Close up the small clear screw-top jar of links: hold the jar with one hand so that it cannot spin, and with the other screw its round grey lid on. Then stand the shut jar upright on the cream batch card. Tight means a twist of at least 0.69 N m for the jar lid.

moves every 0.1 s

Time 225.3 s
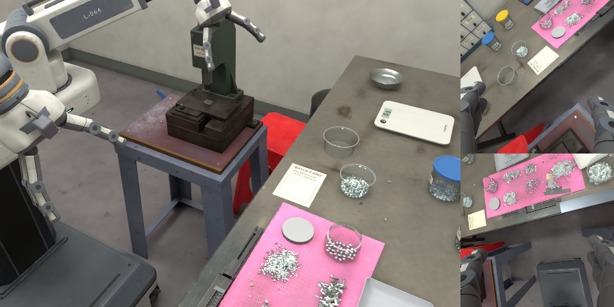C539 R446605361544590504443531424126t500425646i512574647m488574647e401562370 L505614488550574455414538467126t500575645i512426647m488426647e452577508

R499499500t500501500i500499500m500499500 L499499500t500499500i500501500m500501500
R502500501t500509500i500491500m500491500 L501499496t500491500i500509500m500509500
R506501502500499499500t500512500i500488500m500488500 L503500489500499501500t500488500i500512500m500512500
R514502503499498497500t500511500i500489500m500489500 L506502478500497503500t500489500i500511500m500511500
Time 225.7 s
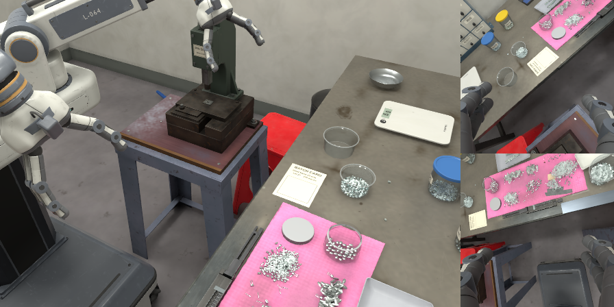C539 R448606361544589504444532423112t500435646i512564647m488564647e402563370 L506614485550575456414537466113t500566646i512436647m488436647e453577507

R522505505499497496500t500504501i500499500m500499500 L510504466500496505500t500495501i500501501m500501501
R527507507498496495500t500513502i500490502m500490502 L513506457500495506500t500486502i500510502m500510502
R529507508498495494500t500499499i500498499m500498499 L514506454500494506500t500501500i500503500m500503500
R529507508498495494500t500500498 L514506453501493506500t500501499i500502499m500502499
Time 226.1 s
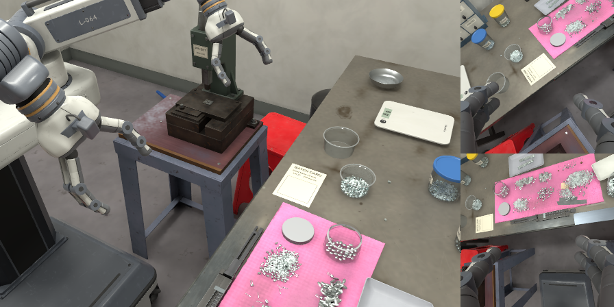C539 R460609364551586505451533419099t500441647i512557648m488557648e409566372 L512617467546579460414529459099t500558647i512442648m488442648e459577492

R530507508498496494500t500499499i500500499m500500499 L514506453501493506500t500503499i500498499m500498499
R530507508498496494500t500517501i500488501m500488501 L514506453500493507500t500484501i500510501m500510501
R529507508498495494500t500501500i500501500m500501500 L514506453500492507500t500499499i500500499m500500499
R529508508498495494500t500497499 L515507453501492507500t500491500i500508500m500508500
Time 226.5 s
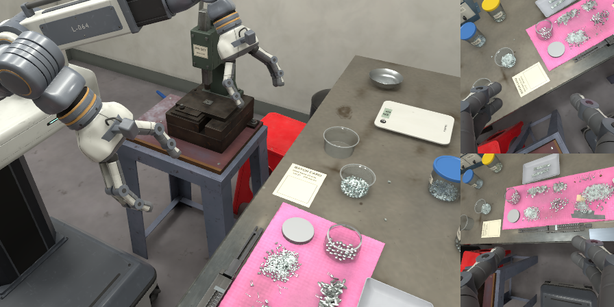C539 R474612368557582506460534415090t500447647i512554647m488554647e417571374 L519621447542584466416521449091t500554647i512445648m488445648e468576473

R529508508498496493500 L515507453501491507500t500508499i500495499m500495499
R529507508497496493500 L515507453501490507500t500506499
R529508508497495493500 L515508454501490508500
R529508508497495493500 L516509454501489509500
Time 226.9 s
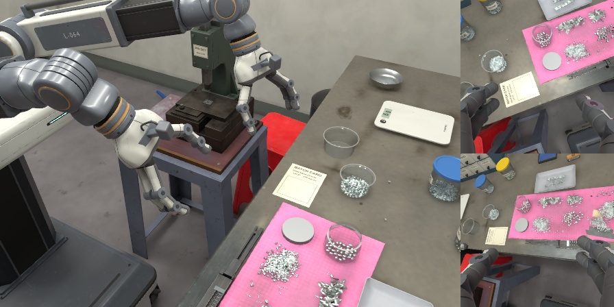C539 R487616371564576507469534411102t500440645i512559647m488559647e425576376 L526625427535590474423512438101t500560646i512442647m488442647e479576453

R529508508497496493500 L516509455502488509500
R529508508496496493500 L515509458502487509500
R529509508496495492500 L514509462503486509500
R529509507496495492500 L513509468503485508500
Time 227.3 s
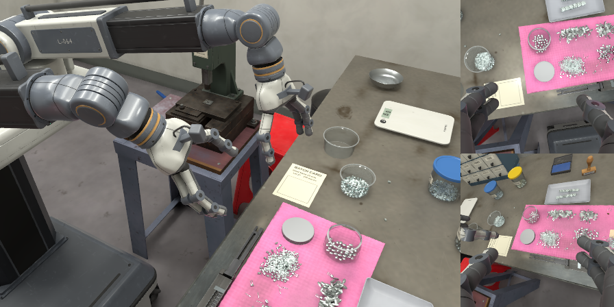C539 R500620374572569508479532408102t500440645i512559647m488559647e433582378 L532630409527595484436505424102t500560646i512441647m488441647e492577432

R528509508496495492500 L512508474503485508500
R526509508496495492500 L510507481503486508500
R523508506496496492500 L508506487503488507500
R518506505497497494500 L505504493503491505500
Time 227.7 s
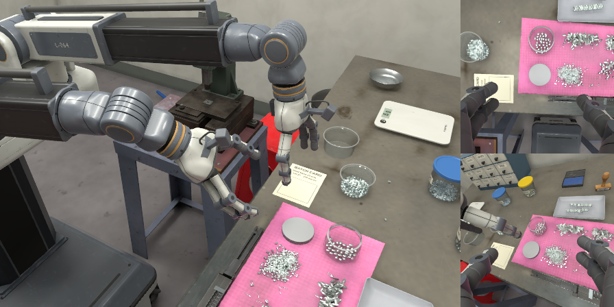C539 R512624377578562509488529405102t500440645i512559647m488559647e440589379 L537633402518598493451503413102t500560646i512441647m488441647e503578419

R511503504498498496500 L502502497502494503500
R505500502 L500500499501497501500
hold
hold
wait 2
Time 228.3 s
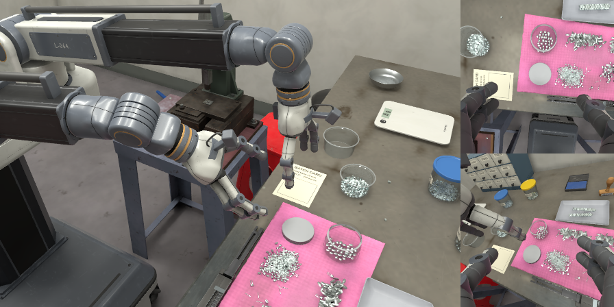C539 R514625378579560509490528404102t500440645i512559647m488559647e442592380 L537634401517598495455504411102t500560646i512441647m488441647e505578416

hold
R498497500 L499497501
hold
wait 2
R499499501 L499499500
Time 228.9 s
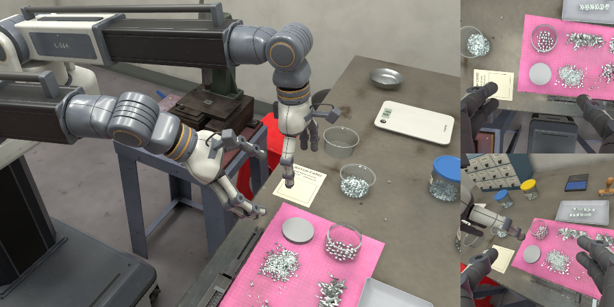C539 R514625377579560509490528404102t500440645i512559647m488559647e442591379 L537634402517598495455504411102t500560646i512441647m488441647e505578416

R499503501e500505500 L499503500e500504500
R499510501e500511500 L498509500e500512500
R499517500e500518500 L499517500e500518500
R499522500e500523500 L499522500e500523500
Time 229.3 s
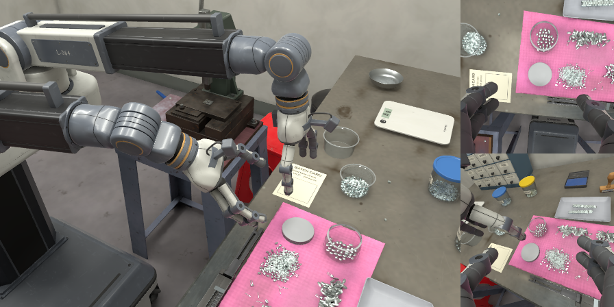C539 R514631378579560509490528404102t500440645i512559647m488559647e442596380 L537640401517598495455503411102t500560646i512441647m488441647e505582416

R499524500e500525500 L499524501e500525500
R499521500e500523500 L499521501e500523500
R499518501e500520500 L499518501e500520500
R499518501e500519500 L499517500e500519500
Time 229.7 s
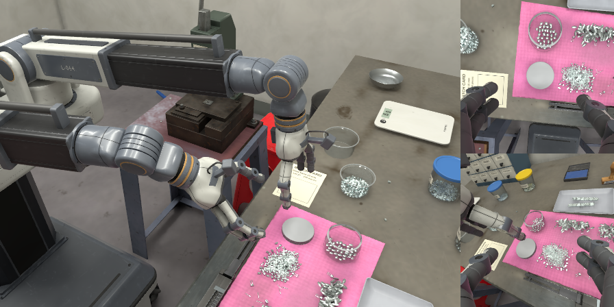C539 R514641378579560509490528404102t500440645i512559647m488559647e442606380 L537649402517598495455504411102t500560646i512441647m488441647e505592416

R499516500e500518500 L499516500e500518500
R499519500e500520499 L499519500e500521500
R499518500e500520500 L499519501e500520500
R499516501e500517500 L499516501e500518500
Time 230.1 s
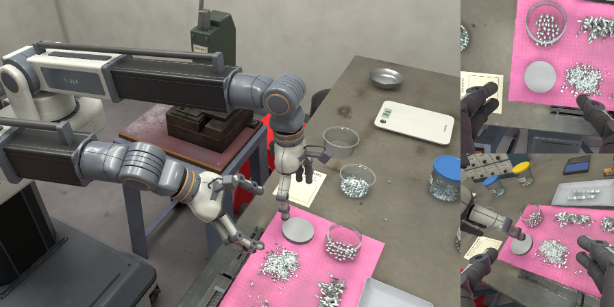C539 R514649378579560509490528405102t500440645i512559647m488559647e442614380 L537658402517598495455504411102t500560646i512441647m488441647e505601416

R499513501e500515500 L499513500e500515500
R499514500e500516500 L499514500e500516499
R499511500e500514499 L499511500e500514499
R499505500 L499505500
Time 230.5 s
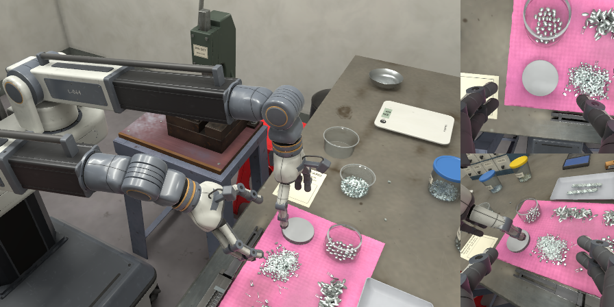C539 R514655378579560509490528405102t500440645i512559647m488559647e442621380 L537664402517598495455504411102t500560646i512441647m488441647e505607416

hold
hold
L499499501
hold
L499499500t500494500i500502500m500502500
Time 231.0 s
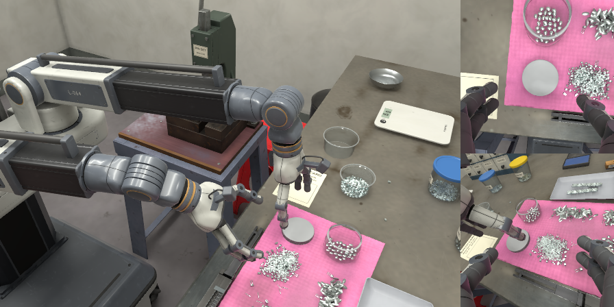C539 R514655378579560509490528404102t500440645i512559647m488559647e442621380 L537664402517598495455504411102t500560646i512441647m488441647e505608416

L501506498t500493500i500504500m500504500
L503515497
L504524496i500504500m500504500
L505529496i500504500m500504500
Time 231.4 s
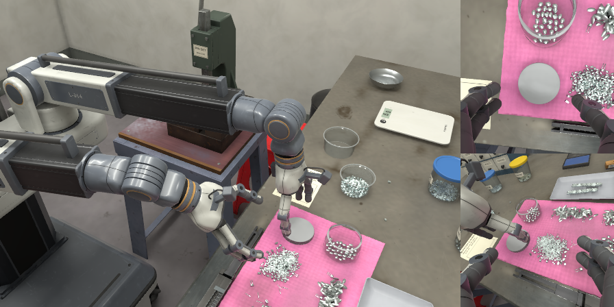C539 R514655378579560509490528404102t500440645i512559647m488559647e442621380 L539672400517598495455504411091t500554646i512445647m488445647e506613415

L504525497i500504500m500504500
L503517499500500500500t500499500i500504500m500504500
L501511500t500497500i500504500m500504500
L501508500i500504500m500504500
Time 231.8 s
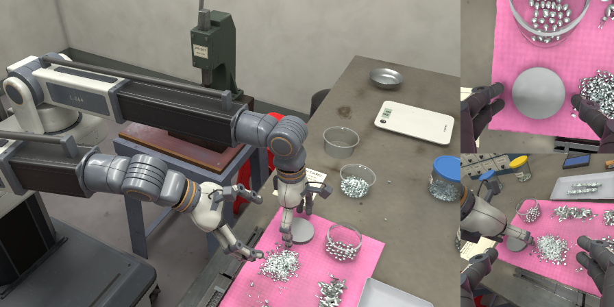C539 R514655378579560509490528404102t500440645i512559647m488559647e442621380 L540679400516599496455504411085t500552646i512450647m488450647e508621414

L500505500t500497500i500504500m500504500
L500503500t500497500i500504500m500504500
Lt500497500i500505500m500505500
Lt500497500i500505500m500505500
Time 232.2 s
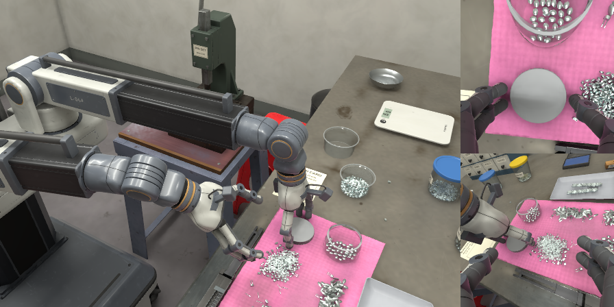C539 R514655378579560509490528404102t500440645i512559647m488559647e442621380 L540681399517599495455503411078t500550645i512455647m488455647e508622414

Lt500496500i500505500m500505500
Lt500495500i500505500m500505500
Lt500495500i500505500m500505500
Lt500495500i500505500m500505500
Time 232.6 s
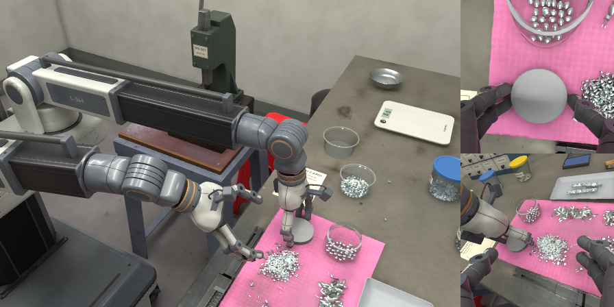C539 R514655378579560509490528404102t500440645i512559647m488559647e442621380 L540681399516599495455503411072t500548645i512459647m488458647e508622414

Lt500495500i500505500m500505500
Lt500500501i500500499m500505500
Li500499500m500505500
Lt500498500i500501500m500501500
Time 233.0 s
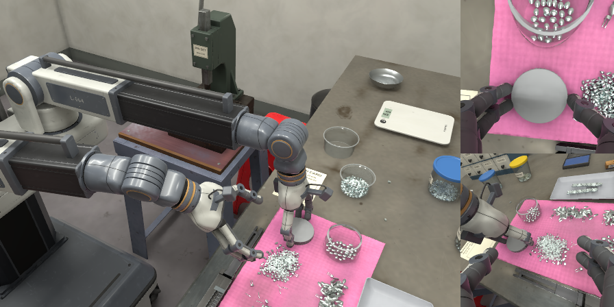C539 R514655378579560509490528404102t500440645i512559647m488559647e442621380 L540681400517599495455503411069t500547646i512460647m488461647e508622414

Lt500484499i500511499m500509499
Lt500470494i500522496m500519496
Lt500461490i500528493m500528493
Lt500464490
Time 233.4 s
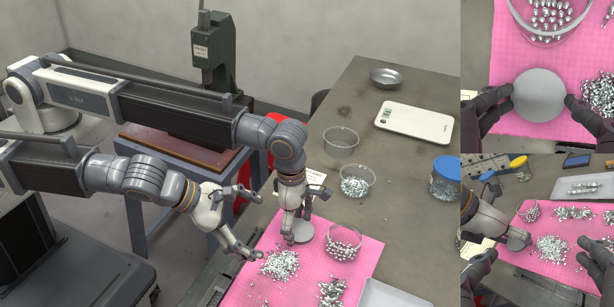C539 R514655378579560509490528404102t500440645i512559647m488559647e442621380 L540681399517598495455504411064t500543645i512462646m488462647e508622414

Lt500463490i500529493m500530492
hold
hold
hold
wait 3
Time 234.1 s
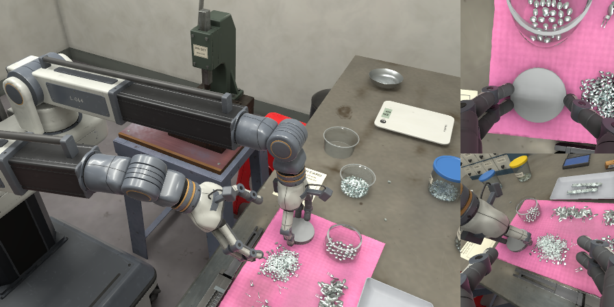C539 R514655378579560509490528404102t500440645i512559647m488559647e442621380 L540681399517598496455504411063t500543645i512463646m488462647e508622414

hold
Li500525494m500531492
hold
hold
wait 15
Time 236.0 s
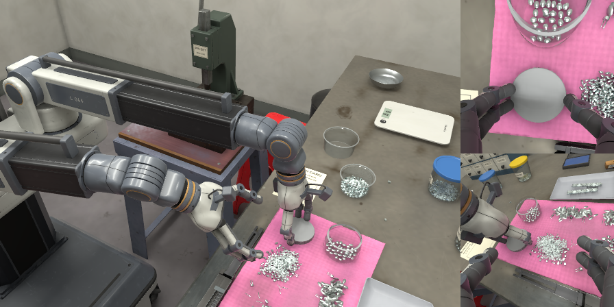C539 R514655378579560509490528404102t500440645i512559647m488559647e442621380 L540680399517598496455504411062t500542645i512465646m488462647e508622414

hold
hold
L497496502
L494490505
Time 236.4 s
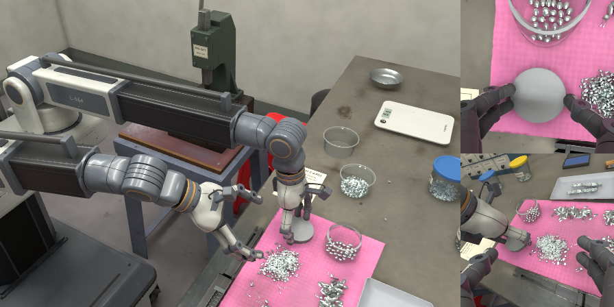C539 R514655378579560509490528405102t500440645i512559647m488559647e442621380 L540680400517598496455504411062t500542645i512465646m488462647e507622414

L487483512
L481481519
L481486518
L486493513
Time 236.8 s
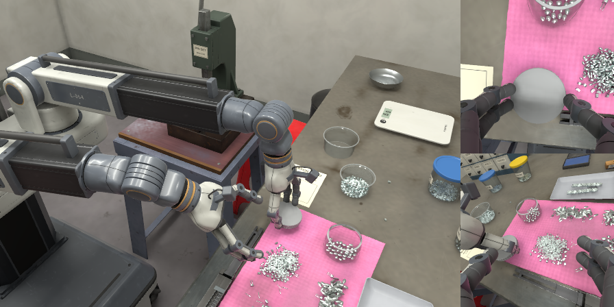C539 R514655378579560509490528404102t500440645i512559647m488559647e442621380 L533674406517598495455503411062t500542645i512465646m488462647e501617420

L493496506
hold
hold
hold
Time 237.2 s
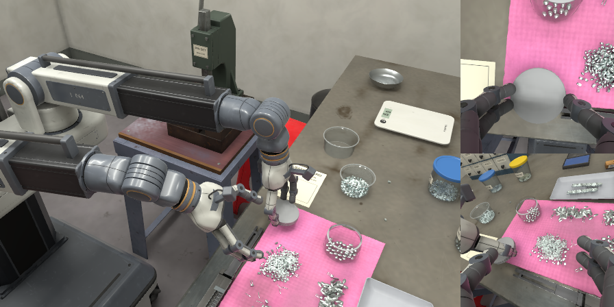C539 R514655378579560509490528404102t500440645i512559647m488559647e442621380 L532674407517599495455503411062t500542645i512465646m488462647e499616422

L498505502499500497500
L497511504499500494500
L497513504499500494500
L498511502
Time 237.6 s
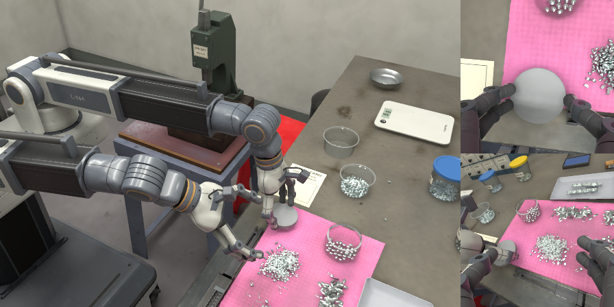C539 R514655378579560509490528404102t500440645i512559647m488559647e442621380 L531678408523597494455505411062t500542645i512465646m488462647e495621423

L498508501
L499504501500500499500
hold
hold
L499499500
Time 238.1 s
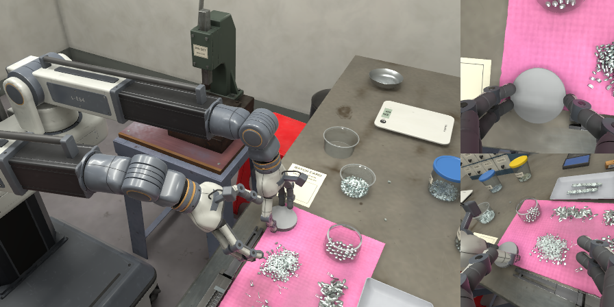C539 R514655378579560509490528404102t500440645i512559647m488559647e442621380 L531680409524597494455506411062t500542645i512465646m488462647e494623424

hold
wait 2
Lt500481497i500513498m500516497
Lt500501500i500501500m500501500
Lt500502500i500498500m500499500
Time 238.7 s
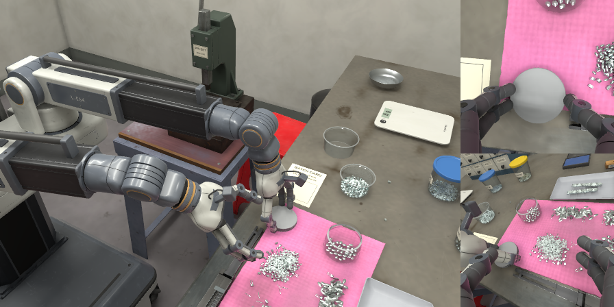C539 R514655378579560509490528404102t500440645i512559647m488559647e442621380 L531680409524597494455506411063t500543645i512464646m488461647e494623424

Lt500503500i500497500m500498500
Lt500503500i500495500m500497500
Lt500507500i500488500m500492500
Lt500509500i500482500m500488500
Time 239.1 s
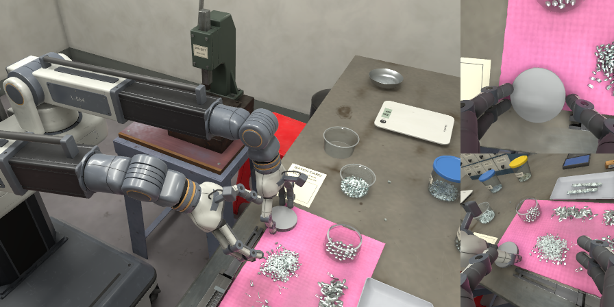C539 R514655378579560509490528404102t500440645i512559647m488559647e442621380 L531680409524597494455506411072t500547645i512460646m488457647e494623424

Lt500506500i500485500m500491500
Li500493500
Li500499500
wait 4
L499497500
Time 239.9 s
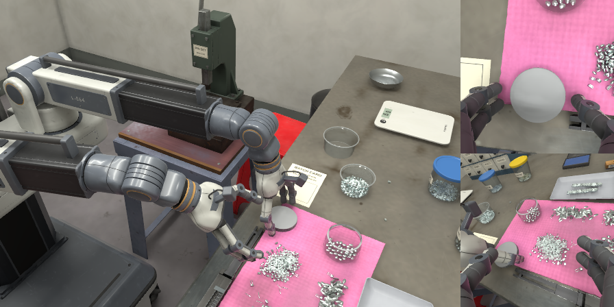C539 R514655378579560509490528404102t500440645i512559647m488559647e442621380 L531680409524597494455506411088t500553645i512447646m488448647e494623424

hold
L500498500500500502500
L501498500501500506500
L502498500502499510500
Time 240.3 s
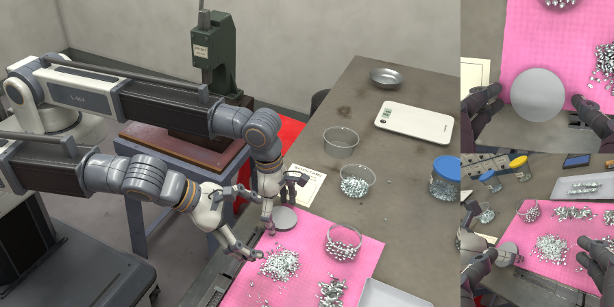C539 R514655378579560509490528404102t500440645i512559647m488559647e442621380 L532680408520598495455504411088t500553645i512447646m488448647e497622423

L502498499503499512500
L502498499503499512500
L501497499503499511500
L501498499502500508500
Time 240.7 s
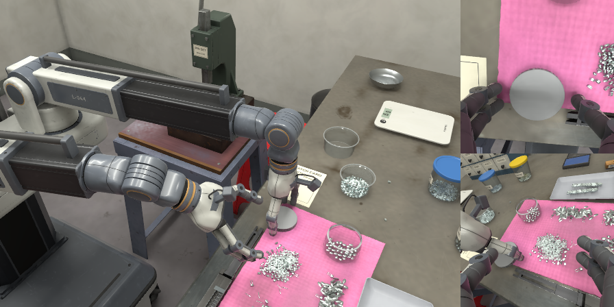C539 R514655378579560509490528404102t500440645i512559647m488559647e442621380 L532680408503600499456500410088t500553645i512447646m488448647e508621420

L500498500
hold
hold
hold
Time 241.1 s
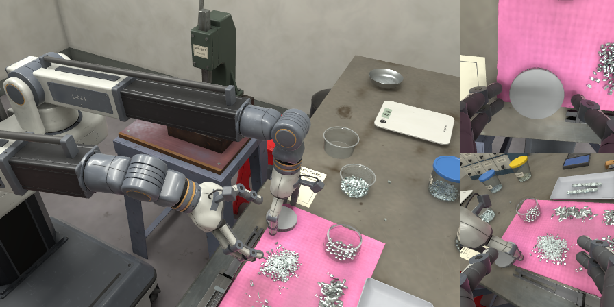C539 R514655378579560509490528404102t500440645i512559647m488559647e442621380 L532680408500600500455500410088t500553645i512447646m488448647e510621419

L500500500t500494501i500506501m500504500
L500501500
L500502501t500495500i500506500m500504500
L499502501i500504500m500505500
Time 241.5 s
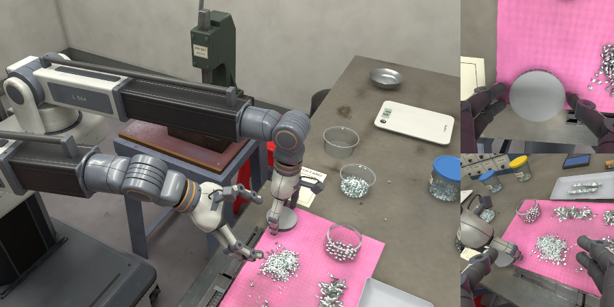C539 R514655378579560509490528404102t500440645i512559647m488559647e442621380 L533681408500600500455500410078t500548646i512453647m488452647e510622419

Li500504500m500505500
Lt500499500i500505500
Lt500498500m500505500
Lt500497500i500505500m500505500
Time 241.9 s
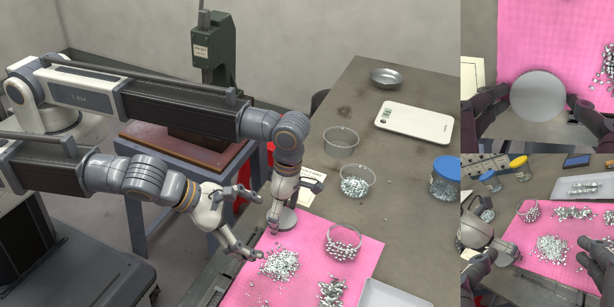C539 R514655378579560509490528404102t500440645i512559647m488559647e442621380 L532681408500600500455500410073t500546645i512457647m488456647e510622419

Lt500497500i500505500m500505500
Lt500495500i500505500m500505500
Lt500500501m500505500
Li500501500m500501500
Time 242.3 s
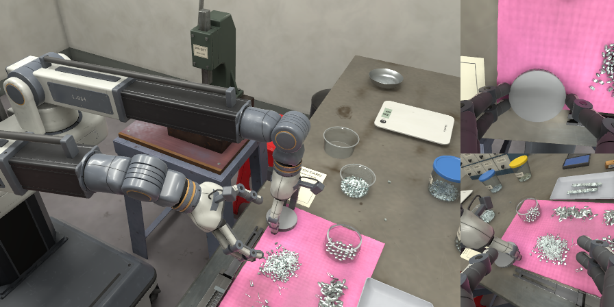C539 R514655378579560509490528404102t500440645i512559647m488559647e442621380 L532681408500600500455500410070t500545646i512458647m488458647e510622419

Lt500486499i500510499m500510499
Lt500471494i500520497m500519497
Lt500462489i500528494m500528494
Li500528494
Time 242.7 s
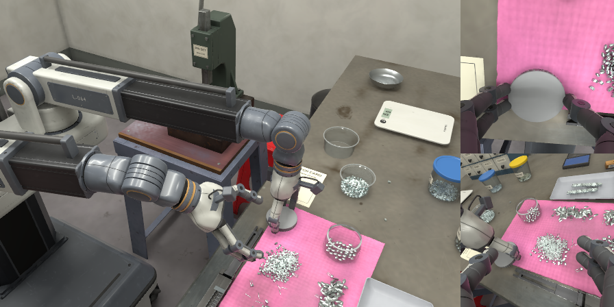C539 R514655378579560509490528404102t500440645i512559647m488559647e442621380 L532681408500600500455500410065t500541645i512459646m488459646e510622419

Lt500464489i500531493m500530493
hold
hold
hold
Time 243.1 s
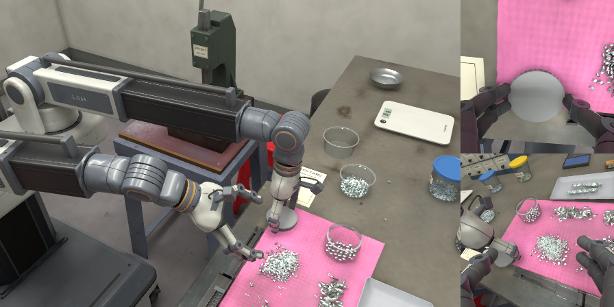C539 R514655378579560509490528404102t500440645i512559647m488559647e442621380 L532681408500600500455500410065t500541645i512459646m488459646e510622419

hold
hold
hold
hold
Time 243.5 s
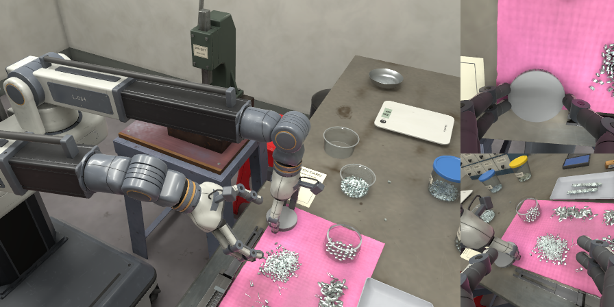C539 R514655378579560509490528404102t500440645i512559647m488559647e442621380 L532681408500600500455500410065t500541645i512459646m488459646e510622419

hold
hold
hold
hold
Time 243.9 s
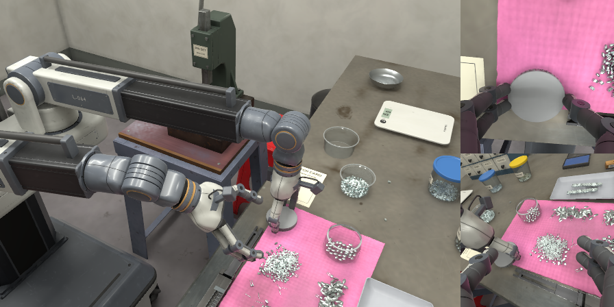C539 R514655378579560509490528404102t500440645i512559647m488559647e442621380 L532681408500600500455500410065t500541645i512459646m488459646e510622419

hold
hold
hold
hold
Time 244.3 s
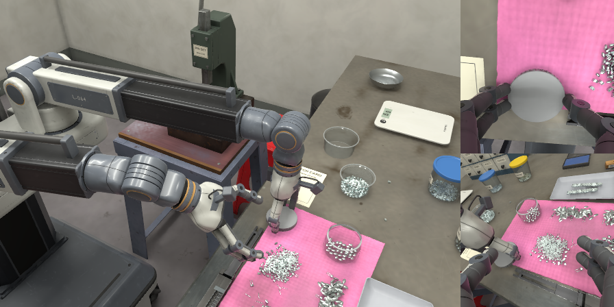C539 R514655378579560509490528404102t500440645i512559647m488559647e442621380 L532681408500600500455500410065t500541645i512459646m488459646e510622419

hold
hold
hold
hold
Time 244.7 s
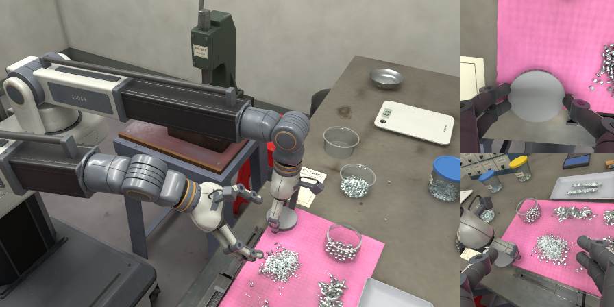C539 R514655378579560509490528404102t500440645i512559647m488559647e442621380 L532681408500600500455500410065t500541645i512459646m488459646e510622419

hold
hold
hold
hold
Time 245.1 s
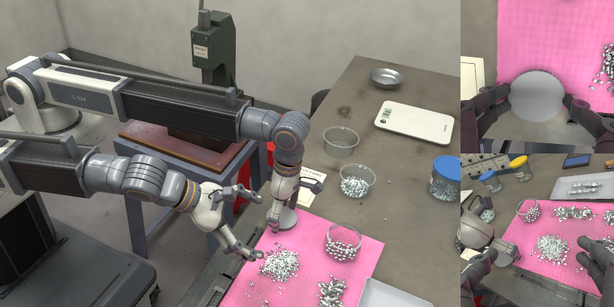C539 R514655378579560509490528404102t500440645i512559647m488559647e442621380 L532681408500600500455500410065t500541645i512459646m488459646e510622419

hold
hold
hold
hold
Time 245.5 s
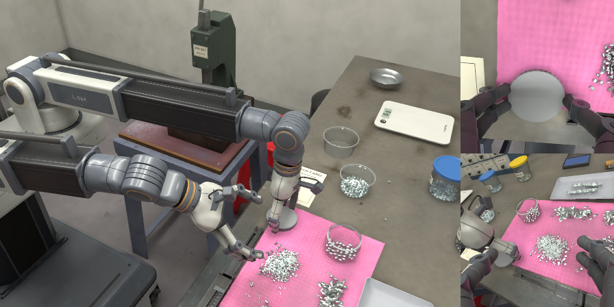C539 R514655378579560509490528404102t500440645i512559647m488559647e442621380 L532681408500600500455500410065t500541645i512459646m488459646e510622419

hold
hold
hold
hold
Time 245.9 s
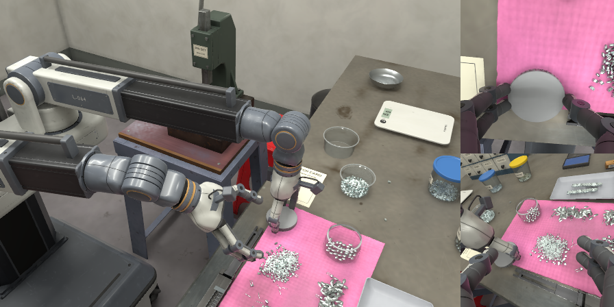C539 R514655378579560509490528404102t500440645i512559647m488559647e442621380 L532681408500600500455500410065t500541645i512459646m488459646e510622419

L499492501
L499483501500499499500
L498474502500494499500
L496469503500489500500
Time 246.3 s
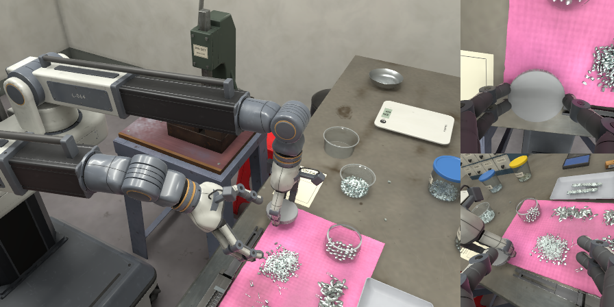C539 R514655378579560509490528404102t500440645i512559647m488559647e442621380 L532674409501600500461500408065t500541645i512459646m488459646e509617420

L497470504500485500500
L497471504500483500500
L497474505500482500500
L497476506500481500500
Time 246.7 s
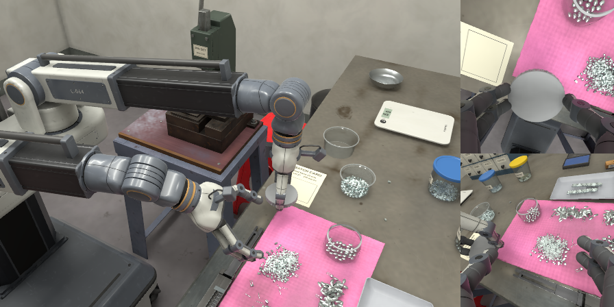C539 R514655378579560509490528404102t500440645i512559647m488559647e442621380 L531662411501600500485500401065t500541645i512459646m488459646e508607421

R505500502499499498500 L498478507500481500500
R512503504497498496500 L498479507500482500500
R522507506495496492500 L499482508500482500500
R530510508494494489500 L499483508500482500500
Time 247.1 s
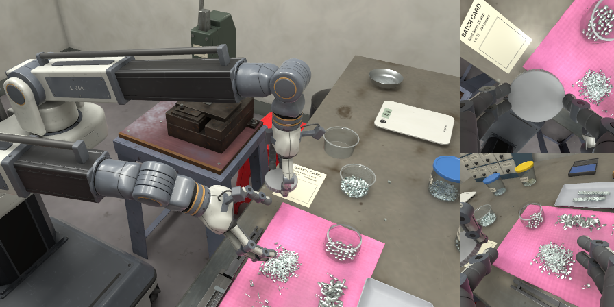C539 R521657379584554510496523403102t500440645i512559647m488559647e445625380 L531654414500600500513500401065t500541645i512459646m488459646e508600424

R534514509492494487500 L498486509500482500500
R534516509491494486500 L498487510500482500500
R531518508491494485500 L497489512500482500500
R528519507491495486500 L496492513500482500500
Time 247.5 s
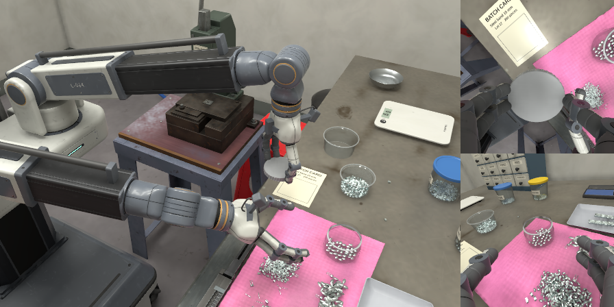C539 R536665383592537512509511401102t500440645i512559647m488559647e455639382 L530650418500600500539500408065t500541645i512459646m488459646e507595427

R523519505491496487500 L496495513500484500500
R519517504492497489500 L497496511500486500500
R513513502 L497497508500490500500
R509509501498500498500 L498498505500494500500
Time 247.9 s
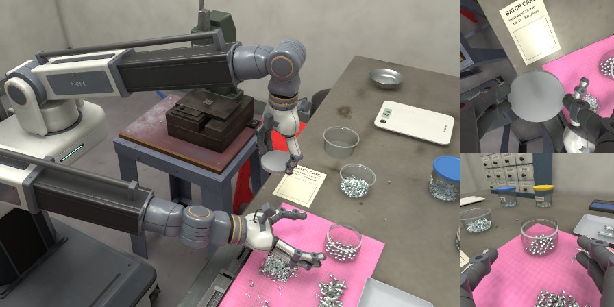C539 R544671384596527512513501401102t500440645i512559647m488559647e461652383 L529649422500600500554500416065t500541645i512459646m488459646e506595431

R504504501
hold
L499498500500500500500
hold
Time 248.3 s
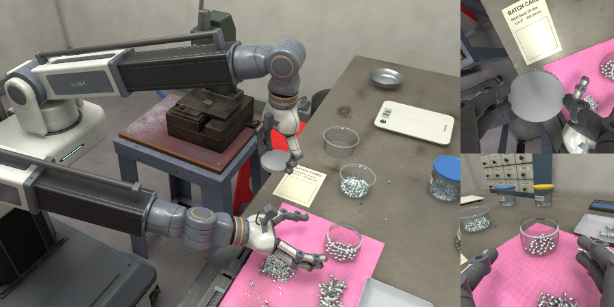C539 R545672385596526512512500401102t500440645i512559647m488559647e462653383 L529649423500600500556500417065t500541645i512459646m488459646e506595432

hold
hold
hold
hold
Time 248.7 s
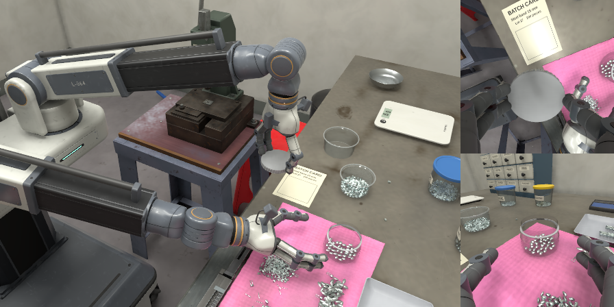C539 R545672385596526512512500401102t500440645i512559647m488559647e462653383 L529649423500600500556500417065t500541645i512459646m488459646e506594432

hold
hold
hold
hold
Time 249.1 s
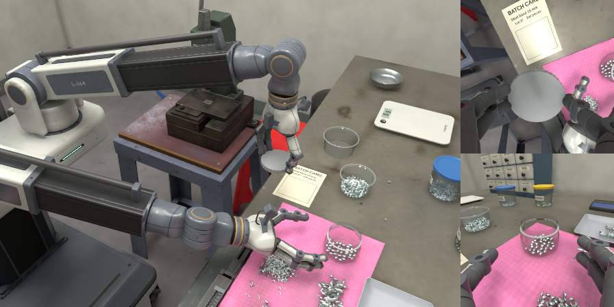C539 R545672385596526512512500401102t500440645i512559647m488559647e462653383 L529649423500600500556500417065t500541645i512459646m488459646e506594432

hold
hold
hold
hold
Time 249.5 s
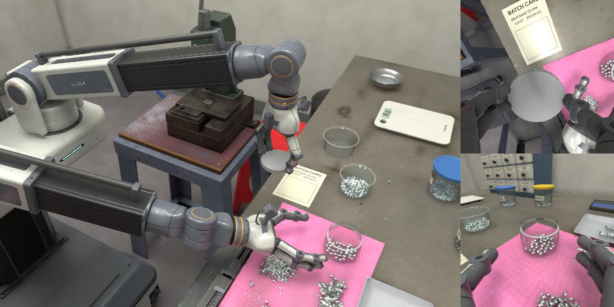C539 R545672385596526512512500401102t500440645i512559647m488559647e462653383 L529649423500600500556500417065t500541645i512459646m488459646e506594432

hold
hold
hold
hold
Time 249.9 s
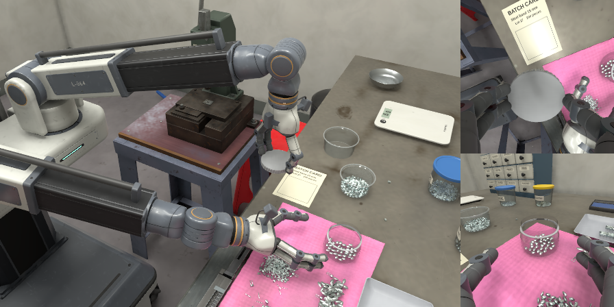C539 R545672385596526512512500401102t500440645i512559647m488559647e462653383 L529649423500600500556500417065t500541645i512459646m488459646e506594432

hold
hold
hold
hold
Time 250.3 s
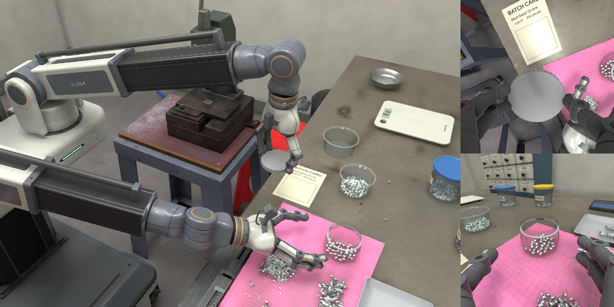C539 R545672385596526512512500401102t500440645i512559647m488559647e462653383 L529649423500600500556500417065t500541645i512459646m488459646e506594432

hold
hold
hold
hold
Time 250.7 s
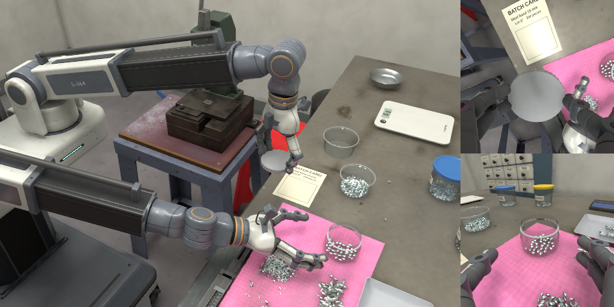C539 R545672385596526512512500401102t500440645i512559647m488559647e462653383 L529649423500600500556500417065t500541645i512459646m488459646e506594432

hold
hold
hold
hold
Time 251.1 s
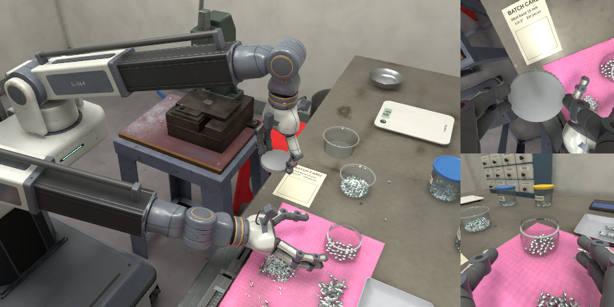C539 R545672385596526512512500401102t500440645i512559647m488559647e462653383 L529649423500600500556500417065t500541645i512459646m488459646e506594432

hold
hold
hold
hold
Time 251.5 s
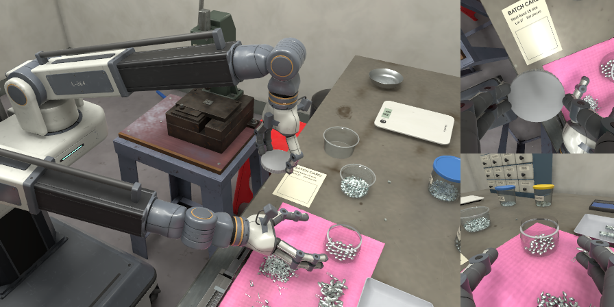C539 R545672385596526512512500401102t500440645i512559647m488559647e462653383 L529649423500600500556500417065t500541645i512459646m488459646e506594432

hold
hold
hold
hold
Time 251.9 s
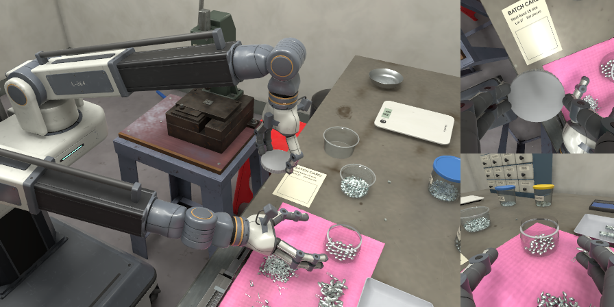C539 R545672385596526512512500401102t500440645i512559647m488559647e462653383 L529649423500600500556500417065t500541645i512459646m488459646e506594432

hold
hold
hold
hold
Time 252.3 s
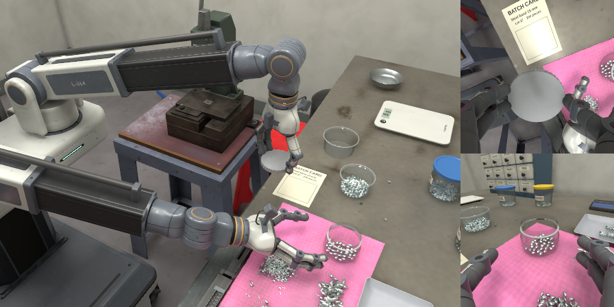C539 R545672385596526512512500401102t500440645i512559647m488559647e462653383 L529649423500600500556500417065t500541645i512459646m488459646e506594432

hold
hold
hold
hold
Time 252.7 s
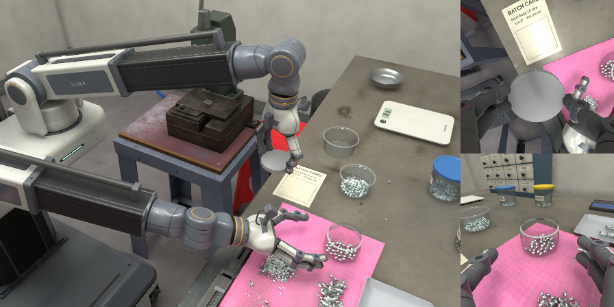C539 R545672385596526512512500401102t500440645i512559647m488559647e462653383 L529649423500600500556500417065t500541645i512459646m488459646e506594432

hold
hold
hold
hold
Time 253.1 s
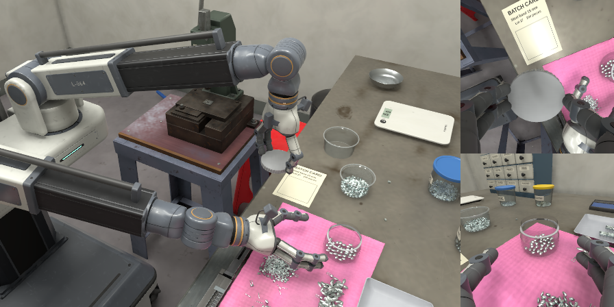C539 R545672385596526512512500401102t500440645i512559647m488559647e462653383 L529649423500600500556500417065t500541645i512459646m488459646e506594432

hold
hold
hold
hold
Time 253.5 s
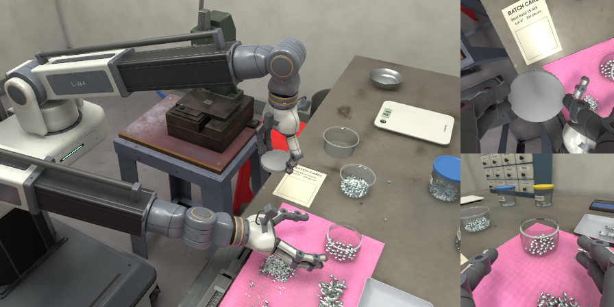C539 R545672385596526512512500401102t500440645i512559647m488559647e462653383 L529649423500600500556500417065t500541645i512459646m488459646e506594432

hold
hold
hold
hold
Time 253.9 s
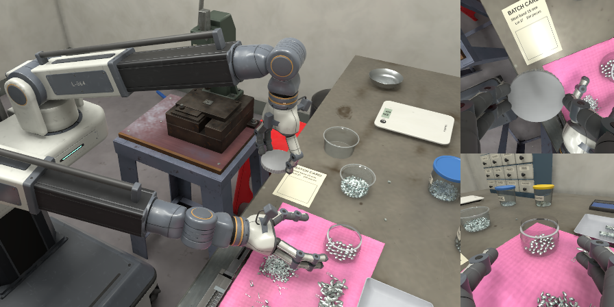C539 R545672385596526512512500401102t500440645i512559647m488559647e462653383 L529649423500600500556500417065t500541645i512459646m488459646e506594432

hold
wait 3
R508499499t500507500i500495500m500495500
R518501499500500499500
R527505500i500495500m500495500
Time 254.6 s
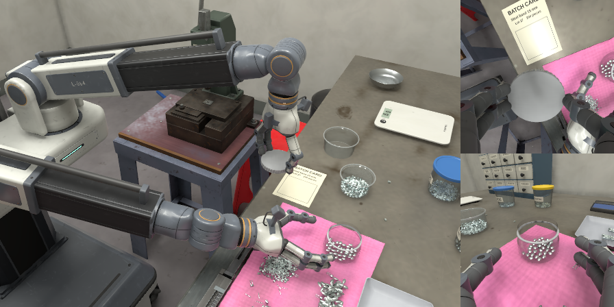C539 R550673384596526512512500401093t500445645i512556647m488556647e466654383 L529649423500600500556500417065t500541645i512459646m488459646e506594432

R530508501t500502500i500495500m500495500
R525508502i500495500m500495500
R517507502i500495500m500495500
R510504502t500502500i500495500m500495500
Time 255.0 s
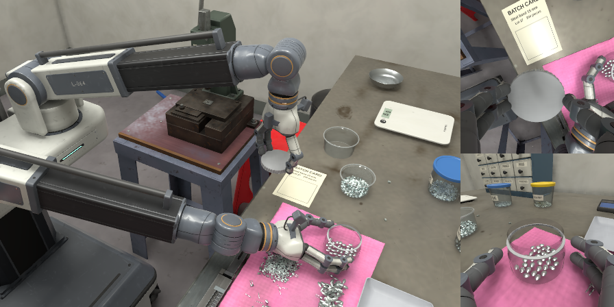C539 R560677385596526512512500401087t500446645i512550647m488550647e477658383 L529649423500600500556500417065t500541645i512459646m488459646e506594432

R507503501t500503500i500495500m500495500
R504502501t500504500i500495500m500495500
R502501500t500504500i500495500m500495500
R500499500t500504500i500495500m500495500
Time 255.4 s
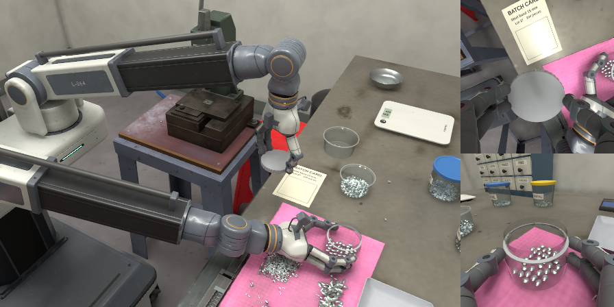C539 R562678385596526512512500401077t500450645i512545647m488545647e479659383 L529649423500600500556500417065t500541645i512459646m488459646e506594432

Rt500504500i500495500m500495500
Rt500504500i500495500m500495500
Rt500499500i500499500m500499500
Rt500513499i500491499m500491499
Rt500527496i500481497m500481497
Rt500538492i500472495m500472495
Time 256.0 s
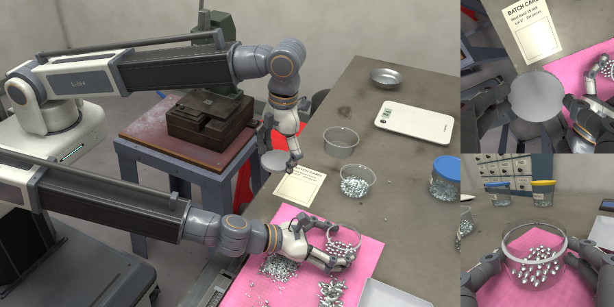C539 R562678385596526512512500401071t500453645i512542646m488541646e479659383 L529649423500600500556500417065t500541645i512459646m488459646e506594432

hold
Rt500538491i500469494m500469494
Rt500537491
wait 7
R496493502 L499497501500499500500
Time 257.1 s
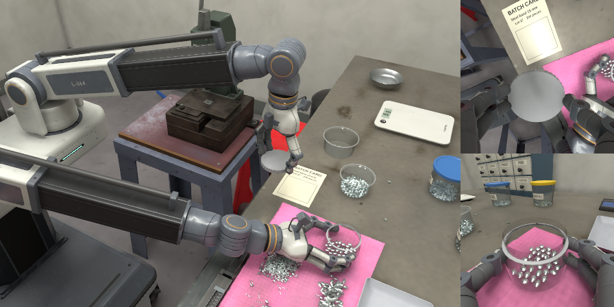C539 R562678385596526512512500401069t500455645i512541646m488541646e479659383 L529649423500600500556500417065t500541645i512459646m488459646e506594432

R492487506500499500500 L499496501500497500500
R482482514500497500500 L498495501500495500500
R471482521500494500500 L498494501500493500500
R464485527500493500500 L499494501500492499500
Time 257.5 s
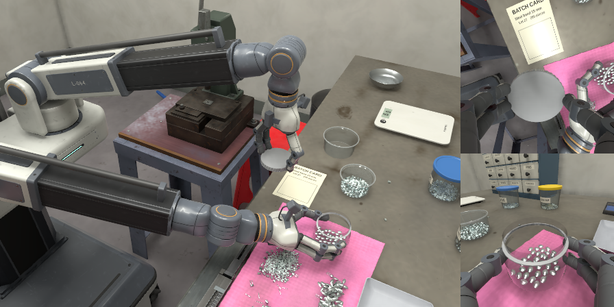C539 R555673391595526516517500401069t500455645i512541646m488541646e472654386 L529648423500600500562500421065t500541645i512459646m488459646e506593432

R462488530500492500500 L499496501500492499500
R462491532500492500500 L499500500500492500500
R463493532500493500500 L499502500500492500500
R464494533501493500500 L499505500500492500500
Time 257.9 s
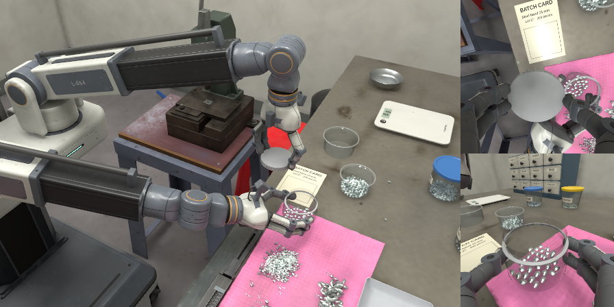C539 R539669404593526526527500404069t500455645i512541646m488541646e457650392 L529648423500600500571500430065t500541645i512459646m488459646e506593432

R466495534501492500500 L499508501500492500500
R473497534500490500500 L499511500500493500500
R481498530500490499500 L499511500500495500500
R492498521500492499500 L499509500500497500500
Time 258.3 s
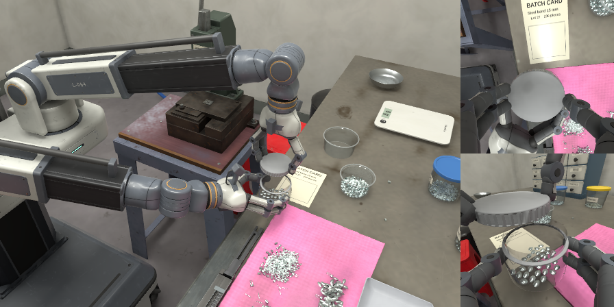C539 R527668418589525538539500408069t500455645i512541646m488541646e448650398 L529652423500600500578500437065t500541645i512459646m488459646e506597432

R500498512500495500500 L499506500
R503498505500497500500
hold
hold
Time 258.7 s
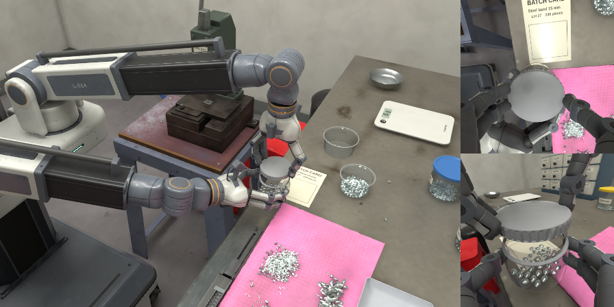C539 R528668422587525543544500410069t500455645i512541646m488541646e450650399 L529654423500600500578500438065t500541645i512459646m488459646e506599432

hold
hold
hold
hold
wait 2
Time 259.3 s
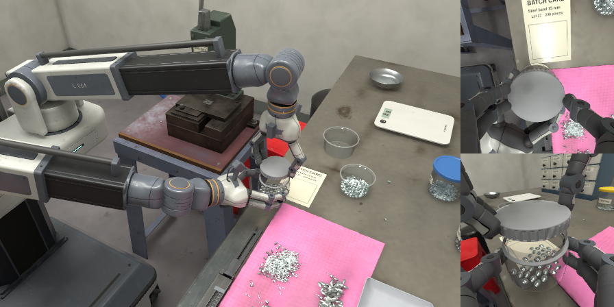C539 R528668422587525543544500410069t500455645i512541646m488541646e450650399 L529654423500600500578500438065t500541645i512459646m488459646e506599432

hold
hold
hold
hold
L498501500499500501500
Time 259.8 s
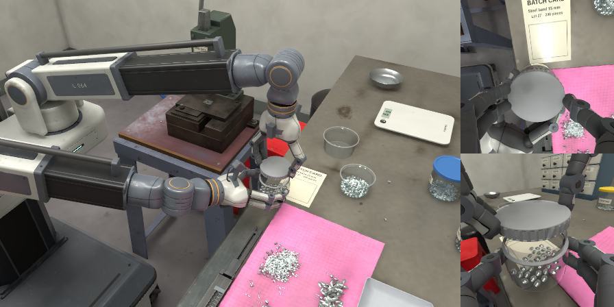C539 R528668422587525543544500410069t500455645i512541646m488541646e450650399 L529654423500600500578500438065t500541645i512459646m488459646e506599432

L497503499498500502500
L497503499498500501500
L498503499
L499503500
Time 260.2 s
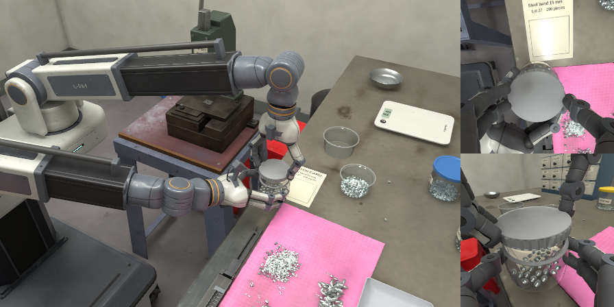C539 R528668422587525543544500410069t500455645i512541646m488541646e450650399 L528656423498600498578500438065t500541645i512459646m488459646e506601433

L499503500
L499503500
L499502500
L499501500
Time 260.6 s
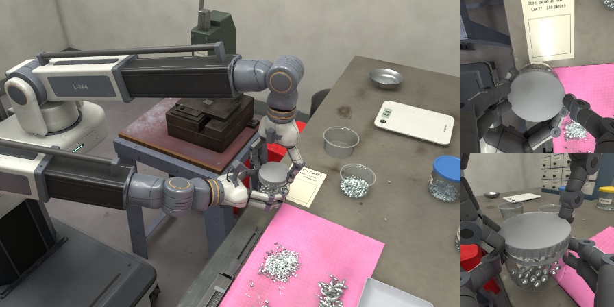C539 R528668422587525543544500410069t500455645i512541646m488541646e450650399 L528658423498600498578500438065t500541645i512459646m488459646e506602433

L499501500
hold
hold
hold
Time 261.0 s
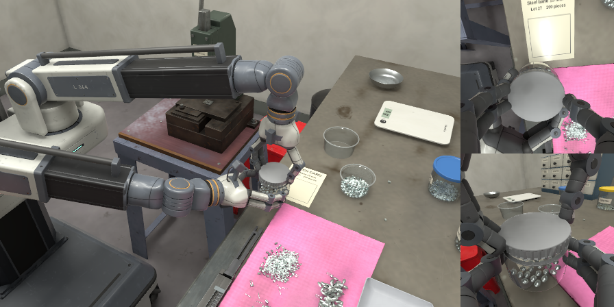C539 R528669422587525543544500410069t500455645i512541646m488541646e450650399 L528659423499600498578500438065t500541645i512459646m488459646e506603433

hold
L499499501500512500500
L499499501500525500500
L499500500500537500500
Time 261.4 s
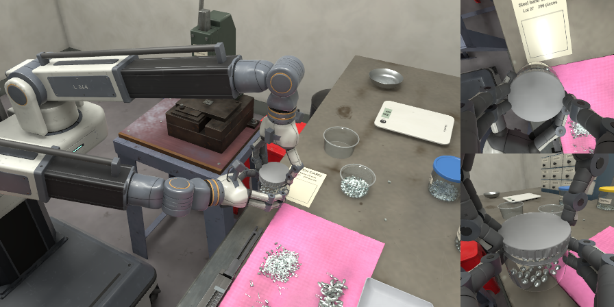C539 R528669422587525543544500410069t500455645i512541646m488541646e450650399 L528658423498600498567500425065t500541645i512459646m488459646e506603433

L498500500500546500500
L498500500500551501500
L499500500501553501500
L499500500500553500500
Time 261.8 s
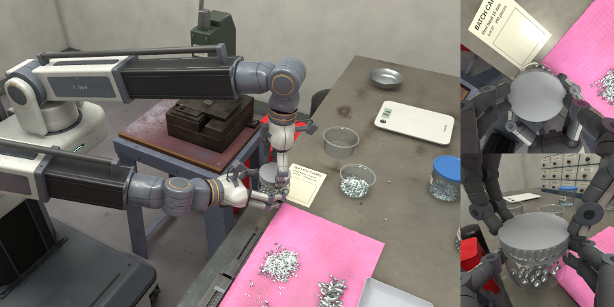C539 R528669422587525542544500410069t500455645i512541646m488541646e450650399 L528659423497600501502501400065t500541645i512459646m488459646e507603431

L498500500500552500500
L498500500500552500500
L498500500500552500500
L498500500500553501500
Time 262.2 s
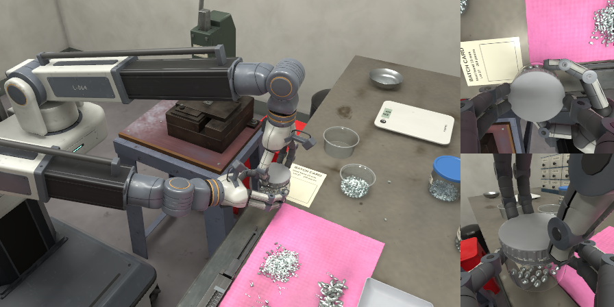C539 R528669421587525542544500410069t500455645i512541646m488541646e450650399 L528659423498600502433501426065t500541645i512459646m488459646e506603431

L498500500500553501500
L499500500500552500500
L498500500500552500500
L498500500500552500500
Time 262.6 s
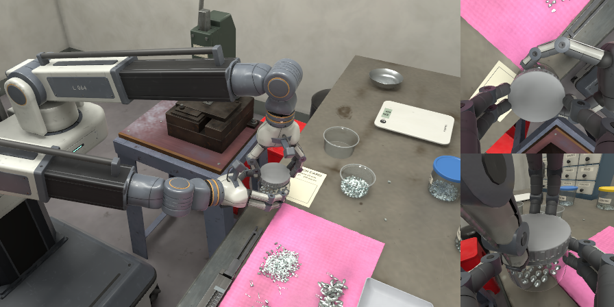C539 R528669422587525542544500410069t500455645i512541646m488541646e450650399 L528659423500600503400500493065t500541645i512459646m488459646e505603430

L498500500501553501500
L499500500501553501500
L499500500500552501500
L498500500500552500500
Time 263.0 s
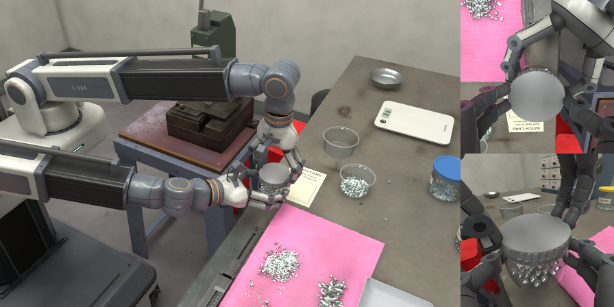C539 R528669421587525542544500410069t500455645i512541646m488541646e450650399 L528659423502600503423500563065t500541645i512459646m488459646e504603431

L498500500500553500500
L499500500500553500500
L499500500500552501500
L499500500500552501500
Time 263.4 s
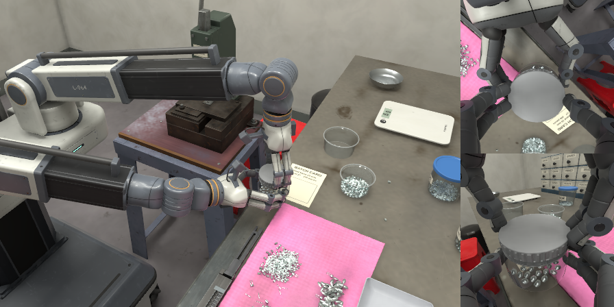C539 R528669421587525542544500410069t500455645i512541646m488541646e450650399 L528659423503600501488500599065t500541645i512459646m488459646e503603432

L499500500500551500500
L499500500500544500500
L498500500500535500500
L498500500500526500500
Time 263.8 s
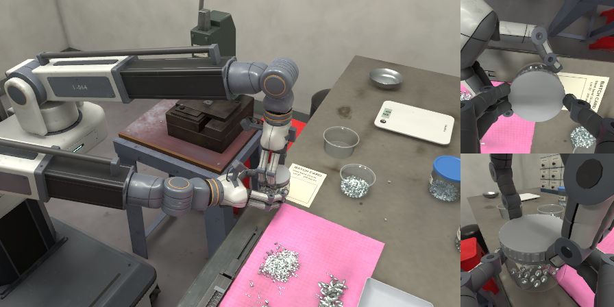C539 R528669421587525542543500410069t500454645i512541646m488541646e449650399 L528659423503600499548499588065t500542645i512459646m488460646e503603433

L498500501500519500500
L498500501500512501500
hold
hold
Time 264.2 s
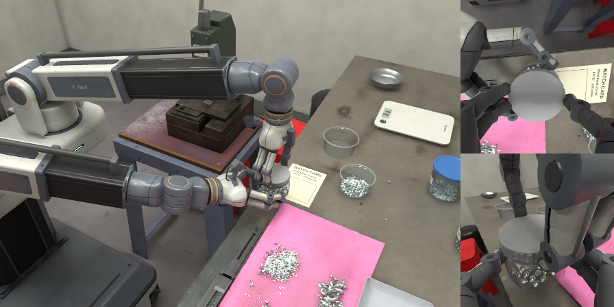C539 R527669422588525540542500409069t500454645i512540646m488541646e449650400 L528659423503600499560499580065t500541645i512459646m488460646e504603433

L498499500t500472494i500524496m500523496
Lt500490499i500508499m500508499
L498498500t500501500i500499500m500499500
L498497500t500502500i500498500m500498500
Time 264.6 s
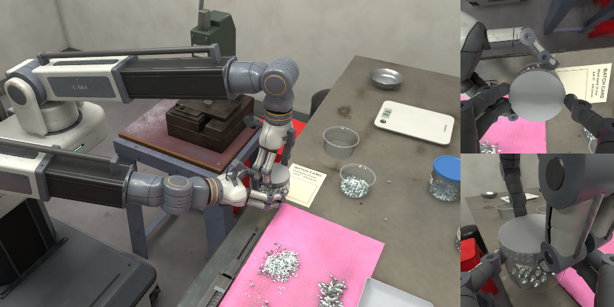C539 R527668422588525541542500409069t500454645i512541646m488541646e449650400 L528659423502600499561499579068t500543645i512457646m488458646e504603433

L498491501t500503500i500497500m500497500
L499483502499502499500t500503500i500496500m500496500
L499470505499501496500t500511500i500490500m500489500
R500499501 L499460510498501493500t500509500m500490500
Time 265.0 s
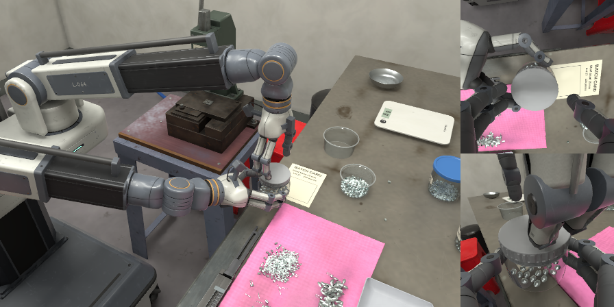C539 R528668421587525542544500410069t500454645i512541646m488541646e450650399 L528650424506600498563498578081t500550645i512451647m488452647e502598434

R504498505500499500500 L498456518497501488500m500493500
R511499511 L498458526497500484500t500502500
R523500520500499500500 L498463534497500483500
R533502527500498500500 L499468539496500483500
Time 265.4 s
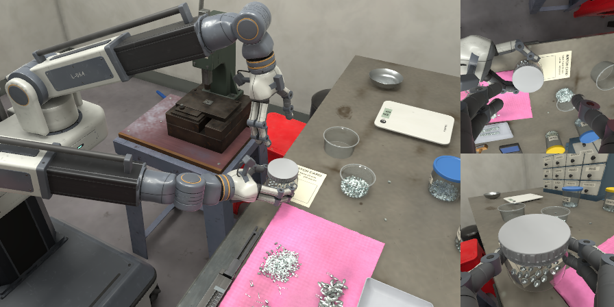C539 R535669428586525544545500411069t500454645i512541646m488541646e455650402 L528634436528596493561488578089t500554645i512447647m488447647e491585446

R536509531500496500500 L499476539497500485500
R533517528500495500500 L498482535498500488500
R520520518 L499489525498500492500
R507519507 L499493516499500495500
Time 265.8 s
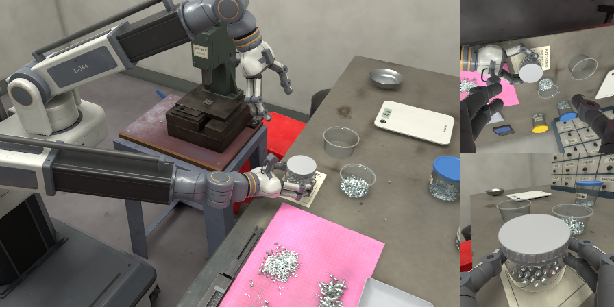C539 R547675437584526548550500413069t500454645i512541646m488541646e471656409 L528628448542590490559481578089t500554645i512447647m488447647e481583460

R500512501 L499496507
R499506500 L499498502
hold
hold
hold
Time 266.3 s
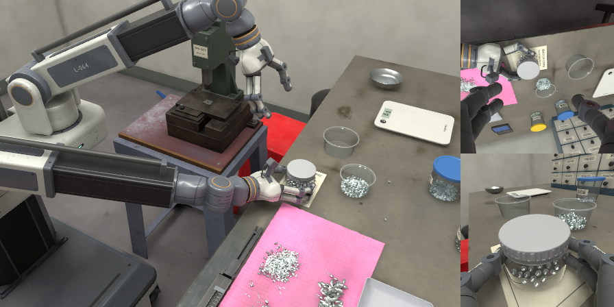C539 R547679438584526548550500413069t500455645i512541647m488541646e471659409 L529627450544589490559480579089t500554645i512447646m488447647e480583462

hold
hold
hold
L499499499
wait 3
Rt500520498i500485498m500484498
R499498500t500499500i500499500m500499500
Rt500498500i500501500m500501500
Rt500497500i500503500m500503500
Rt500498500i500504500m500504500
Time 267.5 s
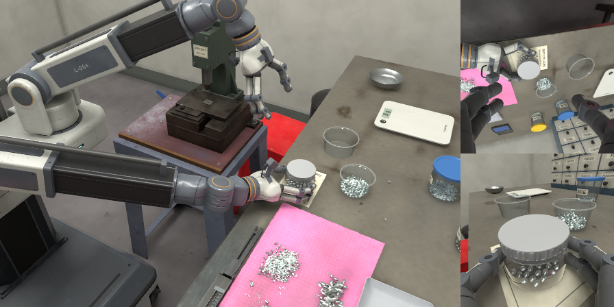C539 R547679438584526548550500413074t500451645i512543647m488543646e471659409 L529627450544589490559480578089t500554645i512447647m488447647e480583461

R498497500t500494500i500509500m500509500
R495496498t500486500i500517500m500516500
R490494495t500486500i500519500m500519500
R483490490499500502500t500488500
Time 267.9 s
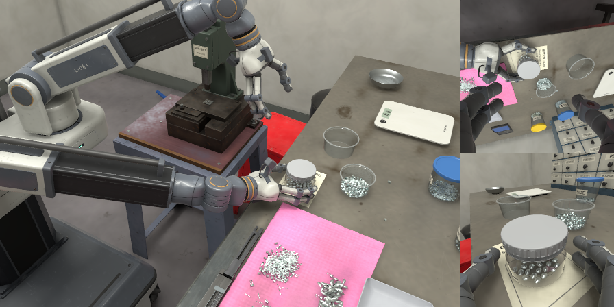C539 R545678437584526548550500413100t500440645i512558647m488557647e469658408 L529627450544589490559480578089t500554645i512447646m488447647e480583461

R478485488497500505500t500494500
R476481487494499509500
R477478487493499513500
R479476487492500515500
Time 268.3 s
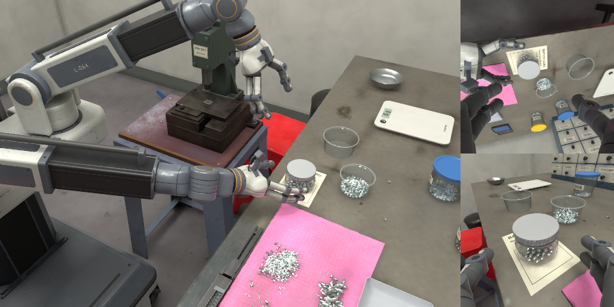C539 R535672431579539546551500414113t500434645i512564647m488564647e462646405 L529627450544589490559480578089t500554645i512447646m488447647e480583461

R481475489491500515500
R484473491491500514500
R487472492492501514500
R490473494492501514500
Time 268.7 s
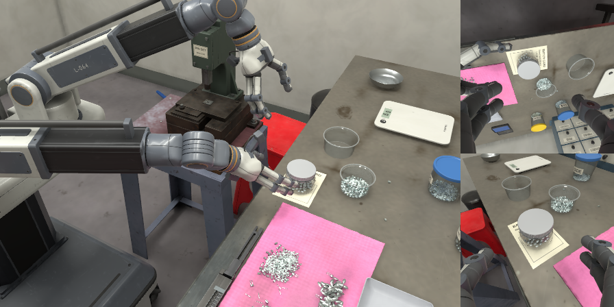C539 R528662427569561540550500413113t500434645i512564647m488564647e461626405 L529627450544589490559480578089t500554645i512447646m488447647e480583461

R493475496493500512500
R496481498495500508500
R497488499497500505500
R498494500
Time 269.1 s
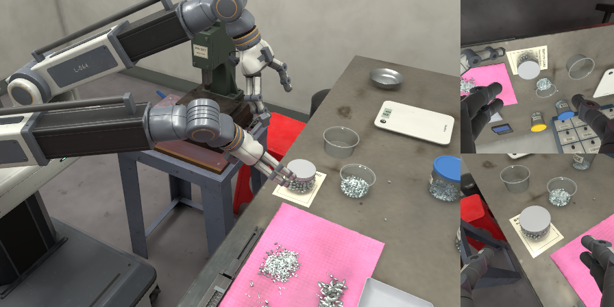C539 R526654426560572534550500413113t500434645i512564647m488564647e465614406 L529627450544589490559480578089t500554645i512447647m488447647e480583461

hold
hold
hold
hold
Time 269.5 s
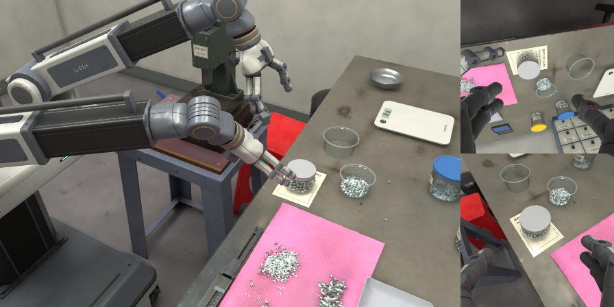C539 R526654426559573534550500413113t500434645i512564647m488564647e465614406 L529627450544589490559480578089t500554645i512447646m488447647e480583461

hold
hold
hold
hold
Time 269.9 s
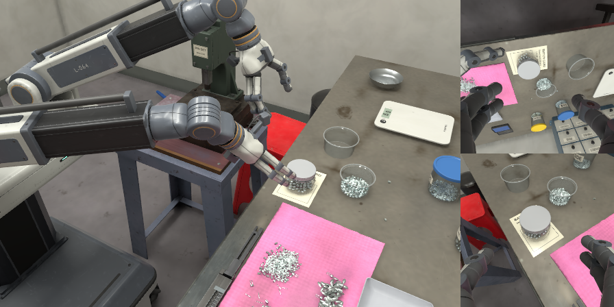C539 R526654426560573534550500413113t500434645i512564647m488564647e465614406 L529627450544589490559480578089t500554645i512447647m488447647e480583461

done
